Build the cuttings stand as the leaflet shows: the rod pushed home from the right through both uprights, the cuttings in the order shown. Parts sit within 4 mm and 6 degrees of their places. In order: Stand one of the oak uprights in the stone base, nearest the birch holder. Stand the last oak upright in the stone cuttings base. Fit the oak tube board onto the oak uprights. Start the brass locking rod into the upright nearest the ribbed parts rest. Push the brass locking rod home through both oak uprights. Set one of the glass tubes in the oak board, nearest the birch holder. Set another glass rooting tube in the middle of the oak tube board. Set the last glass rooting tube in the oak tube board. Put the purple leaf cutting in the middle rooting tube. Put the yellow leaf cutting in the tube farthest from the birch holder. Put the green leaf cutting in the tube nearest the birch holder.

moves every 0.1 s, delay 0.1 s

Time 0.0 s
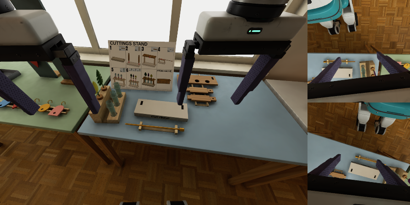C547 R532553301500600500400500497128e603497279 L449551291500600500400500497128e382498260

hold
B505500502
B517500507
B533500514
B546501519
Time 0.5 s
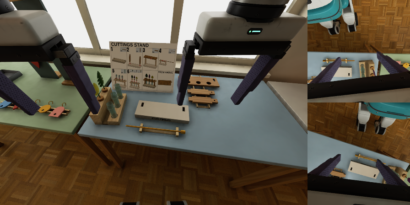C547 R532553301500600500400500497128e604497277 L449551292500600500400500497128e382498260

B553501522
B552501522
B545501519
B533501514
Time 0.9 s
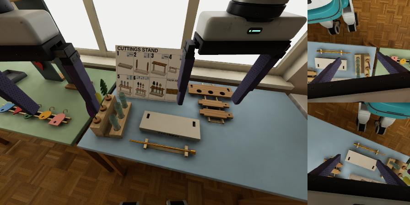C547 R532553301500600500400500497128e604497275 L449551291500600500400500497128e383498258

B517500507
hold
hold
hold
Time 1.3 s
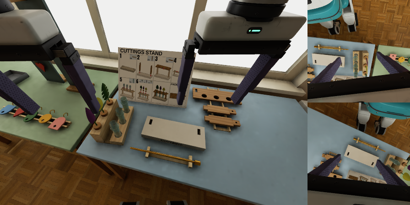C547 R532553301500600500400500497128e603497279 L449551291500600500400500497128e382498261

hold
hold
hold
R502501501500501500460
R511508509500506501460
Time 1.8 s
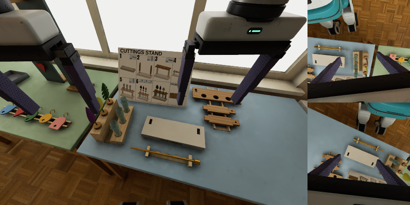C547 R532553301500600500400500497128e603497279 L449551291500600500400500497128e382498261

R521515517500511502460
R530521524500517502460
R535524528500522503460
R536526529500526503478
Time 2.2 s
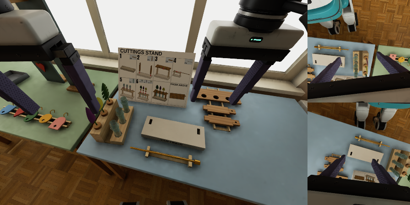C547 R540559307498600500401498513087e610503277 L449551291500600500400500497128e382498260

R536526529500528504500e520518487
R535526529500530504500e517516487
R535527529499531504500e515517489
R535527529498532504500e512516492
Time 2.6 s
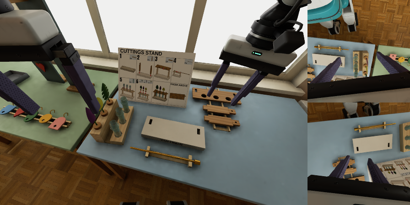C547 R556570320492600501415492553065e619511271 L449551291500600500400500497128e382498260

R536527529497532505500e509514494
R535528529497532505500
R534529528497532504500
R534529528497531504500
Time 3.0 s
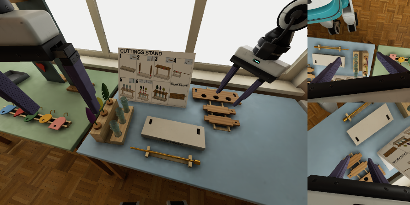C547 R573584335484599502456491589065e623519269 L449551291500600500400500497128e382498260

R533530528497529505500
R532531528496527504500
R531532527496524504500
R526533524497520503500
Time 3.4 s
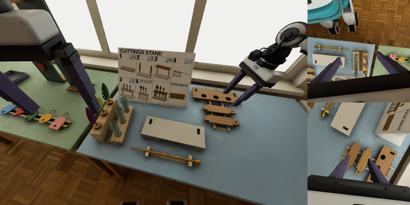C547 R586596345479598503494496600065e622524272 L449551291500600500400500497128e382498260

R520533520498516502500
R510527512499509501500
R502520506500504501500e496505505
R499510502
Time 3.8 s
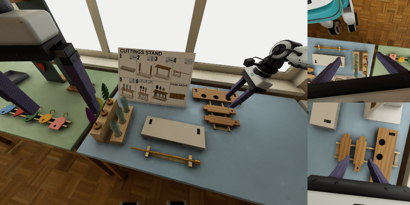C547 R595609353476597503518501598065e619530277 L449551291500600500400500497128e382498260

hold
hold
hold
hold
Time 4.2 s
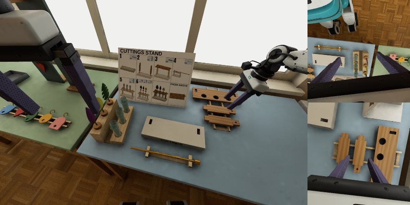C547 R595612354476597504519500598065e619530278 L449551291500600500400500497128e382498260

R498512501
R497525502
R497531502
R497530502
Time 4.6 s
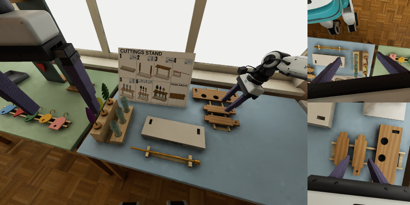C547 R594619354476597504519500598065e618533279 L449551291500600500400500497128e382498260

R497526501
R497520501501500499500
R499511500
R500503500
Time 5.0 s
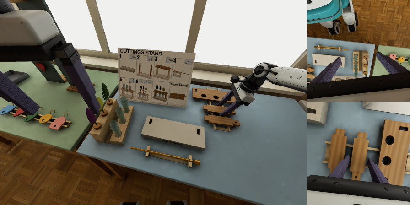C547 R593629355477597505519500598065e616538281 L449551291500600500400500497128e382498260

hold
hold
R500500500500500500474
hold
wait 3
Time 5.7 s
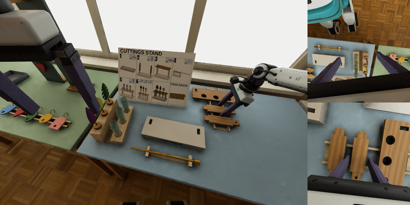C547 R593629355477597505519500598063e616538281 L449551291500600500400500497128e382498260

hold
R500493500
R500479500
R496465499499506503500
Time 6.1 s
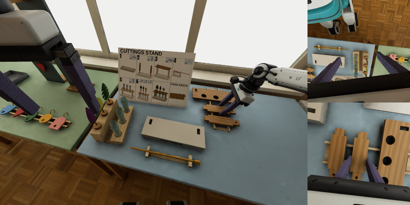C547 R593628355477597505519500598049e616538281 L449551291500600500400500497128e382498260

R488456498497515507500
R476455496494524510500e508482488
R464459493492532514500e509484488
R456466491488537517500e509489486
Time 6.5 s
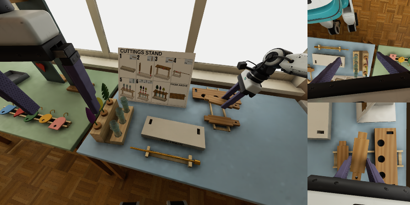C547 R587611354470595506539506592049e619531277 L449551291500600500400500497128e382498260

R451472490485540519500e508494488
R449477490482541521500e507497490
R448480490480541522500e507497489
R449483490477540523500
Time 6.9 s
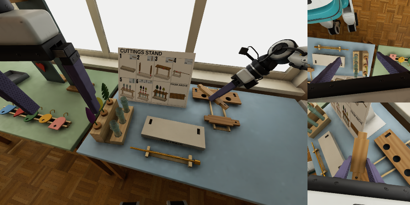C547 R567598350450586511577538551049e623527272 L449551291500600500400500497128e382498260

R451486490474539523500
R451488490472536524500
R450490490470534525500
R451491490468532525500
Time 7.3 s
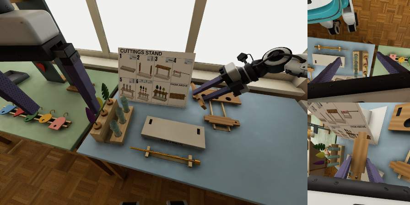C547 R545592345431571516569571484049e625527269 L449551291500600500400500497128e382498260

R450493489466529525500
R448494489465526525500
R447496489464524525500
R447499488464521525500
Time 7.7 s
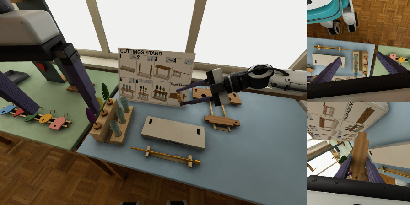C547 R523588340416551519522564426049e624530271 L449551291500600500400500497128e382498260

R446502488465517524500
R451508489469514521500
R458515491474510517500
R471519494482506512500
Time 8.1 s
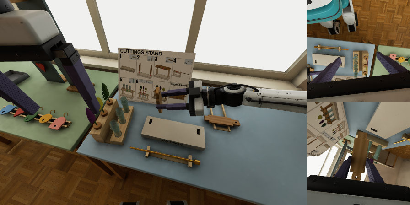C547 R500589335407531522484518403049e619541278 L449551291500600500400500497128e382498260

R487520497492503506500
R497516499
R500508500
hold
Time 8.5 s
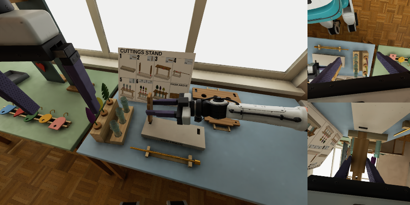C547 R493597333406524523477500403049e615553280 L449551291500600500400500497128e382498260

hold
hold
R500502500
R500504500
R500505500
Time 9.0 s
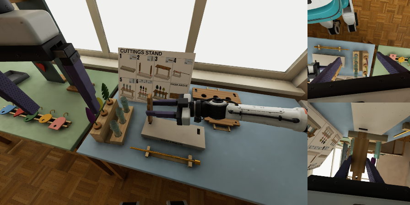C547 R493598333406524523477500403049e615554280 L449551291500600500400500497128e382498260

R500505501
R500505501
R500505500
R500505500
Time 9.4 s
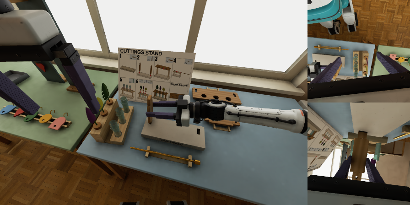C547 R492600333406524522477500403049e614556279 L449551291500600500400500497128e382498260

R500505500
R500505500
R501505500
R501505500
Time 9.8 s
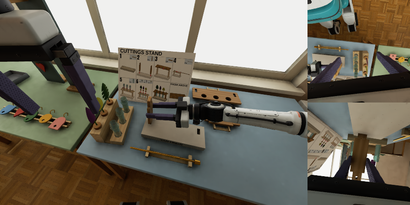C547 R492603333406524522477500403049e614557279 L449551291500600500400500497128e382498260

R500505500
R500506500
R500505500
R500505500
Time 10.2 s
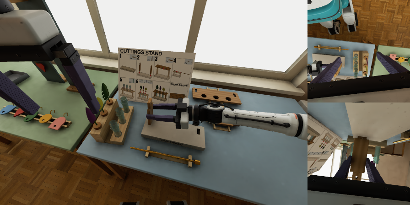C547 R493605333406524522477500403049e613559279 L449551291500600500400500497128e382498260

R500504500
R500503500
hold
hold
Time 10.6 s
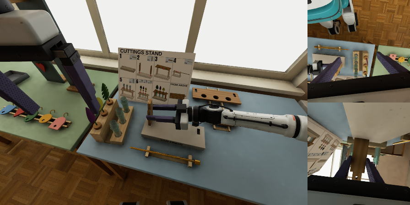C547 R493606333405524522477500403049e613560279 L449551292500600500400500497128e382498261

R500500500
hold
R500500500500500500500
hold
R500500500500500500515
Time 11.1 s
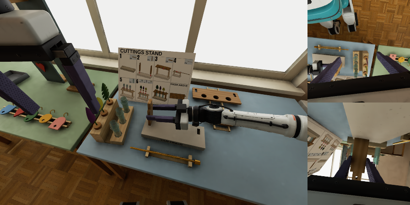C547 R493606333406524522477500403049e613559279 L449551291500600500400500497128e382498260

hold
hold
hold
hold
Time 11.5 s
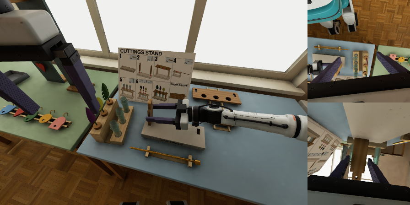C547 R493606333406524522477500403064e613559279 L449551291500600500400500497128e382498260

hold
R505498499
R516495496
R527490493
R532487492501499500500
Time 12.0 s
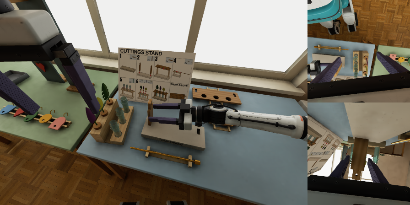C547 R497604332406524523477500403064e615558277 L449551291500600500400500497128e382498260

R535486493506497498500
R541486495518494493500
R547487497530491489500
R550492499538488487500
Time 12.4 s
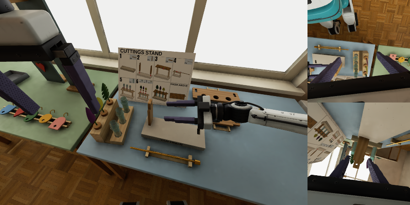C547 R514598330406526522483520404064e625550268 L449551291500600500400500497128e382498260

R550496500542485486500
R548500501543484485500
R545502502543484485500
R543503502544482485500
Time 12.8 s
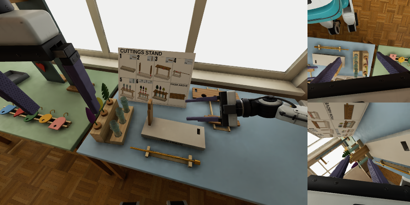C547 R536597330408533520512574434064e631546256 L449551291500600500400500497128e382498260

R542504502544481485500
R541504503543481485500
R541505503543480485500
R541506502543479485500
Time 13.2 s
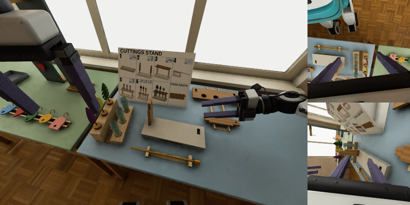C547 R554598331411540519541591500064e633545250 L449551291500600500400500497128e382498260

R542507503542478486500e501496498
R543508503541477486500
R544508504541476486500
R546513504540475486500
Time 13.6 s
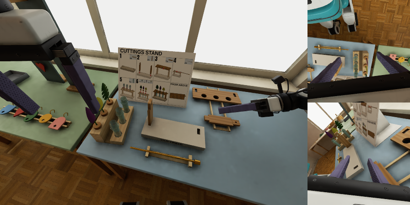C547 R573601332414547518546560566064e634544249 L449551291500600500400500497128e382498260

R546516505538476487500
R540521505532479489500
R528523505524484492500
R510521504514491495500
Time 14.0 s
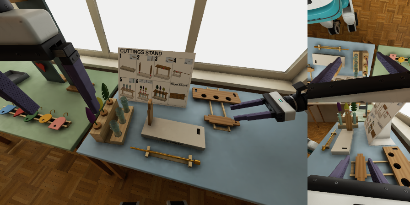C547 R592609334417553516524509597064e632548254 L449551291500600500400500497128e382498260

R499516503506496498500
R497508501
R499502500500500499500
hold
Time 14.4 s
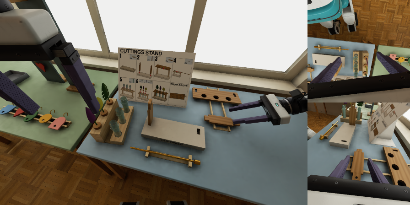C547 R592614335417554516518500598064e630551257 L449551291500600500400500497128e382498260

R500500500
R498504501
R493512502
R488520503
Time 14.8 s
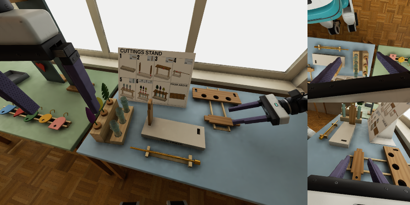C547 R592615335418554516518500598064e630551257 L449551291500600500400500497128e382498260

R487524504
R488523504
R490519503
R493513501
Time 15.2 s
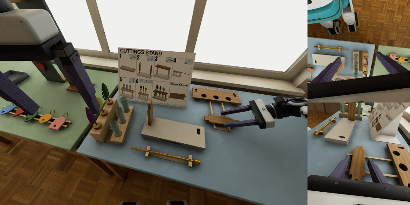C547 R586626337417554515518500598064e627556260 L449551291500600500400500497128e382498260

R497506501
R499502500
hold
hold
R500500500499500500474
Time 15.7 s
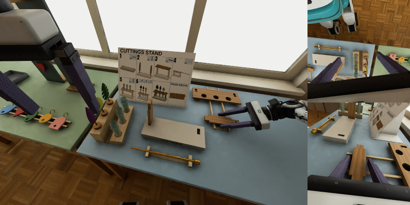C547 R585628337418554516519500598064e627557261 L449551291500600500400500497128e382498260

hold
R500500500500500500500
hold
hold
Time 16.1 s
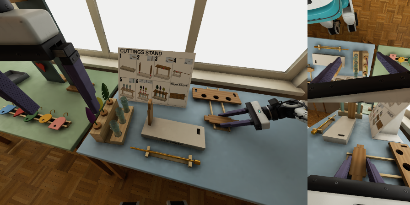C547 R585628337418554515519500598049e627557261 L449551291500600500400500497128e382498260

hold
R500494500
R500481500
R497470499499500496500
R490466495496500487500
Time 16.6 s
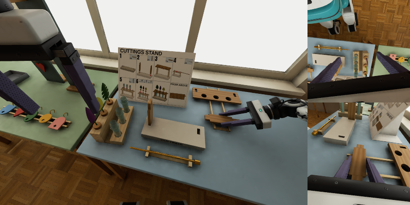C547 R585624337418555516519500598049e628555259 L449551291500600500400500497128e382498260

R483467492494500478500
R478472488493499469500
R474476485491499463500e498476512
R471478484490500458500
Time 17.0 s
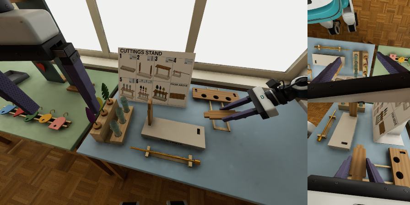C547 R578611333439579510518502598049e632544254 L449551291500600500400500497128e382498261

R470478483489501453500
R470479483489502452500
R470479484491501455500
R468485483492500460500e422477567
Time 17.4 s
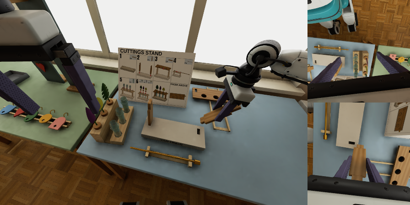C547 R564600325510599496522502598049e612533285 L449551291500600500400500497128e382498260

R467494483493501466500e417472552
R474504487495501475500e430477533
R488513494497500488500e460489515
R497515498e486495504
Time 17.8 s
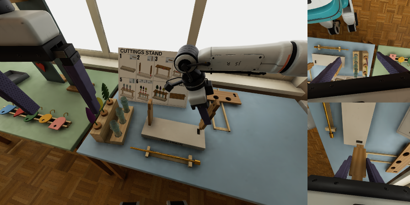C547 R553598320551585488523500597049e587525299 L449551291500600500400500497128e383498260

R500509499500500501500
hold
hold
R500500500
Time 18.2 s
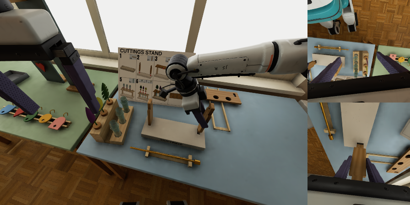C547 R552602319553584487523500597049e583523300 L449551291500600500400500497128e382498260

R501501500
R501503500e499497500
R501505500e497494500
R501505500e497495500
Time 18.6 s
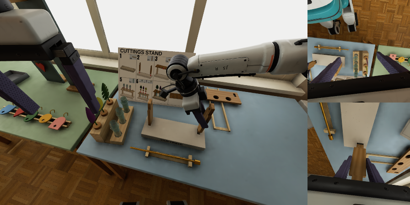C547 R552603319553584487523500597049e583523300 L449551291500600500400500497128e382498260

R500505500e498497500
R500504499
R500505500
R500506500
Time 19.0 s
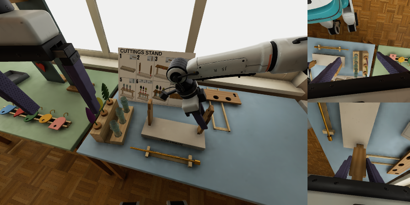C547 R553605319553584487523500597049e582522301 L449551291500600500400500497128e382498260

R500505500
R500505500
R500505500
R500505500
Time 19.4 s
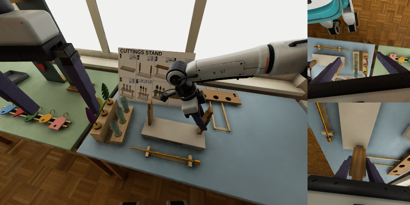C547 R553607319553584487523500597049e582523301 L449551291500600500400500497128e382498260

R500504500
R500505500
R500505500
R500505500
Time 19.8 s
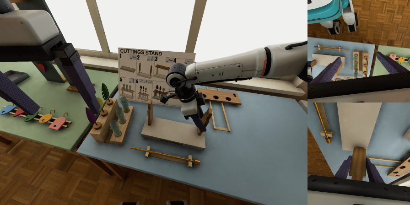C547 R553609319553584487523500597049e581524301 L449551291500600500400500497128e382498260

R500504500
hold
hold
R500500500500500500500
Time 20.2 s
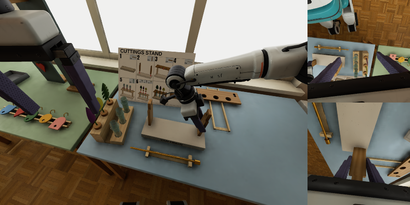C547 R553610319553584488523500597049e581525301 L449551292500600500400500497128e382498261

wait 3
R500500500500500500540
R500500500500500500540
R500500500500500500540
R500500500500500500540
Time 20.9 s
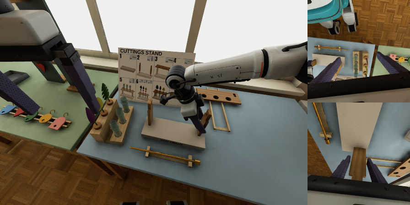C547 R553610319553584488523500597070e581525301 L449551291500600500400500497128e382498260

R500500500500500500535
hold
hold
hold
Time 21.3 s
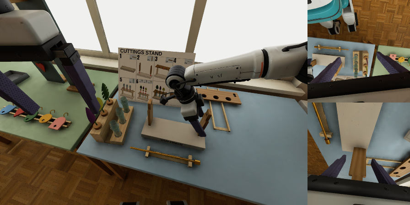C547 R553610319553584488523500597101e581525301 L449551291500600500400500497128e382498260

hold
hold
hold
R497495501
R492487502
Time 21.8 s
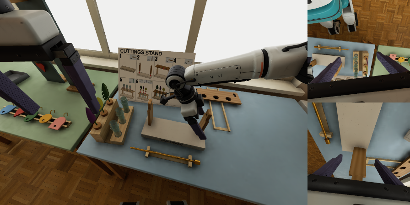C547 R553610319553584488523500597116e581525301 L449551291500600500400500497128e382498260

R488479503
R487475503e490486500
R488477503e486479499
R490481502e489481498
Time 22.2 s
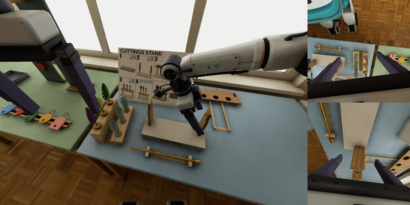C547 R547601320553584488523500597116e578521301 L449551291500600500400500497128e382498260

R494488501e494491499
Re497498500
hold
hold
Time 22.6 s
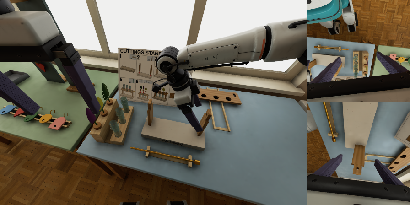C547 R545597321553584488523500597116e575516301 L449551291500600500400500497128e382498260

hold
B501500507
B503500522
R499500501 B505500539
B507500553
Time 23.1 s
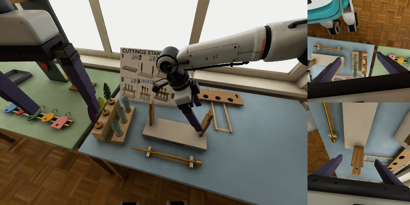C547 R545597321553584488523500597116e574516301 L449551291500600500400500497128e382498261

L499500500 B508501560
R499500500 L499500499 B508501560
B507500552
B505500539
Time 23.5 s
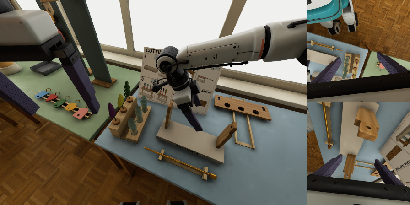C547 R545597321553584488523500597116e574516301 L449551291500600500400500497128e382498260

B503500521
R502500500 L501500501
hold
hold
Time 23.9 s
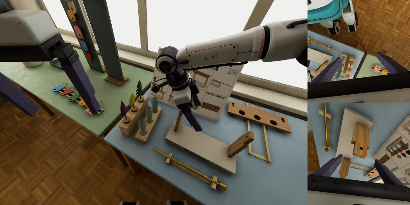C547 R545597321553584487523500597116e574516301 L449551291500600500400500497128e382498260

hold
R502499501
R515495504501501502500
R530491507502501504500
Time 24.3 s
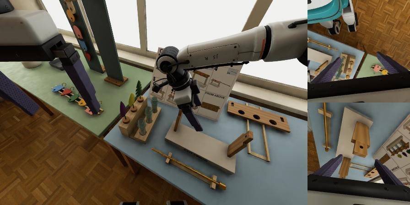C547 R546597321553584488523500597116e575516301 L449551292500600500400500497128e382498260

R542488510502502505500
R548488512503503506500
R550489514503503507500
R551491514503503508500
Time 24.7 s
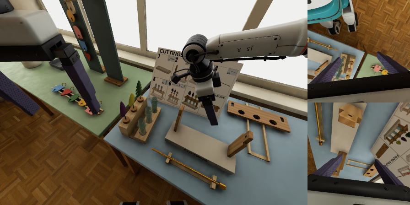C547 R562592325546588489526498597116e592513294 L449551292500600500400500497128e382498260

R551495513504503509500
R551498514504504509500e538506470
R551501514504504509500e531506472
R551504514504504509500
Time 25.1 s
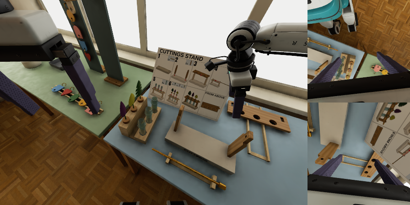C547 R585590332533594492531497595116e611515282 L449551292500600500400500497128e382498260

R551509514504504509500
R550512514504504509500
R549515513503504509500
R548518513503503509500
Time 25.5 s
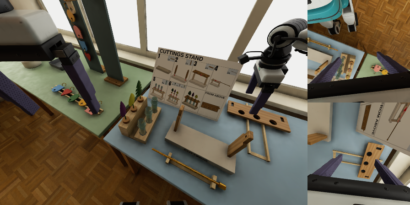C547 R607593338518598495537497593116e622520271 L449551292500600500400500497128e382498260

R547522513503503508500
R546525513503503507500
R540528511503503506500
R532529509502502504500
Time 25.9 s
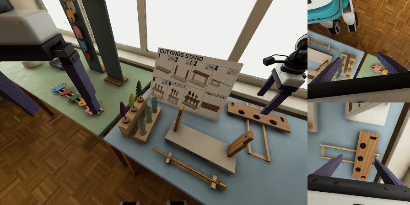C547 R628602344505600498542500591116e624527270 L449551292500600500400500497128e382498260

R519526506501501502500
R507521504501501501500
R501512502
hold
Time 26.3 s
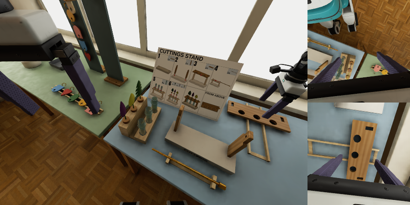C547 R637614346500600500545500590116e622533274 L449551292500600500400500497128e382498260

hold
hold
R500511501
R501522501
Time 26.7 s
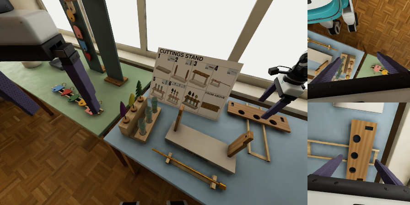C547 R637614346500600500545500590116e622533274 L449551292500600500400500497128e382498260

R501528501
R501527502e494509508
R501523501
R500518500
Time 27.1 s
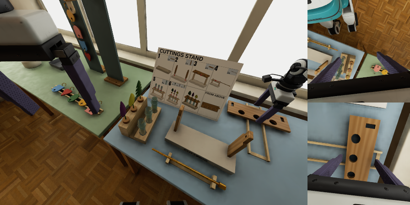C547 R637625347500600500545500589116e620537277 L449551292500600500400500497128e382498260

R500511500
hold
hold
hold
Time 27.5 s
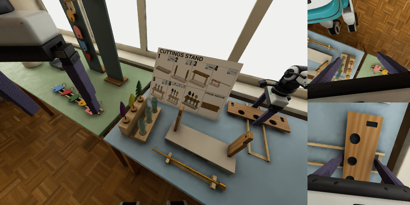C547 R637630347500600500545500590116e619540278 L449551292500600500400500497128e382498260

R500500500500500500470
hold
hold
hold
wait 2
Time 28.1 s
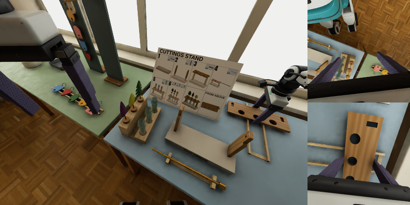C547 R637630347500600500545500590097e619540278 L449551292500600500400500497128e382498260

hold
hold
R501492500
R501478500
R502463497
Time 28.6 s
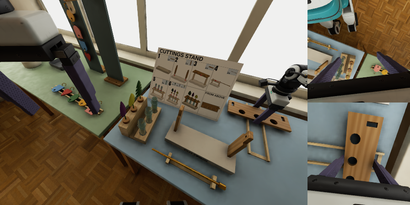C547 R638628347500600500544500590097e619539278 L449551291500600500400500497128e382498260

R504451493
R505446489
R501446485
R493449481
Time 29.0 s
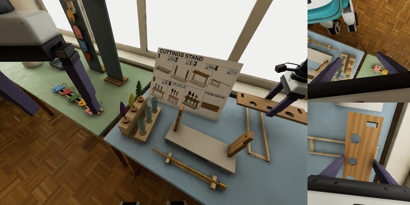C547 R639607344500600501545499590097e624531271 L449551292500600500400500497128e382498260

R485452478499501500500
R475458477
R466464477
R459469478500501501500e506492483
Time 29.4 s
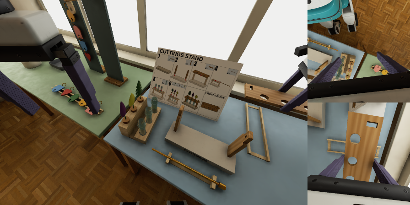C547 R631588334501600500545499589097e629525260 L449551292500600500400500497128e382498260

R454474479
R451480479
R449484481
R448488482
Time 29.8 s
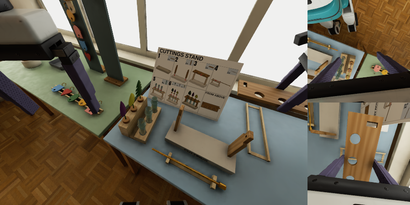C547 R612577325501600501546498589097e632523253 L449551291500600500400500497128e382498260

R446490483499501501500
R445493483
R445496484e492487513
R445499484499500501500e490484515
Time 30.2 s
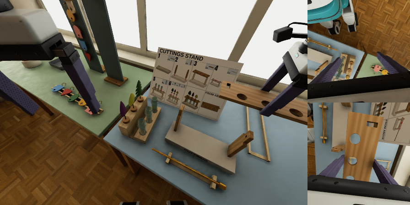C547 R589573317501600501547499588097e631520255 L449551292500600500400500497128e382498260

R445500484
R444504484
R444507484
R449512486499501501500
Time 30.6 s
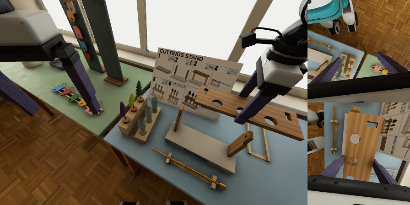C547 R566574310501600501548499588097e625514263 L449551292500600500400500497128e382498260

R455518487e481490523
R468522491e486495517
R484522495e494503510
R495516498e500506504
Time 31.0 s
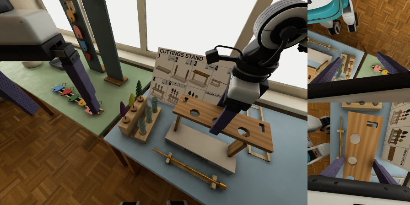C547 R550582306501600500548499588097e618510272 L449551291500600500400500497128e382498260

R499508500e501503501
hold
hold
hold
R500500499
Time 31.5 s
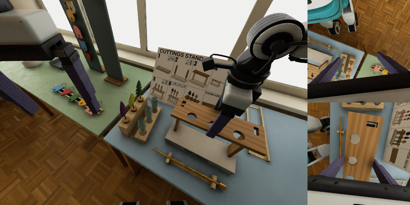C547 R550585306500600500548500588097e617511274 L449551292500600500400500497128e382498260

R500503499501500501500
R500505500
R500505500
R499505500
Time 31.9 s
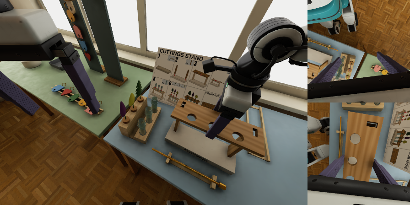C547 R550587306499600501548500587097e618512273 L449551292500600500400500497128e382498260

R499505500
R500505500
R501505500
R500505500
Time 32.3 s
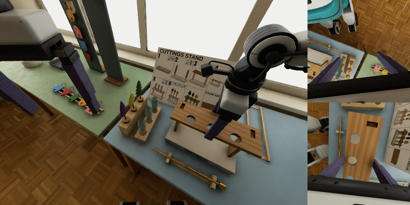C547 R550589306499600501548500588097e618513274 L449551292500600500400500497128e382498260

R500505500
R500504500
R500504500
R500505500
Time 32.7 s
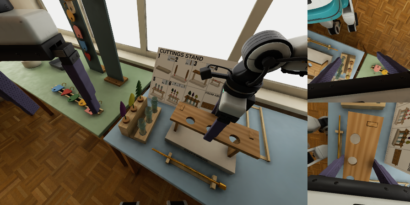C547 R550591306499600501548500588097e618514274 L449551292500600500400500497128e382498260

R500505500
R500505500
R500505500
R500505500
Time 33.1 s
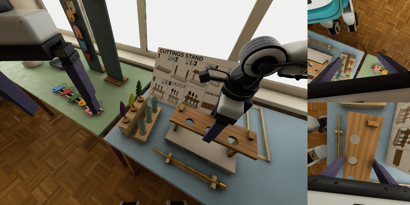C547 R550594306499600501548500588097e618515275 L449551292500600500400500497128e382498260

R500505500
R500505500
R500505500
R500503500
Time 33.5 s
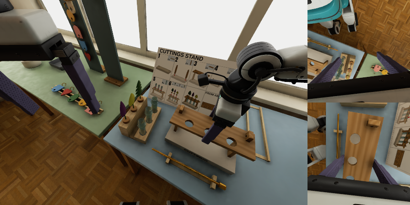C547 R550596306499600501548500588097e618516275 L449551292500600500400500497128e382498260

hold
R500501500
hold
hold
R500499500
hold
hold
hold
R500500500500500500515
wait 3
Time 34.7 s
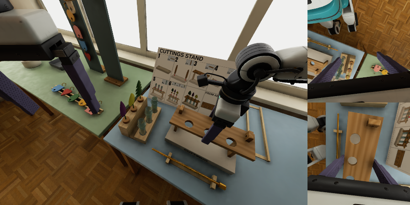C547 R550597306500600501548500588097e618516275 L449551292500600500400500497128e382498260

hold
hold
R500497500
R500487500
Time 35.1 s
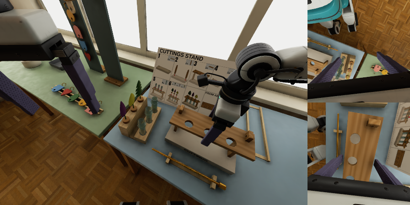C547 R550597306500600501548500588112e618516275 L449551292500600500400500497128e382498260

R500478500
R500473500
R500471500
R500471500
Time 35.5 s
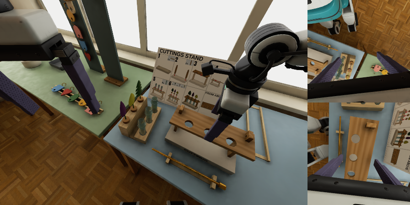C547 R550587306499600501548500587112e618514274 L449551292500600500400500497128e382498260

R500474500
R500480500
R500488499e498492498
R500495500
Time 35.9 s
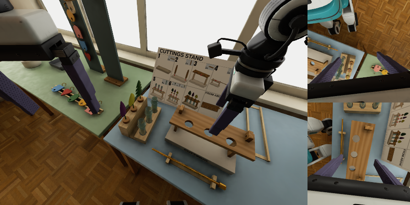C547 R550577306499600501548500588112e618510272 L449551292500600500400500497128e382498260

hold
hold
hold
B499500498
B495500489
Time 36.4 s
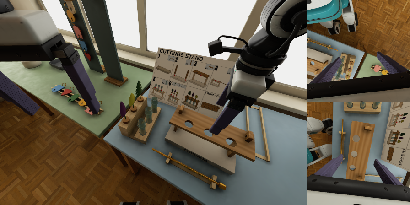C547 R550576306500600501548500588112e617509272 L449551292500600500400500497128e382498260

B489500476
B483501461
R501500498 L501499499 B477501449
L501500500 B472501440
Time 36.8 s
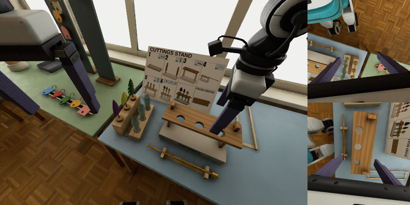C547 R550576306500600500548500588112e616509275 L449551291500600500400500497128e381498259

R501499499 B469502433
B468502428
L500500500 B468502427
B469502430
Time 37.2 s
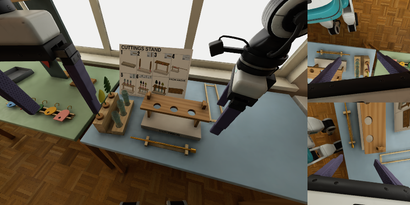C547 R550576305499600501548500588112e616509277 L449551292500600500400500497128e381498259

B470502435
L499500500 B474502442
B479501453
B485501466
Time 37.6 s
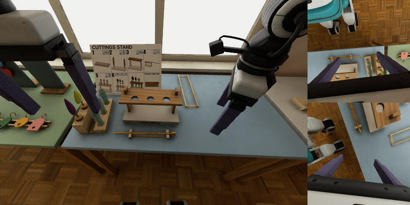C547 R550576305499600501548500588112e617509275 L449551292500600500400500497128e382498260

R499501501 B491500479
L499500500
R499500501 L499500500
hold
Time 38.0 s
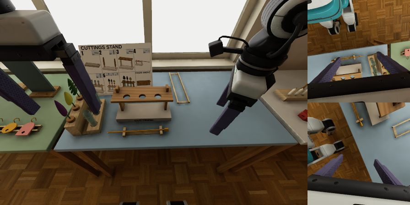C547 R550576305499600501548500588112e618509272 L449551292500600500400500497128e382498261

hold
R500500500
hold
hold
R490507504499512503460
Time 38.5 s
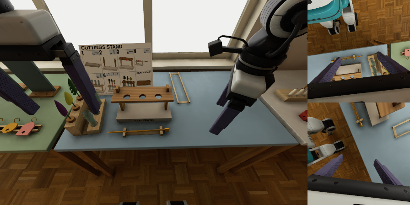C547 R550576306500600501548500588112e617509272 L449551291500600500400500497128e382498261

R479514509499525506460
R472519512497535508460
R470520512496542510460e492503511
R471519511494545511460e493504509
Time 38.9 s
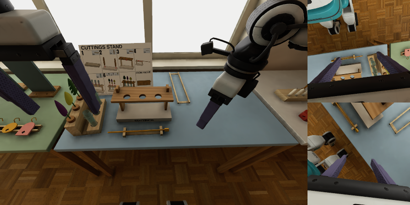C547 R542581309492600499574506567078e615510276 L449551292500600500400500497128e382498260

R472518510492545511463e495506508
R474518510490545511500e495507508
R475517510489544510500
R475516510487544510500
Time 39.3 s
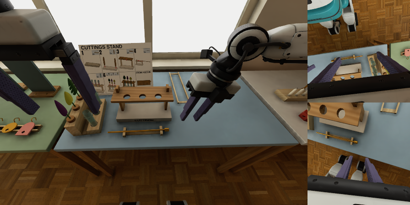C547 R530590313476597498597524504034e612512280 L449551291500600500400500497128e382498260

R476517509485544510500
R476518509483543510500
R475518509482542510500
R474520510480541510500e491510511
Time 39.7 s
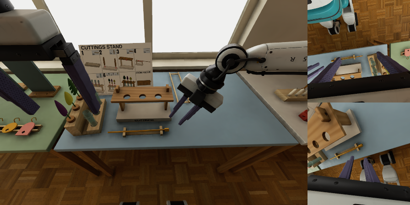C547 R519597317461592497574529439035e609516284 L449551292500600500400500497128e382498261

R474523509479539510500e489511512
R476525508479535509500
R478526507482529507500
R485522504489518504500
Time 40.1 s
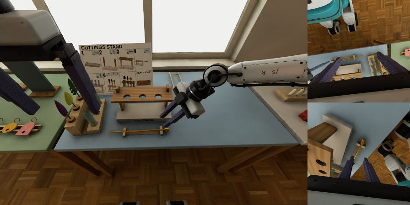C547 R508607321447584496523510403035e604522289 L449551292500600500400500497128e382498261

R492517501495507502500
R497509500499502501500
R499503500
hold
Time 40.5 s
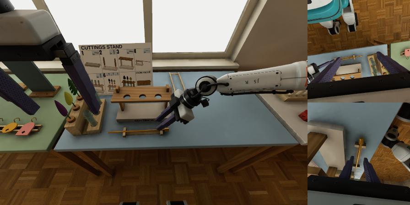C547 R503615322443582496506499400035e601526292 L449551292500600500400500497128e382498260

hold
R497509500
R494519500
R492525499
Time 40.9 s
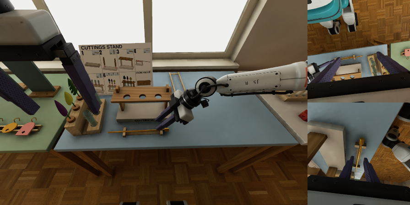C547 R503616322443582497506500400035e600527293 L449551292500600500400500497128e382498261

R492525499500501500500
R494521500
R495516500
R497509500
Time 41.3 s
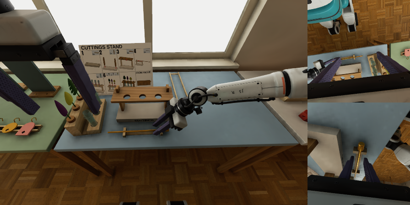C547 R499626322443582497505500400035e596532296 L449551292500600500400500497128e382498261

hold
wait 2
R500500500500500500465
hold
hold
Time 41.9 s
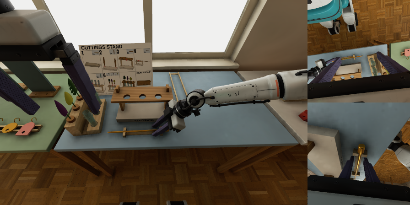C547 R499629322443582497505500400035e595534297 L449551292500600500400500497128e382498261

hold
hold
hold
hold
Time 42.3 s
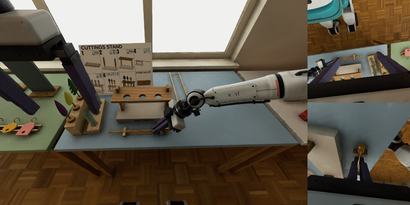C547 R499629322443582497505500400007e595534297 L449551292500600500400500497128e382498261

hold
R501493500
R501480500
R506468501
R516462502
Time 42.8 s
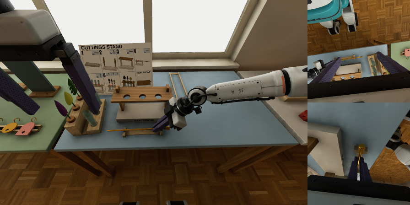C547 R499623322443582497505500400007e596531296 L449551291500600500400500497128e382498260

R527461505
R534464508
R538468510
R541471511
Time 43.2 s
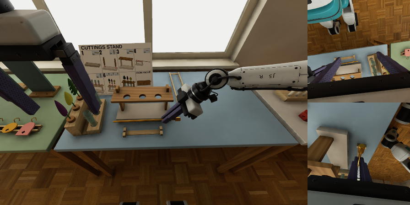C547 R512607325443582497505500400007e606524289 L449551292500600500400500497128e382498261

R542472513
R542474515500501500500
R542475516
R543476517
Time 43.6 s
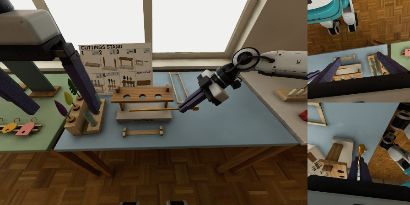C547 R530595331443582497505500400007e617523279 L449551292500600500400500497128e382498260

R543478519
R543480520
R543481521
R544482521
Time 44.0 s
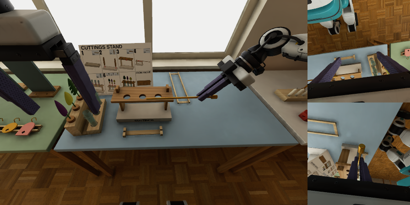C547 R549586339443582497505500400007e621523274 L449551292500600500400500497128e382498260

R544484523e496496503
R544487525500501500500e492496509
R543493527
R541500529
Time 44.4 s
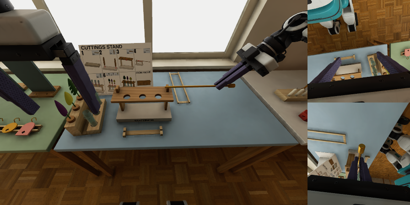C547 R568579349442581497504500400007e619522276 L449551292500600500400500497128e382498260

R529512526
R510525519501501499500
R496529511
R490523504
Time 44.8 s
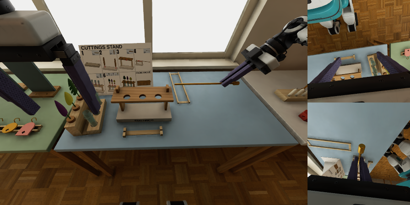C547 R577586358442582498504500400007e612526284 L449551291500600500400500497128e382498260

R491514501
R496505500
hold
hold
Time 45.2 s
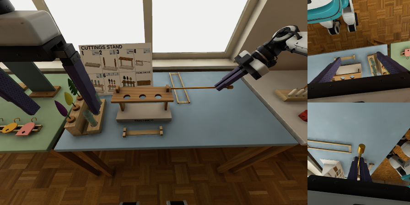C547 R574591359443582499503501400007e611528285 L449551292500600500400500497128e382498261

R500500500
R499502500
R497503500499500501500
R496503500
R496503500
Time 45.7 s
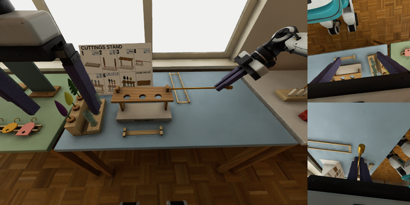C547 R574592359443582498503500400007e611529286 L449551292500600500400500497128e382498261

R495501499
R495500499
R495499500
R495499500
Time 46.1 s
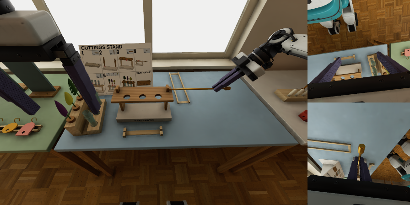C547 R572593359443582498504500400007e611529286 L449551292500600500400500497128e382498261

R494499500
R494500500
R494500500
R495500500
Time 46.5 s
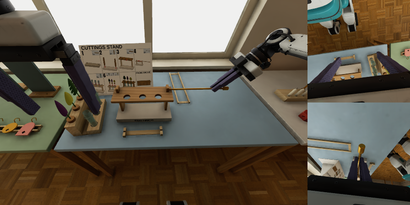C547 R569593359443582498503500400007e611529286 L449551292500600500400500497128e382498261

R497499500
hold
hold
hold
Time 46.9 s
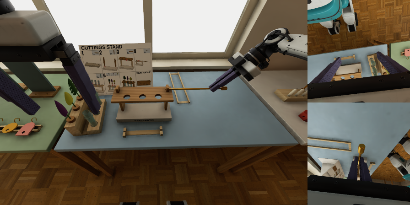C547 R568593359443582498503500400007e611529286 L449551292500600500400500497128e382498261

R484500499
R468500499
R459499499
R456499499
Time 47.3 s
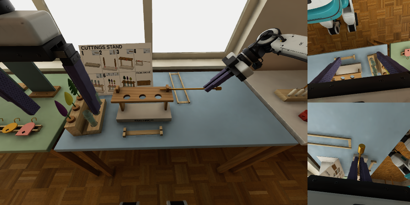C547 R559593359443582498503500400007e610528286 L449551292500600500400500497128e382498261

R455499499e489492507
R455499499
R455499498
R456499498
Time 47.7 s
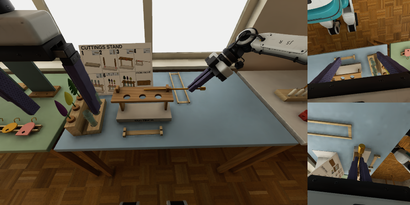C547 R539593358443582498503500400007e605525290 L449551291500600500400500497128e382498261

R462499499
R470499499
R484499500
R495499500
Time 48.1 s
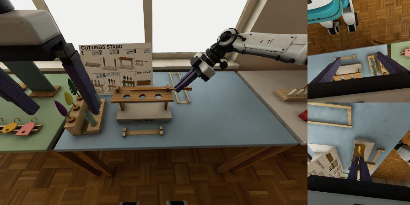C547 R524593357443582498504500400007e599524294 L449551292500600500400500497128e382498260

hold
hold
R500500500500500500527
hold
hold
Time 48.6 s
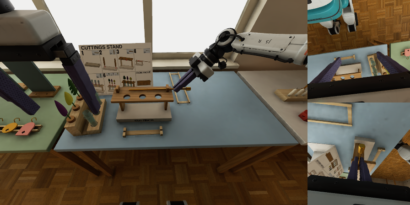C547 R524593357443582498503500400007e598524294 L449551292500600500400500497128e382498261

hold
hold
hold
R502501499
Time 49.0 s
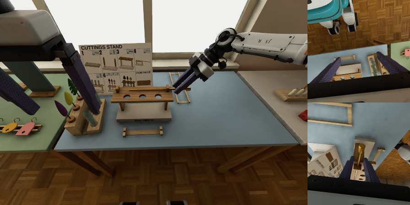C547 R524593358443582498503500400034e598524294 L449551292500600500400500497128e382498261

R512501500
R523500500
R529500501
R530500501
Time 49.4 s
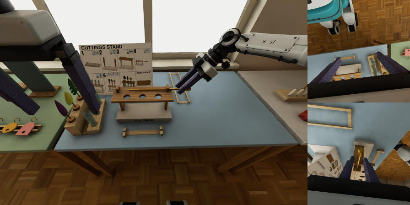C547 R531593358442582498503500400034e602525292 L449551292500600500400500497128e382498261

R527500500
R522500500
R512501500
hold
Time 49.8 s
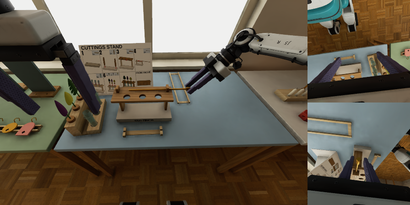C547 R540593358442582498503500400034e605526290 L449551292500600500400500497128e382498261

R500500500
hold
R500500500500500500475
hold
hold
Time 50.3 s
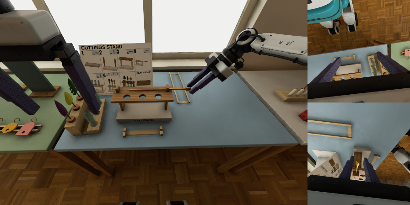C547 R542593358442582498503500400034e606526289 L449551292500600500400500497128e382498261

hold
hold
hold
R498500500
R491500500
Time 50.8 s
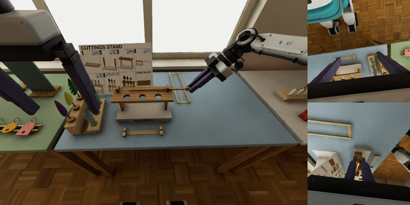C547 R541593358442582498503500400017e606526289 L449551292500600500400500497128e382498261

R482500500
R478500500
R480500499
R489500499
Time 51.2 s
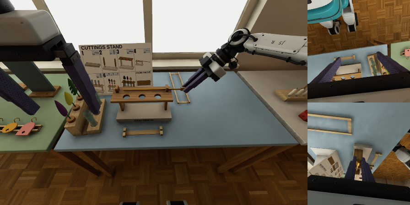C547 R534593358442582498503500400017e603526291 L449551292500600500400500497128e382498261

R497500500
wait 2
R499500500
R497500500
R495500500
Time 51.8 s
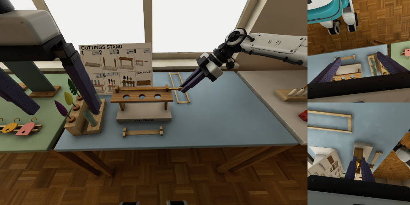C547 R532593358442582498503500400017e602526292 L449551292500600500400500497128e382498261

R494500500
R494500500
R495500500
R495500500
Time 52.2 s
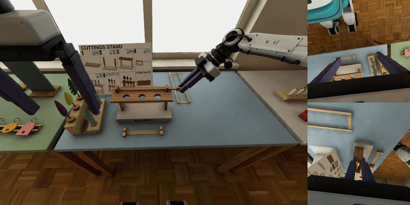C547 R530593358442582498503500400017e601525293 L449551292500600500400500497128e382498261

R494500500
R494500500
R494500500
R494500500
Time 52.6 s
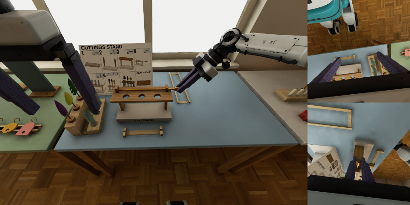C547 R528593358442582498504500400017e600525293 L449551292500600500400500497128e382498261

R494500500
R494500500
R494500500
R494500500
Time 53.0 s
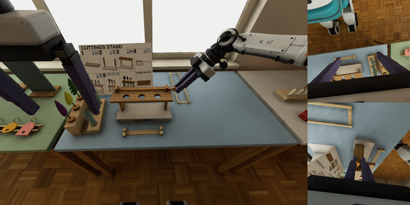C547 R525593358442582498504500400017e599525294 L449551292500600500400500497128e382498261

R494500500
R495500500
R499500500
R502500500
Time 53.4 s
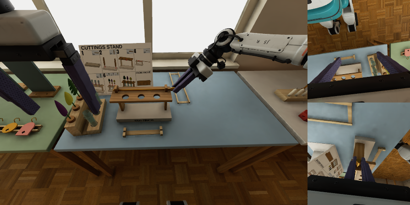C547 R523593358442582498504500400017e598525294 L449551292500600500400500497128e382498261

hold
hold
hold
R500500500501500500517 L500500500500500500460
L500500500500500500460
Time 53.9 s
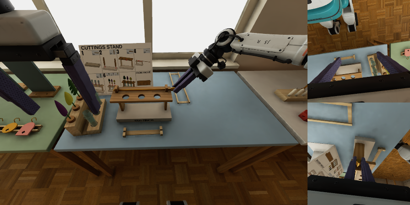C547 R523593358442582498504500400017e598525294 L449551292500600500400500497128e382498261

L500500500500500500460
hold
hold
L500500500500500500460
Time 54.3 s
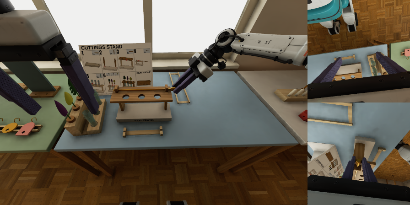C547 R523593357442582499504501400034e599525294 L449551292500600500400500497111e382498261

L500500500500500500460
L500500500500500500477
hold
hold
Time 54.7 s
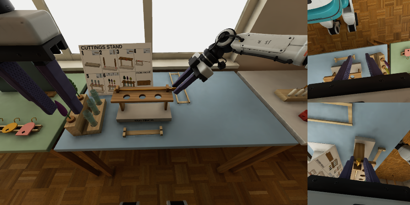C547 R523593357442582498504501400034e599525294 L449551292500600500400500497048e382498261

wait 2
R500493500 L497505506501496501500
R500480500 L493514516501489503500
R500468500e499483497 L488523526503481505500
R500464500e498480496 L484529533505472507500
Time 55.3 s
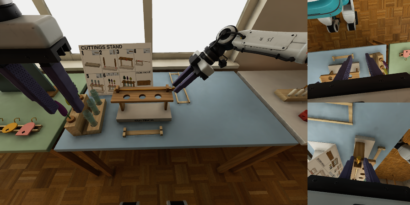C547 R523589358442582499504501400034e599523294 L448554295498600500401498489048e383498262

R500468500 L481532537508465508500
R500476500 L481534538510462509500
R500485499499500500500 L481535537511461508500e513500516
L481536536513463507500e513501516
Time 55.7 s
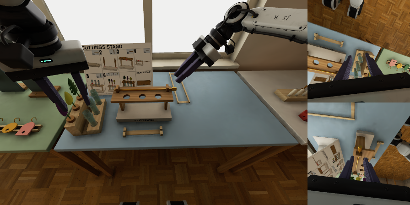C547 R523575358443582499503501400034e598516292 L440568310484599506418490443048e386499267

R500499500 L481536532513468506500e512505516
L483535526512474505500e509508515
L486530519509482503500e505509511
L491523511505491501500
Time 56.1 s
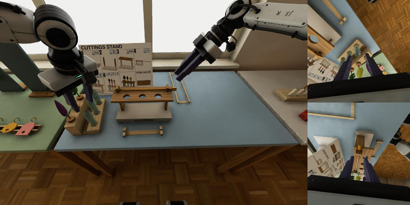C547 R523574357443582498503500400034e598516292 L432583323470595511455496411048e391501275

L495514504
L498506501
hold
hold
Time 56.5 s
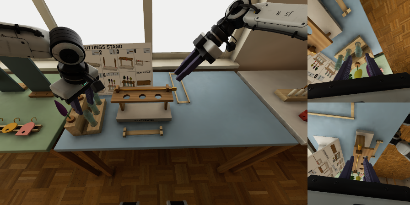C547 R523574357443582498503500400034e598516292 L429590326468594512463500407048e392504276

L497509502
L493519503
L491525503500499500500
L492524504e493520504
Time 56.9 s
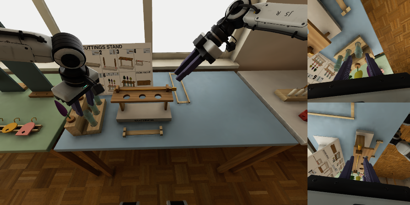C547 R523574357443582498503500400034e598516292 L427596327468594513463500407048e391507278

L493520503
L495516502
L497508501
hold
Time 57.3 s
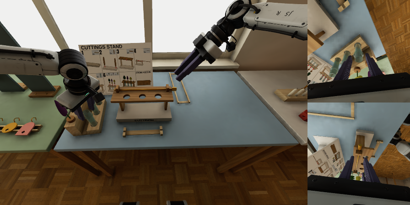C547 R523574357443582498503500400034e598516292 L424603328468594512463500407048e389512279

L500500500
hold
L500500500500500500476
hold
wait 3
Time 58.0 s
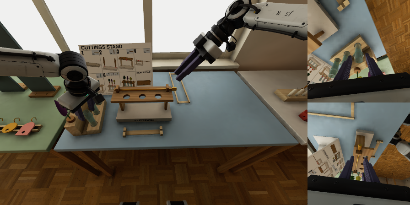C547 R523574357442582498503500400034e598516292 L424604328468594513463500407048e389513279

hold
L500498500
L500485500500500500494
L501471500500501500500
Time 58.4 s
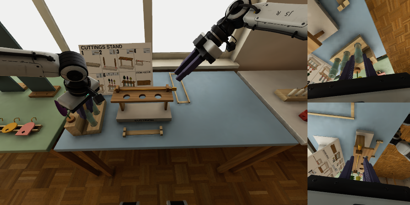C547 R523574357443582498503500400034e598516292 L424603328468594512463500407029e388512278

L502461501500504500500
L504456502500507500500
L512453505500515500500e502480491
L521452509500522501500e507479494
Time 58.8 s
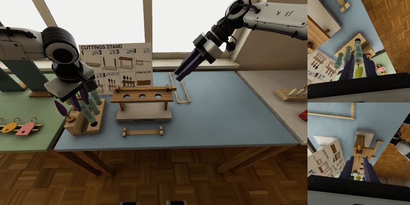C547 R523574357442582498503500400034e598516292 L425588328469594515458500409029e387507274

L529454513500528501500e510482498
L535459515500532500500e511486501
L541465517500534500500e514489505
L545469518500534500500e517491509
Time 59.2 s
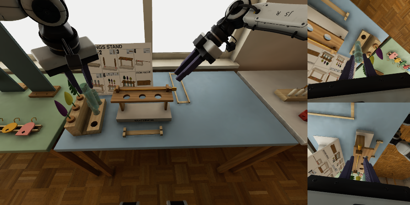C547 R523574357443582498503500400034e597516292 L437568334477594525425500433029e391500273

L548475519500533500500e520494512
L549482519501532500500e521497514
L546495517501527500500e521502516
L538506514501520500500e518505516
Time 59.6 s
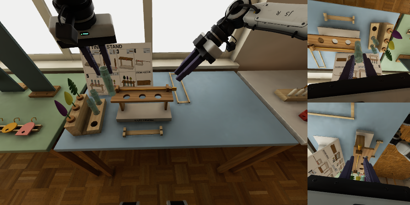C547 R523574357443582498503500400034e597516292 L460556343494594533402500482029e402497280

L522515508501511499500e509507511
L507518503500504499500
L500512500
L499504499500500500500
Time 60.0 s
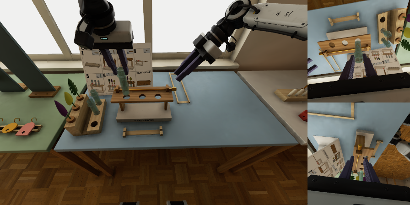C547 R523574357443582498503500400034e597516292 L468562346499594534400500497029e405499283

hold
L500499500
L500501501
L499509501
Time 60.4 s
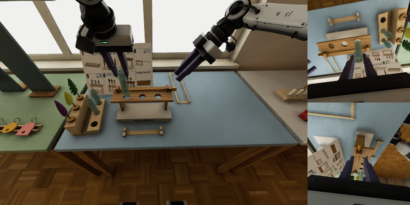C547 R523574357443582498503500400034e598516292 L468563346499594534400500497029e404500284

L499518501
L499527501
L500532500
L500534500e499511505
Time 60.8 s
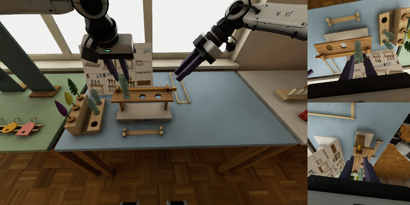C547 R523574357442582498503500400034e598516292 L468570346499594534400500497029e404503285

L500533500e500510505
L500529500e500511505
L500524500e500510504
L500518500
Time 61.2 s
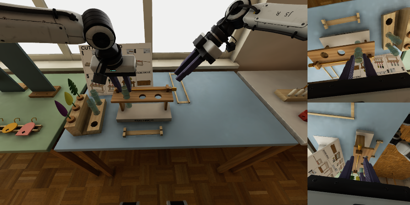C547 R523574357443582498503500400034e598516292 L468585346499594534400500497029e403508287

L500511500
L500506500
hold
hold
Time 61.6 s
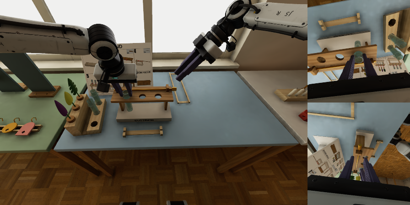C547 R523574357442582498503500400034e598516292 L468590346499594534400500497029e404510288

L500500500500500500519
hold
hold
hold
hold
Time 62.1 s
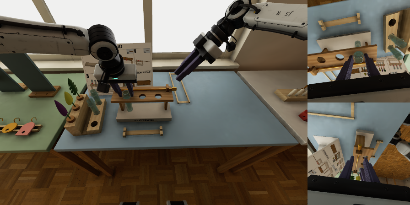C547 R523574357442582498503500400034e598516292 L468590346499594534400500497049e404510288

hold
L500497499
L500486495
L498475491500498500500
L490470490498490499500
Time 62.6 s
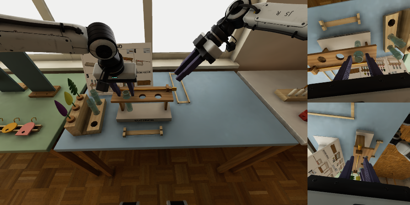C547 R523574357442582498503500400034e598516292 L468588345499594534400500497048e403509288

L480472492496479497500e495485490
L469484498494465497500e498489493
L461497502493454497500e502496499
L459505505494450499500e505500503
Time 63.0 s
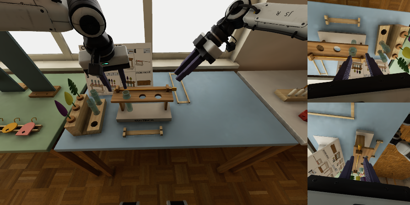C547 R523574357442582498503500400034e598516292 L459577342492596528406502466048e401504284

L460507506496449501500e508500505
L462510505498449503500e510502507
L462513505500450505500e510505508
L463516505502454507500e509509509
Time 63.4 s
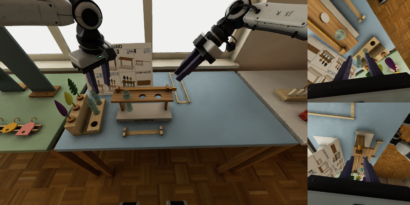C547 R523574357443582498503500400034e598516292 L440581344476597507465498406048e405505287

L465518505503461507500e507509508
L476519503502476505500
L487517501501489503500
L495510500
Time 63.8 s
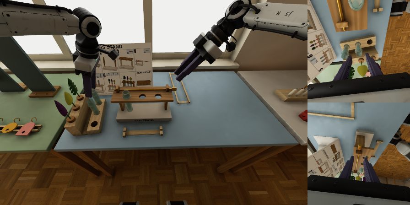C547 R523574357443582498503500400034e598516292 L428587346467594495512499401048e407508289

L498503500
hold
hold
L497509500
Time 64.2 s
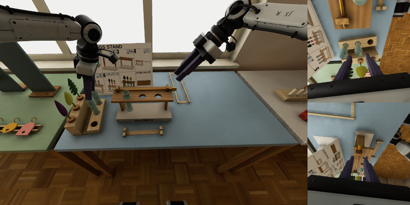C547 R523574357442582498503500400034e598516292 L426590346466594495515500401048e407510290

L494519500
L492525499
L492524499501500500500
L493521498
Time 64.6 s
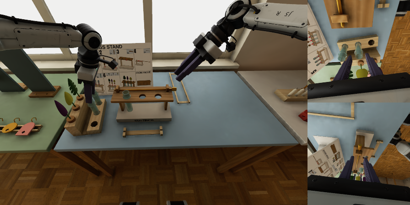C547 R523574357442582498503500400034e598516292 L424598346466594495514500401048e404514290

L494516499
L497509500
hold
L500499500
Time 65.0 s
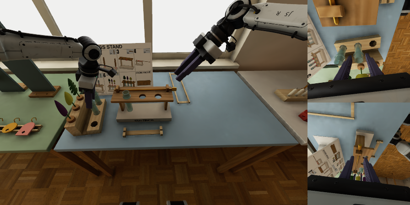C547 R523574357443582498503500400034e598516292 L422604345466594495515500401048e403516290

hold
hold
hold
L500500500500500500476
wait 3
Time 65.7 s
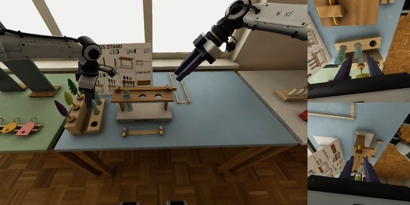C547 R523574357442582498503500400034e598516292 L422604345466594496514501401048e403516290

hold
hold
L500492500
L500479500500500500494e500488496
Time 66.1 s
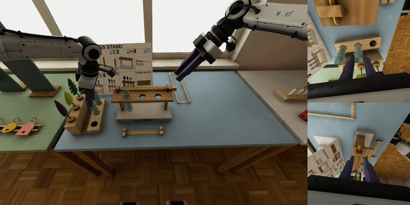C547 R523574357442582498503500400034e598516292 L422604345466594496514501401030e403516290

L502465501500502500500e501481494
L505458500500505500500e501480493
L511454501499510500500e504479493
L518453503499516501500
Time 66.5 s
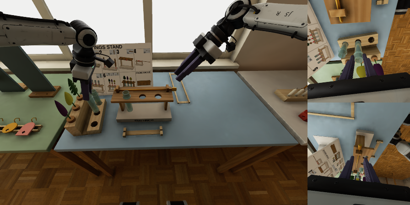C547 R523574357442582498503500400034e598516292 L423588345466594498509501400029e404507287

L526453504500522501500
L531455503500527500500
L534457504500530500500
L538461504500532500500e512482495
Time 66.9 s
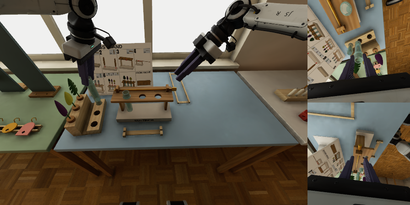C547 R523574357442582498503500400034e597516292 L433570347467594508479500402029e406501285

L542465503500535500500e513483495
L546468501500537500500
L549473500500537500500
L553481499500537500500
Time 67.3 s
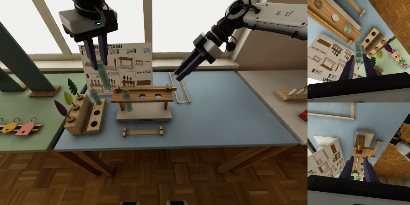C547 R523574357443582498503500400034e597516292 L451554348475594523433500426029e411494283

L555492497500537500500e514498505
L555504496500535500500e514501507
R500500500 L548516495500530500500
L537527496500524500500
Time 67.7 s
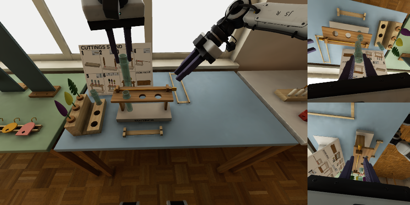C547 R523574357443582498503500400034e597516292 L475550347490594533404500472029e418493285

L523530498500516500500
L509525499500507499500
L502516500
L499507500
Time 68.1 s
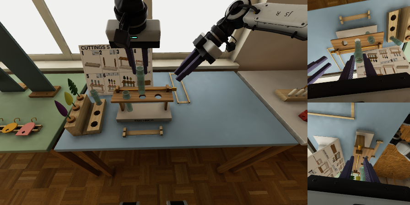C547 R523574357443582498503500400034e597516292 L486562346499594534400500497029e419499289

hold
hold
L500500500
L500505501
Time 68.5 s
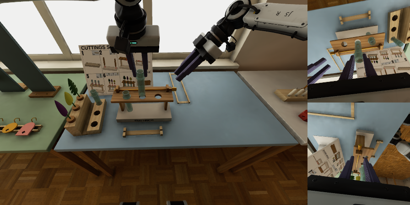C547 R523574357442582498503500400034e598516292 L486564346499594534400500497029e419499290

L500514501
L500523501e501506503
L500530501
L500533500
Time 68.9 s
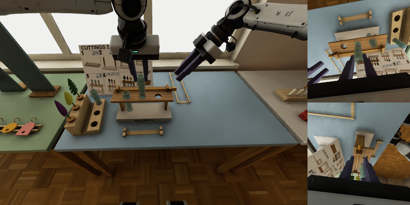C547 R523574357443582498503500400034e598516292 L486571346499594534400500497029e419501291

L500534500
L500531500
L500526500
L500519500e502506503
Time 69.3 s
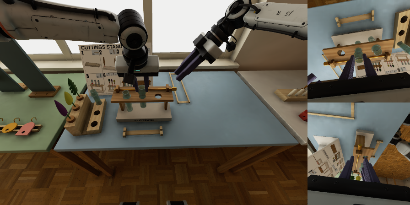C547 R523574357443582498503500400034e598516292 L486585346499594534400500497029e419507293

L500514500e502503502
L500509500
hold
hold
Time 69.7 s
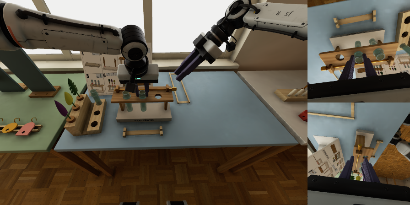C547 R523574357443582498503500400034e598516292 L486590347499594535400500497029e419510295

hold
L500501500500500500519
hold
hold
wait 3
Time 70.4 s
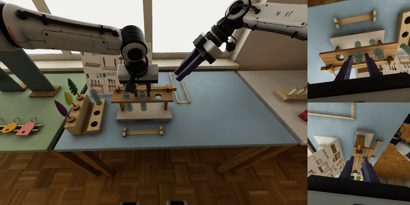C547 R523574357442582498503500400034e597516292 L486591346499594535400500497049e419510294

R502500500 L500497499
R512499501500502500500 L500487495
R524498501500504500500 L499476492499499500500
R532498501500505500500 L496468490499496500500
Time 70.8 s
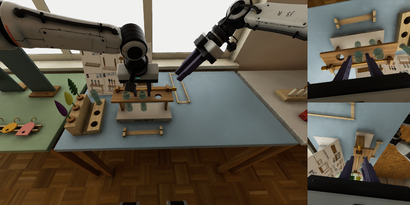C547 R526574358443582499502500400034e599516291 L486588346499594535400500497048e419509294

R533500501500505500500 L490466492498491499500
R527501501500504500500 L474474501496481498500e491487491
R518502500 L459485511495472497500e489492492
R509502500 L452494517494465498500
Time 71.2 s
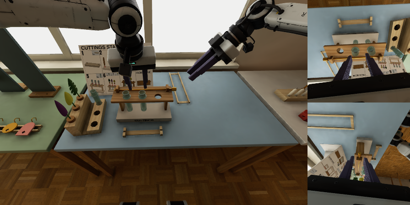C547 R539573358442582503495500400034e607517286 L477575344494595530403502476048e414502289

L451500518495462499500
R500500501500501500500 L453504518496460500500
L453506519497458501500
R500500500 L453509519499458503500e508506506
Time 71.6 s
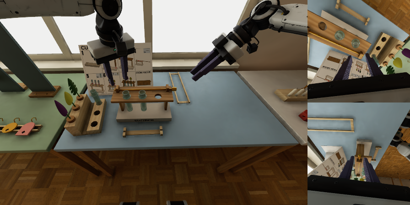C547 R541574358442582504494500400034e607517286 L456575352483597516433500426048e413505291

L453511519500459504500e511507507
L454514518501462505500
L456517517502466506500
L461520515503472506500
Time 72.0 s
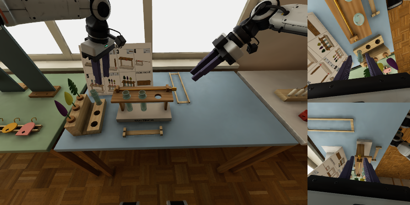C547 R541574358442582504494500400034e607517286 L438579359473596503481497402048e417508293

L469521511502480505500
L480520506502489504500
L490516502501495502500
L496509500
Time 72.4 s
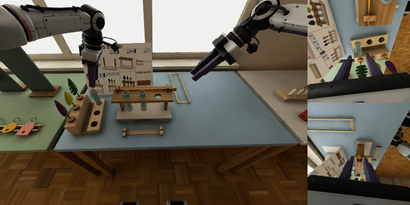C547 R541574358442582504494500400034e607517286 L425588363467594495513499401048e420516297

hold
hold
hold
L497509500
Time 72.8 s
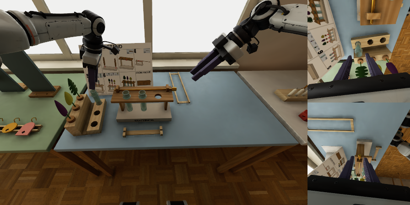C547 R541574358442582504494500400034e607517286 L424590363466594495515500401048e419518297

L493519499
L491525499501501500500e492507500
L492524499e494505500
L494520499e495507500
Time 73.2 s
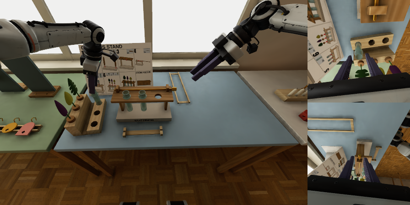C547 R541574358442582504494500400034e607517286 L421598363466594496514500401048e417520297

L495515499500500500500
L497508500
L499502500
L500500500
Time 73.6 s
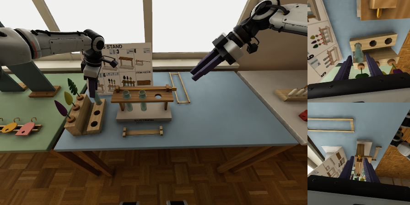C547 R541574358442582504494500400034e607517286 L419604362466594496514500401048e416523297

hold
L500500500500500500476
hold
hold
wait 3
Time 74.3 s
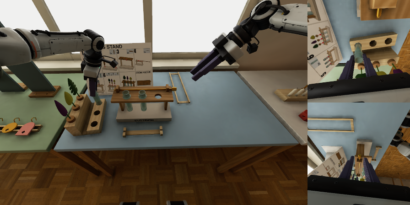C547 R541574358442582504494500400034e607517286 L419604362466594496514500401030e416523297

L500498500
L500486500500500500494
L500472500
L502462500500502500500
L504458499500505500500
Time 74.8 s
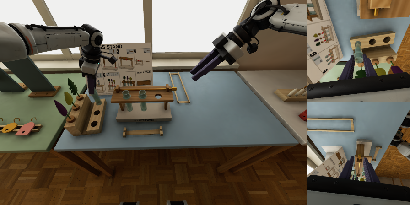C547 R541574358442582504494500400034e607517286 L419598362466594496514501401029e415520296

L509454498500510500500e499474492
L515452498499515500500e503471491
L522453497499519501500
L529457495500522500500
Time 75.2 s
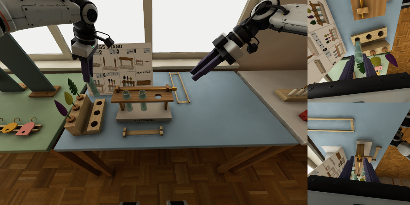C547 R541574358442582504494500400034e607517286 L423578362466594501499501400029e415509293

L535462494500524500500
L539466493500526500500
L544472492499527500500e509482493
L547478492499528500500e510485494
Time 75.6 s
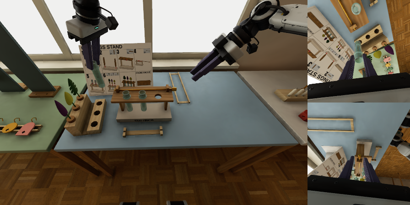C547 R541574358442582504494500400034e607517286 L438561360468594513463501407029e416500289

L550483491500529500500e510489496
L552488490500530500500e510492498
L553492490500529500500e512495500
L553496490500528500500e514497502
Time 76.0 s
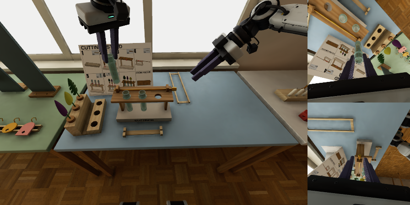C547 R541574358442582504494500400034e607517286 L459553356476594525427500432029e421494287

L553499490500527499500e515499503
L554502489499526499500e517501504
L553506488499524500500e520503505
L551509489500522500500e521505506
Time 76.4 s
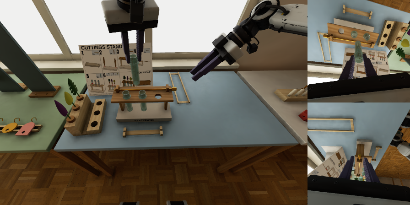C547 R541574358442582504494500400034e607517286 L483552351488594532406500467029e428494288

L544515490500518500500e518508506
L534521492500514499500e514509507
L520522496500508499500
L506518499
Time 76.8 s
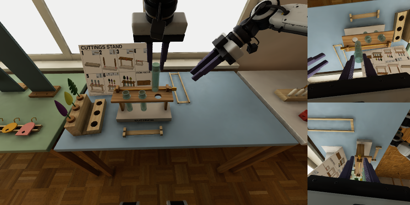C547 R541574358442582504494500400034e607517286 L502559347497594534400499494029e436497291

L500511500
hold
L499500500500500500500
hold
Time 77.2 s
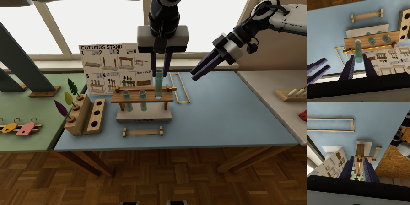C547 R541574358442582504494500400034e607517286 L504564347499594534400500497029e436499292

L500501500
L500509501
L500519501
L500528500
L500532500
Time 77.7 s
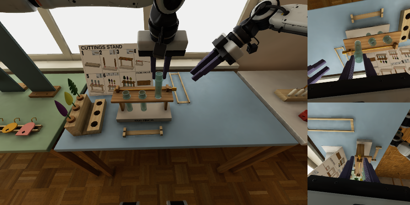C547 R541574358442582504494500400034e607517286 L504568347499594534400500497029e436501293

L499533500e500511505
L499532500e501510504
L500527500
L500523500
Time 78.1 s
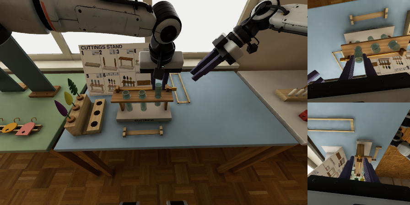C547 R541574358442582504494500400034e607517286 L503582347499594534400500497029e436506296

L500517500
L500512500
L500506500
hold
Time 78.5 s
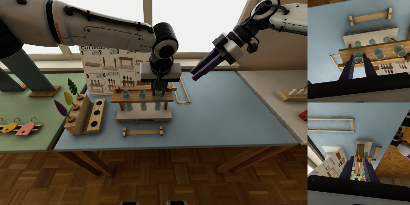C547 R541573358442582504494500400034e607517286 L503590347499594534400500497029e436510297

hold
L500500500500500500500
hold
hold
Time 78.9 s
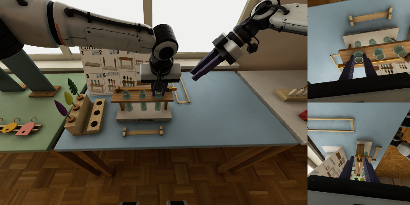C547 R541573358442582504494500400034e607517286 L503590347499594535400500497029e436509297

hold
L500500500500500500519
hold
hold
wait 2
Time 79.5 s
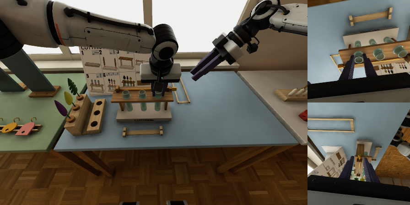C547 R541573358442582504494500400034e607517286 L503590347499594535400500497040e436509297

hold
hold
L500490496
L500477491
L493469487499496500500
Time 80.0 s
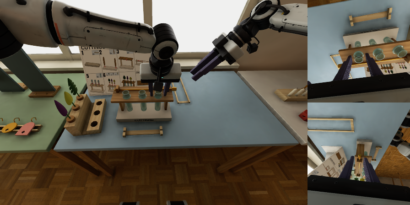C547 R541574358442582504494500400034e607517286 L503589346499594535400500497048e436509297

L483468485498491501500
L468476485497484501500e483482490
L453488486496477501500e475485489
L444497488496472502500e474491491
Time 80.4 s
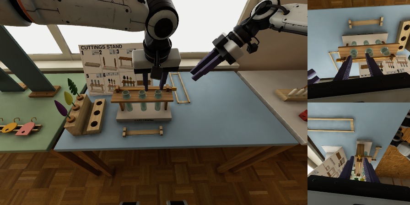C547 R541573358442582504494500400034e607517286 L496576340494594532401499483048e430501293

L441503489496468503500e477495492
L442506490497466504500e481497493
L442508491499465506500e484498494
L442509491501464507500e486499495
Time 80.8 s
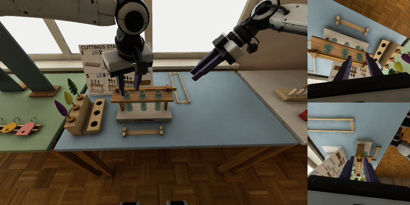C547 R541573358442582504494500400034e607517286 L471576335478595521419495441048e419498289

L443510491502464508500e487500495
L443512491503466509500e488502496
L444513492504468510500e488503497
L445515493506470510500e487505498
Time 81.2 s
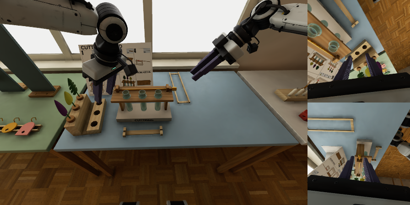C547 R541573358442582504494500400034e607517286 L446580331460591507462490408048e413498287

L446516493507472510500e486507498
L450518493506477509500e486509498
L456520494505483508500e482517500
L468519496503489505500e483519501
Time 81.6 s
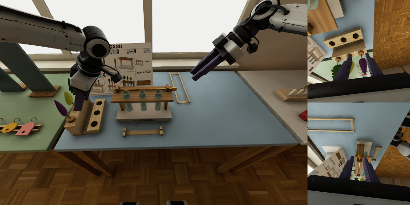C547 R541574358442582504494500400034e607517286 L423588328447585495503496400048e407501286

L481517498502495502500
L491510499
L498503499500500501500
hold
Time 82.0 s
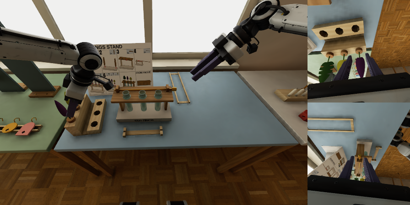C547 R541574358442582504494500400034e607517286 L413595326444582492514500401048e401507285

hold
L493510500e493510500
L486520499e486519499
L483525498e484522498
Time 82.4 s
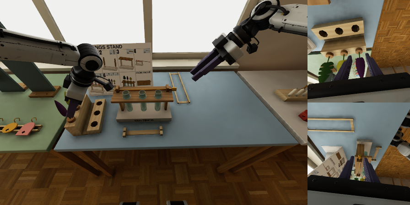C547 R541574358442582504494500400034e607517286 L411598326443582492514500401048e398511286

L484524497e484523497
L486520497e487519497
L489516499e493510498
L494509500e497504499
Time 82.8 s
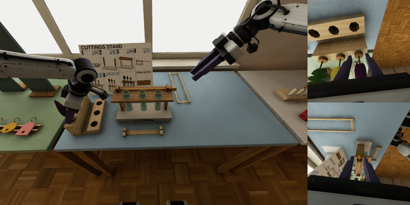C547 R541573358442582504494500400034e607517286 L405606325443582492514500401048e394518285

L498503500500499500500
hold
hold
L500500499500500500479
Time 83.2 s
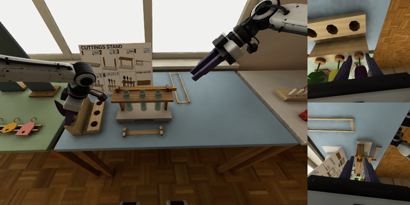C547 R541574358442582504494500400034e607517286 L403609325443582491515500401048e393519285

hold
hold
hold
hold
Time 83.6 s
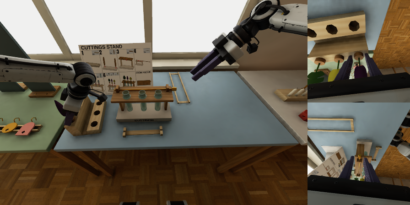C547 R541574358442582504494500400034e607517286 L403609325443582491515500401032e393519285

hold
L500497500
L500484500500500500495
L500470500
L500463500
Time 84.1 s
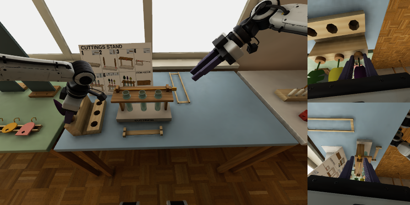C547 R541574358442582504494500400034e607517286 L403606325443582491515500401032e393518284

L502463501500501500500
L509464502500504500500e504481495
L519465504500508501500
L532468507500514501500
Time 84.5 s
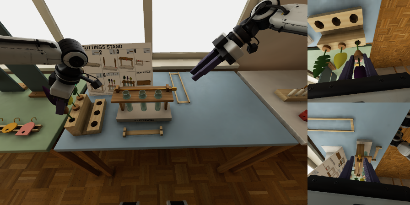C547 R541574358442582504494500400034e607517286 L405590325444582493512500401032e392511280

L543473511499520500500
L548475513499526500500
L549475514500530500500e520482503
L550476514501533500500e517482500
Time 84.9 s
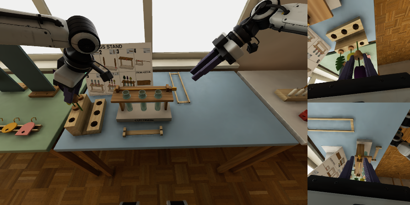C547 R541573358442582504494500400034e607517286 L422577330443582510483500401032e400504283

L551477515500535500500e514485500
L552478515500536500500e511489499
L553477515500536499500e508491498
L554479514500536499500e506493499
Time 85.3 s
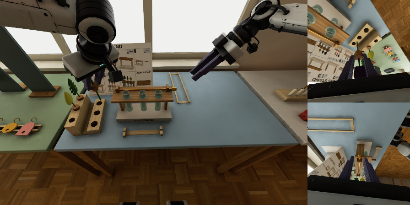C547 R541573358442582504494500400034e607517286 L444567336455582537436500423032e406497283

L554480514500535500500e507495501
L555483514500534500500e509498503
L556487513500531500500e511501506
L550498511500526499500e512505509
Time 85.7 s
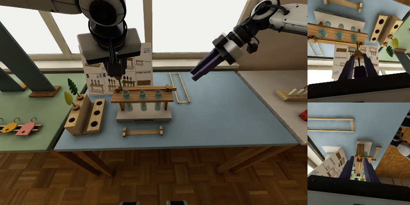C547 R541574358442582504494500400034e607517286 L468558343480582554406499466032e410495283

L541509509501520499500
L524516506501512499500
L508518502
L500512500
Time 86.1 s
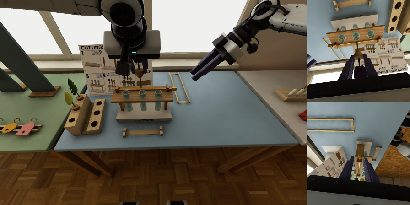C547 R541574358442582504494500400034e607517286 L486561346497582558400500496032e415498287

L499504500500500500500
hold
hold
L499509500
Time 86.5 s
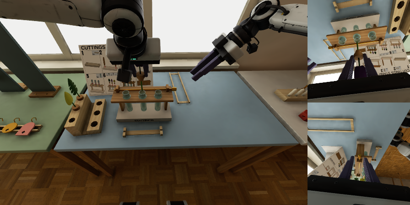C547 R541574358442582504494500400034e607517286 L486564347498582558400500497032e415499288

L499518501
L499526501
L500529500e503510506
L500528500e503509505
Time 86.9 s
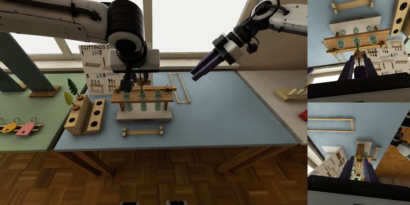C547 R541574358442582504494500400034e607517286 L485572347498582558400500496032e415502290

L500523500
L501517500
L500513499
L500511500
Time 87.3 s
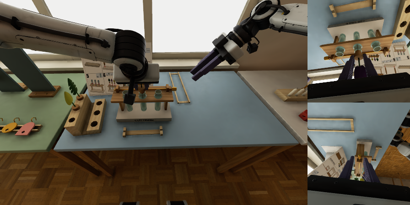C547 R541573358442582504494500400034e607517286 L486581347498582558400500496032e416506292

L500509500
L500506500
hold
L500501500499500500500
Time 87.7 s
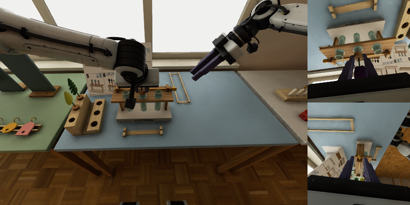C547 R541573358442582504494500400034e607517286 L486584347498581558400500497032e416508293

L500501500
hold
L500501500500500500517
hold
hold
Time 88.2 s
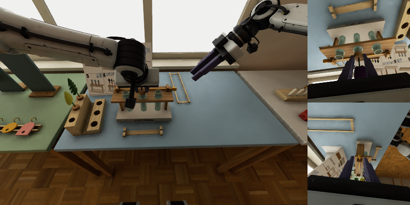C547 R541573358442582504494500400034e607517286 L486584347498582558400500497032e416508293

hold
hold
hold
L500499497
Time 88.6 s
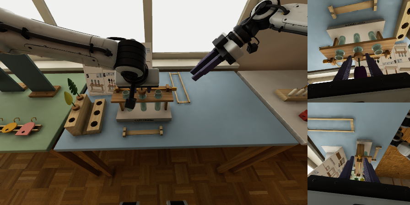C547 R541573358442582504494500400034e607517286 L486584347498582557400500497049e416508293

L500496486
L499492473500500501500
L494488467498502504500e497484492
L486486469496506508500
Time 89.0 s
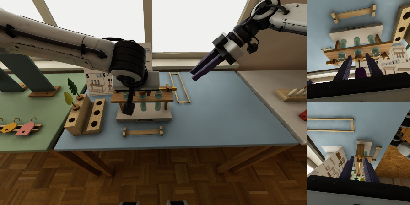C547 R541573358442582504494500400034e607517286 L485582339497582557400499497049e415506292

L468490481491512516500
L450497494487517523500
L443502504483521527500
L442505509479524528500
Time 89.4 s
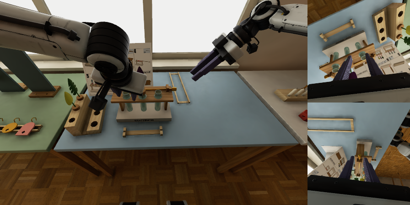C547 R541574358442582504494500400034e607517286 L469579332486587546405474519049e409501287

L443507511476527527500e494503498
L444509512473528526500e500504502
L445509513471528524500e504508506
L446510513470527521500e506512509
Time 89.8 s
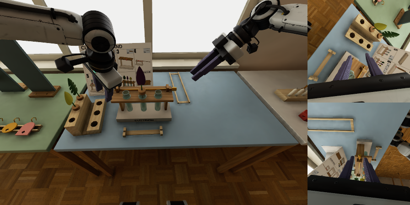C547 R541574358442582504494500400034e607517286 L445582337465591522437459566049e405503285

L446512513471526517500e506514510
L448514512472523514500e506516510
L452517511476519511500e506517510
L459519509481515507500
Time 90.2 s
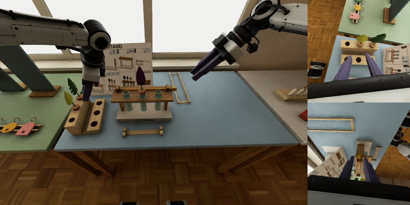C547 R541573358442582504494500400034e607517286 L422588342448586498474486595049e407509289

L471518505488509504500
L483516501495504503500
L493509500
L498503500
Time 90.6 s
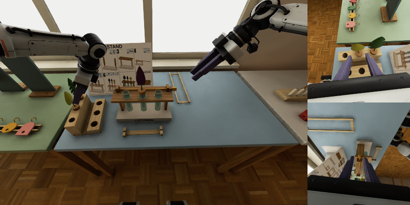C547 R541573358442582504494500400034e607517286 L411595343443582491485501599049e407515292

hold
hold
L493509499
L487519498
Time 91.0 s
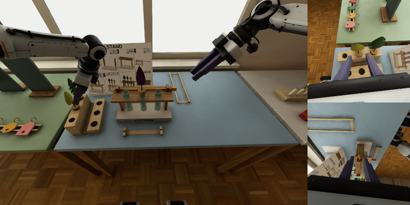C547 R541573358442582504494500400034e607517286 L410595343443582492485500599049e407515292

L483524497
L484523498
L486520497
L489516498e490513497
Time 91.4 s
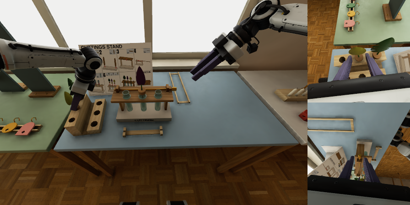C547 R541573358442582504494500400034e607517286 L403605342443582491485500599049e403520291

L494509499
hold
hold
hold
L500500500500500499479
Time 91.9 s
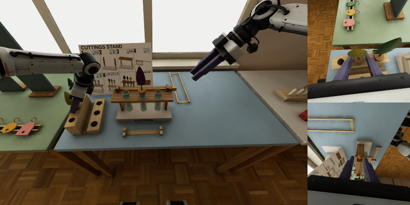C547 R541573358442582504494500400034e607517286 L401609342443582492485500599049e400524290

hold
hold
hold
hold
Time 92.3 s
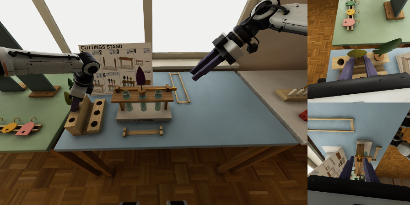C547 R541573358442582504494500400034e607517286 L401609342444582492485500599032e400524290

hold
L500497500500500500495
L500484500
L500470500
L500463500
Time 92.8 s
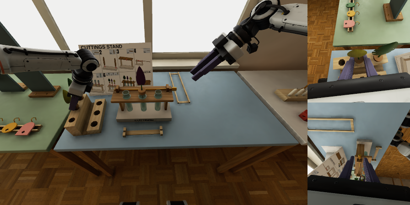C547 R541574358442582504494500400034e607517286 L401604342444582492485500599032e400522290

L501462499499501501500
L505461499499504501500e500479493
L512460497500509500500e499476491
L525462493500518500500
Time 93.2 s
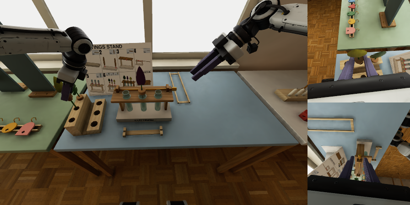C547 R541574358442582504494500400034e607517286 L403587341443582494490500599032e399514287

L536466490500525500500
L543471488500529500500
L546474487499532500500
L548477487499535500500e500481489
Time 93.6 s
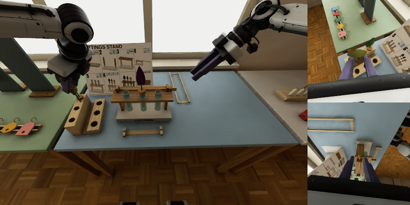C547 R541573358442582504494500400034e607517286 L419573337445582517529499596032e397505281

L551478487499537500500
L552480486499537500500
L553481486499537499500
L555482487499536499500e501490493
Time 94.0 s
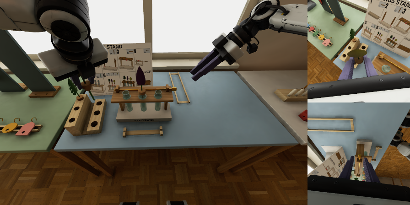C547 R541574358442582504494500400034e607517286 L443562331465582546579500561032e397497276

L556483487500534499500e505490496
L557484489500531500500e510492501
L557486491499528499500e515493505
L558488495499522499500
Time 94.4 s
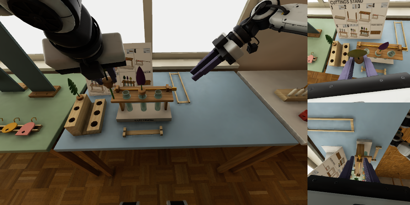C547 R541573358442582504494500400034e607517286 L465555326486582556597501523032e399493276

L557490500500516499500
L555495508500509499500
L552499518
L545505528e545502516
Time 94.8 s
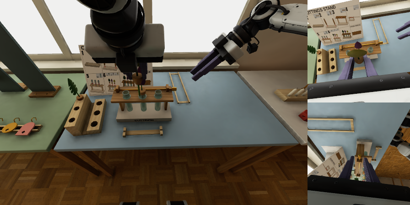C547 R541574358443582504494500400034e607517286 L489552328498582557600500504032e413491282

L536510537e538507515
L524515540e527514515
L514519538e518516513
L506521525
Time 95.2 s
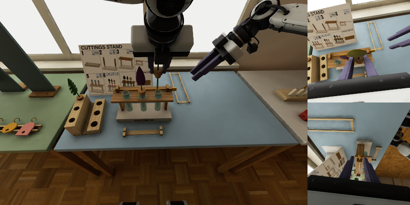C547 R541574358443582504494500400034e607517286 L503557343498583556600500504032e430494289

L501518510
L499511502
hold
L499501501
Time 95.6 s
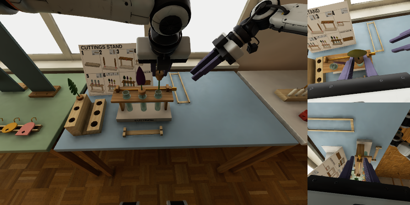C547 R541573358442582504494500400034e607517286 L504563347499582557600499503032e432498292

hold
hold
hold
L499508500500499501500
L498518500
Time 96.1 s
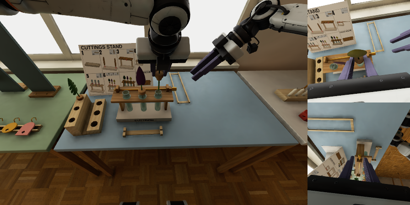C547 R541574358442582504494500400034e607517286 L504564348499582557600499503032e432498292

L499527500
L500529500
L500527500
L500522500
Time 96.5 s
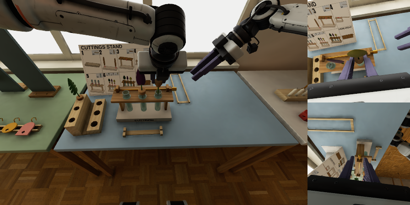C547 R541574358442582504494500400034e607517286 L503574348497582557600500504032e433503294

L500517500
L499512500e502502501
L500510500
L500509499
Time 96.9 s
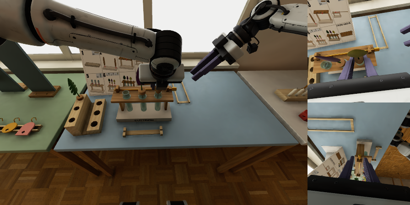C547 R541574358442582504494500400034e607517286 L503582348497582557600500504032e434506296

L500507500
L500502500
hold
hold
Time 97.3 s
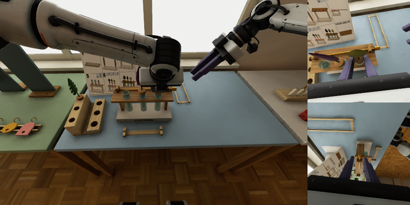C547 R541573358442582504494500400034e607517286 L503584348497582557600500504032e434507296

L500501500500500500517
hold
hold
hold
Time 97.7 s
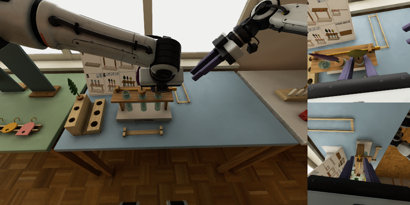C547 R541574358442582504494500400034e607517286 L503584348497582558600500504032e434507296

hold
hold
L500499498
L500496487
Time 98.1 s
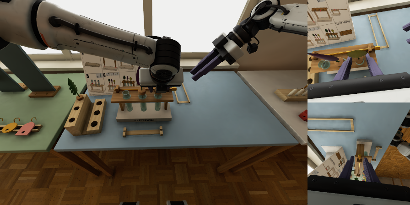C547 R541574358442582504494500400034e607517286 L503584348497582557600500504049e434507296

L500492475
L498489468
L491487467
L475489472
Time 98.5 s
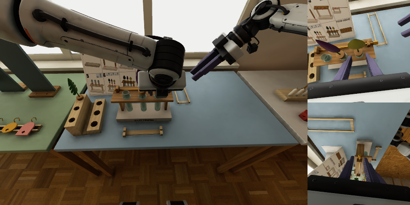C547 R541574358442582504494500400034e607517286 L503581338498582558600500504049e433504295

L459493480e462490488
L451497490499498500500e454493485
L448501498498495499500
L447504504495489498500
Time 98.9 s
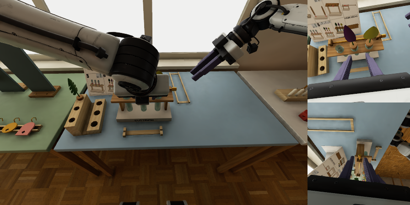C547 R541573358442582504494500400034e607517286 L488578329497582558600500505049e418499289

L446505508493481498500
L447506512493474497500
L448507515493470497500e484506494
L449507519493466498500e494505499
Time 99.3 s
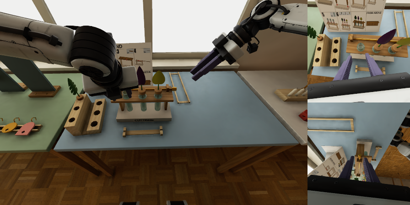C547 R541573358442582504494500400034e607517286 L465579332487586549595497531049e402503284

L451507521494464499500e501506504
L453508523495462501500e508507508
L454508524497461503500e514508512
L455508526499462505500e518510515
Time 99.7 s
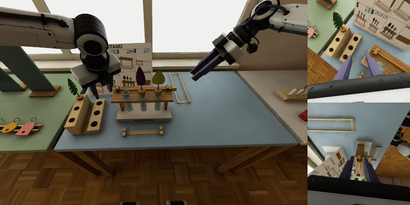C547 R541574358442582504494500400034e607517286 L443583341468591528566500575049e401506285

L456508527501464507500
L457509527502466508500
L459511528503470509500
L462513525503476509500
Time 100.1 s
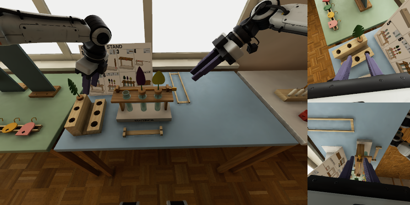C547 R541574358443582504494500400034e607517286 L424587352452587504515504599049e410512292

L467514520503482507500
L476514512503489505500
L486514505502496503500
L494508501
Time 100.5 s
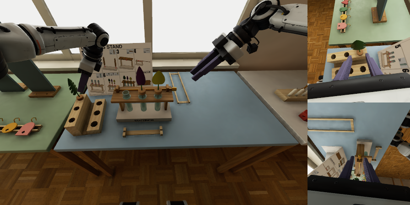C547 R541574358443582504494500400034e607517286 L409593360444582491485501599049e419522298

L498502501
hold
hold
L494510499
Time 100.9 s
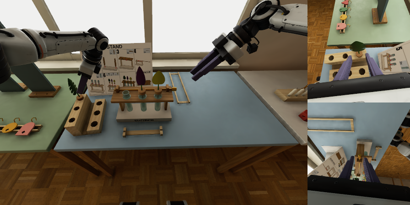C547 R541574358442582504494500400034e607517286 L408595360443582491485500599049e418523298

L487520498e494505499
L484526498
L484524499
L486520499
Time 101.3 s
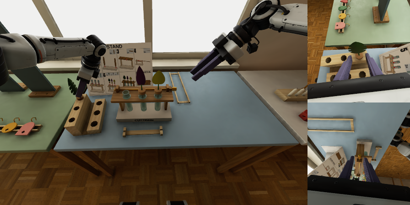C547 R541573358442582504494500400034e607517286 L403602360443582491485500599049e416526298

L489515499
L494508499
hold
hold
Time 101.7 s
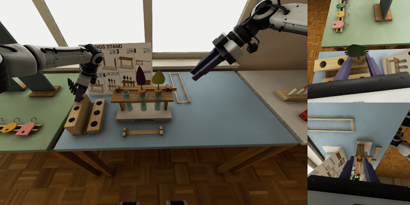C547 R541573358442582504494500400034e607517286 L399608359443582491485500599049e414529297

L500500500
L500500500500500500479
hold
hold
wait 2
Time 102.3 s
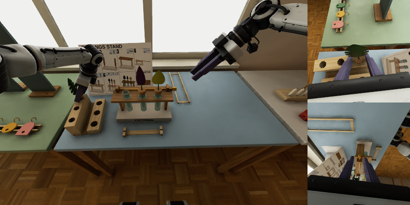C547 R541573358442582504494500400034e607517286 L398608359443582492486500599036e414529297

hold
L500498500
L500486500500500500495
L500472500
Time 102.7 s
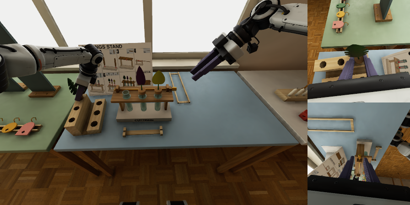C547 R541573358442582504494500400034e607517286 L398607359443582491486500599032e414529297

L501465500
L501465500
L502464500500502500500
L505462499500505500500
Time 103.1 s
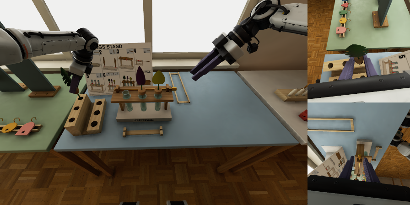C547 R541573358442582504494500400034e607517286 L399593359443582492486500599032e412522296

L516462497500513501500
L528463495500521501500
L536467494500527500500e488470484
L540471493499531500500e489473483
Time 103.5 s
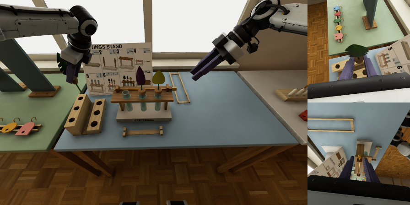C547 R541573358442582504494500400034e607517286 L408576358442581507510499599032e408512291

L544474493499534500500e489478483
L546476493499536500500e488483484
L548479492499537500500e488486485
L549481491499537499500e489489486
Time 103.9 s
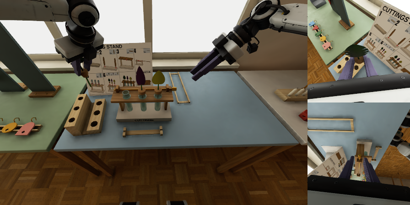C547 R541573358442582504494500400034e607517286 L430564354455581538565500576032e402500282

L551483491499537499500e491492488
L552485490499536500500e493494491
L553488488500533500500
L552493488500530499500
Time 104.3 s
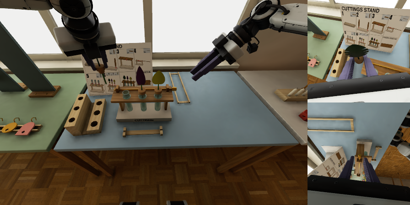C547 R541573358442582504494500400034e607517286 L452557350481581555595501532032e399497278

L544503490499524499500
L534513492499518499500
L520517495500510500500
L507516498500504500500
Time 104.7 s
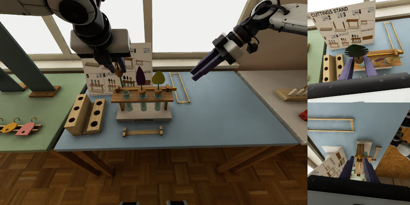C547 R541574358442582504494500400034e607517286 L467560346496582557600501506032e400499280

L501510500e499501500
L499504500
hold
hold
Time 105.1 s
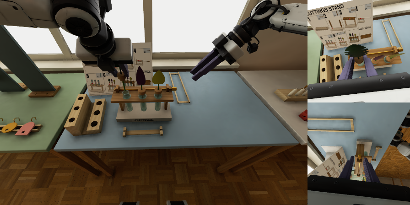C547 R541573358442582504494500400034e607517286 L467564346497582557600501504032e400500280

L500509501
L500519501500501500500
L501527500
L500529500
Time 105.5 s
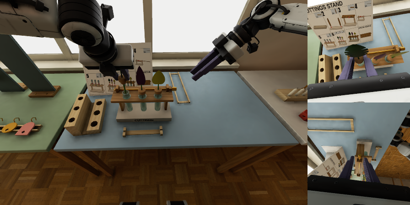C547 R541573358442582504494500400034e607517286 L467569346498582557600501503032e400501281

L500526500
L500521500
L500516500
L500512500
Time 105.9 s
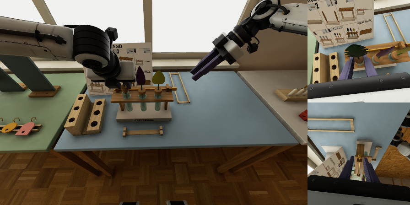C547 R541573358442582504494500400034e607517286 L467580347498582557600501503032e400507285

L500510500
L500509500
L500506500
hold
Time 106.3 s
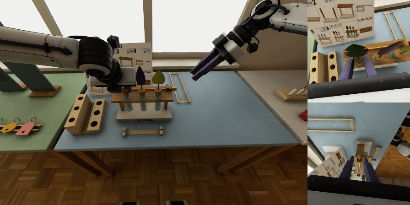C547 R541573358442582504494500400034e607517286 L467584347498582557600501503032e400509285

hold
L500501500
L500501500500500500515
Le500496499
hold
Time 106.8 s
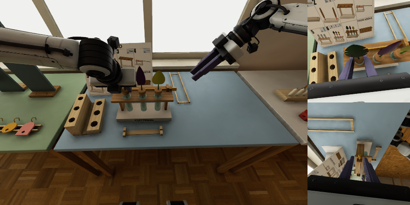C547 R541573358442582504494500400034e607517286 L468584347498582558600501503032e400509286

hold
L500500498
L500496486
L501492474
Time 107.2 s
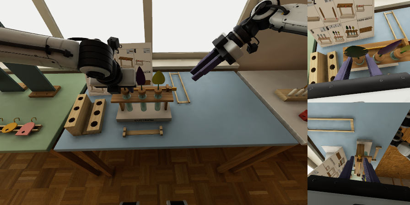C547 R541574358442582504494500400034e607517286 L468584345498582557600501503047e400507285

L501491465497503500500
L502492460493508501500
L503496456487517503500
L503501455482523503500
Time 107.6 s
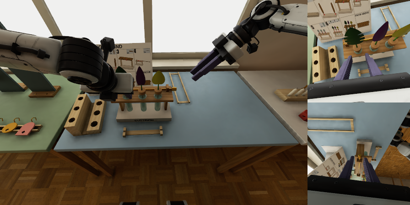C547 R541574358442582504494500400034e607517286 L468581332500584554600501498047e396505281

L503504464484519502500
L502506476490513501500e492502494
L501504488495507500500
hold
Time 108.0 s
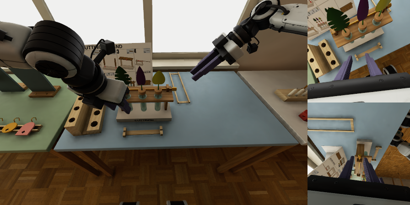C547 R541573358442582504494500400034e607517286 L469582317510593534596501471047e391506277

hold
hold
hold
hold
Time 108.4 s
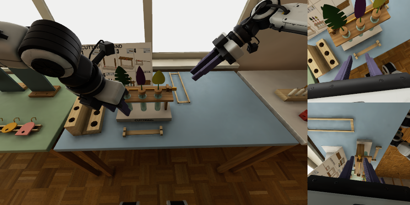C547 R541573358442582504494500400034e607517286 L469582316511594533595500469047e390506276

hold
hold
hold
hold
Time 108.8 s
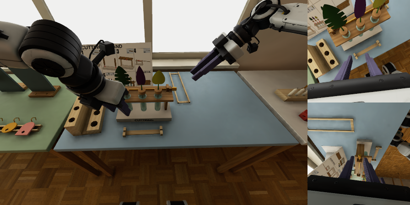C547 R541573358442582504494500400034e607517286 L469582316511594533595500469047e390506276

hold
hold
hold
hold
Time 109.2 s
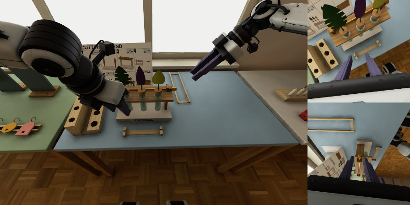C547 R541573358442582504494500400034e607517286 L469582316511594533595500469047e390506276

done
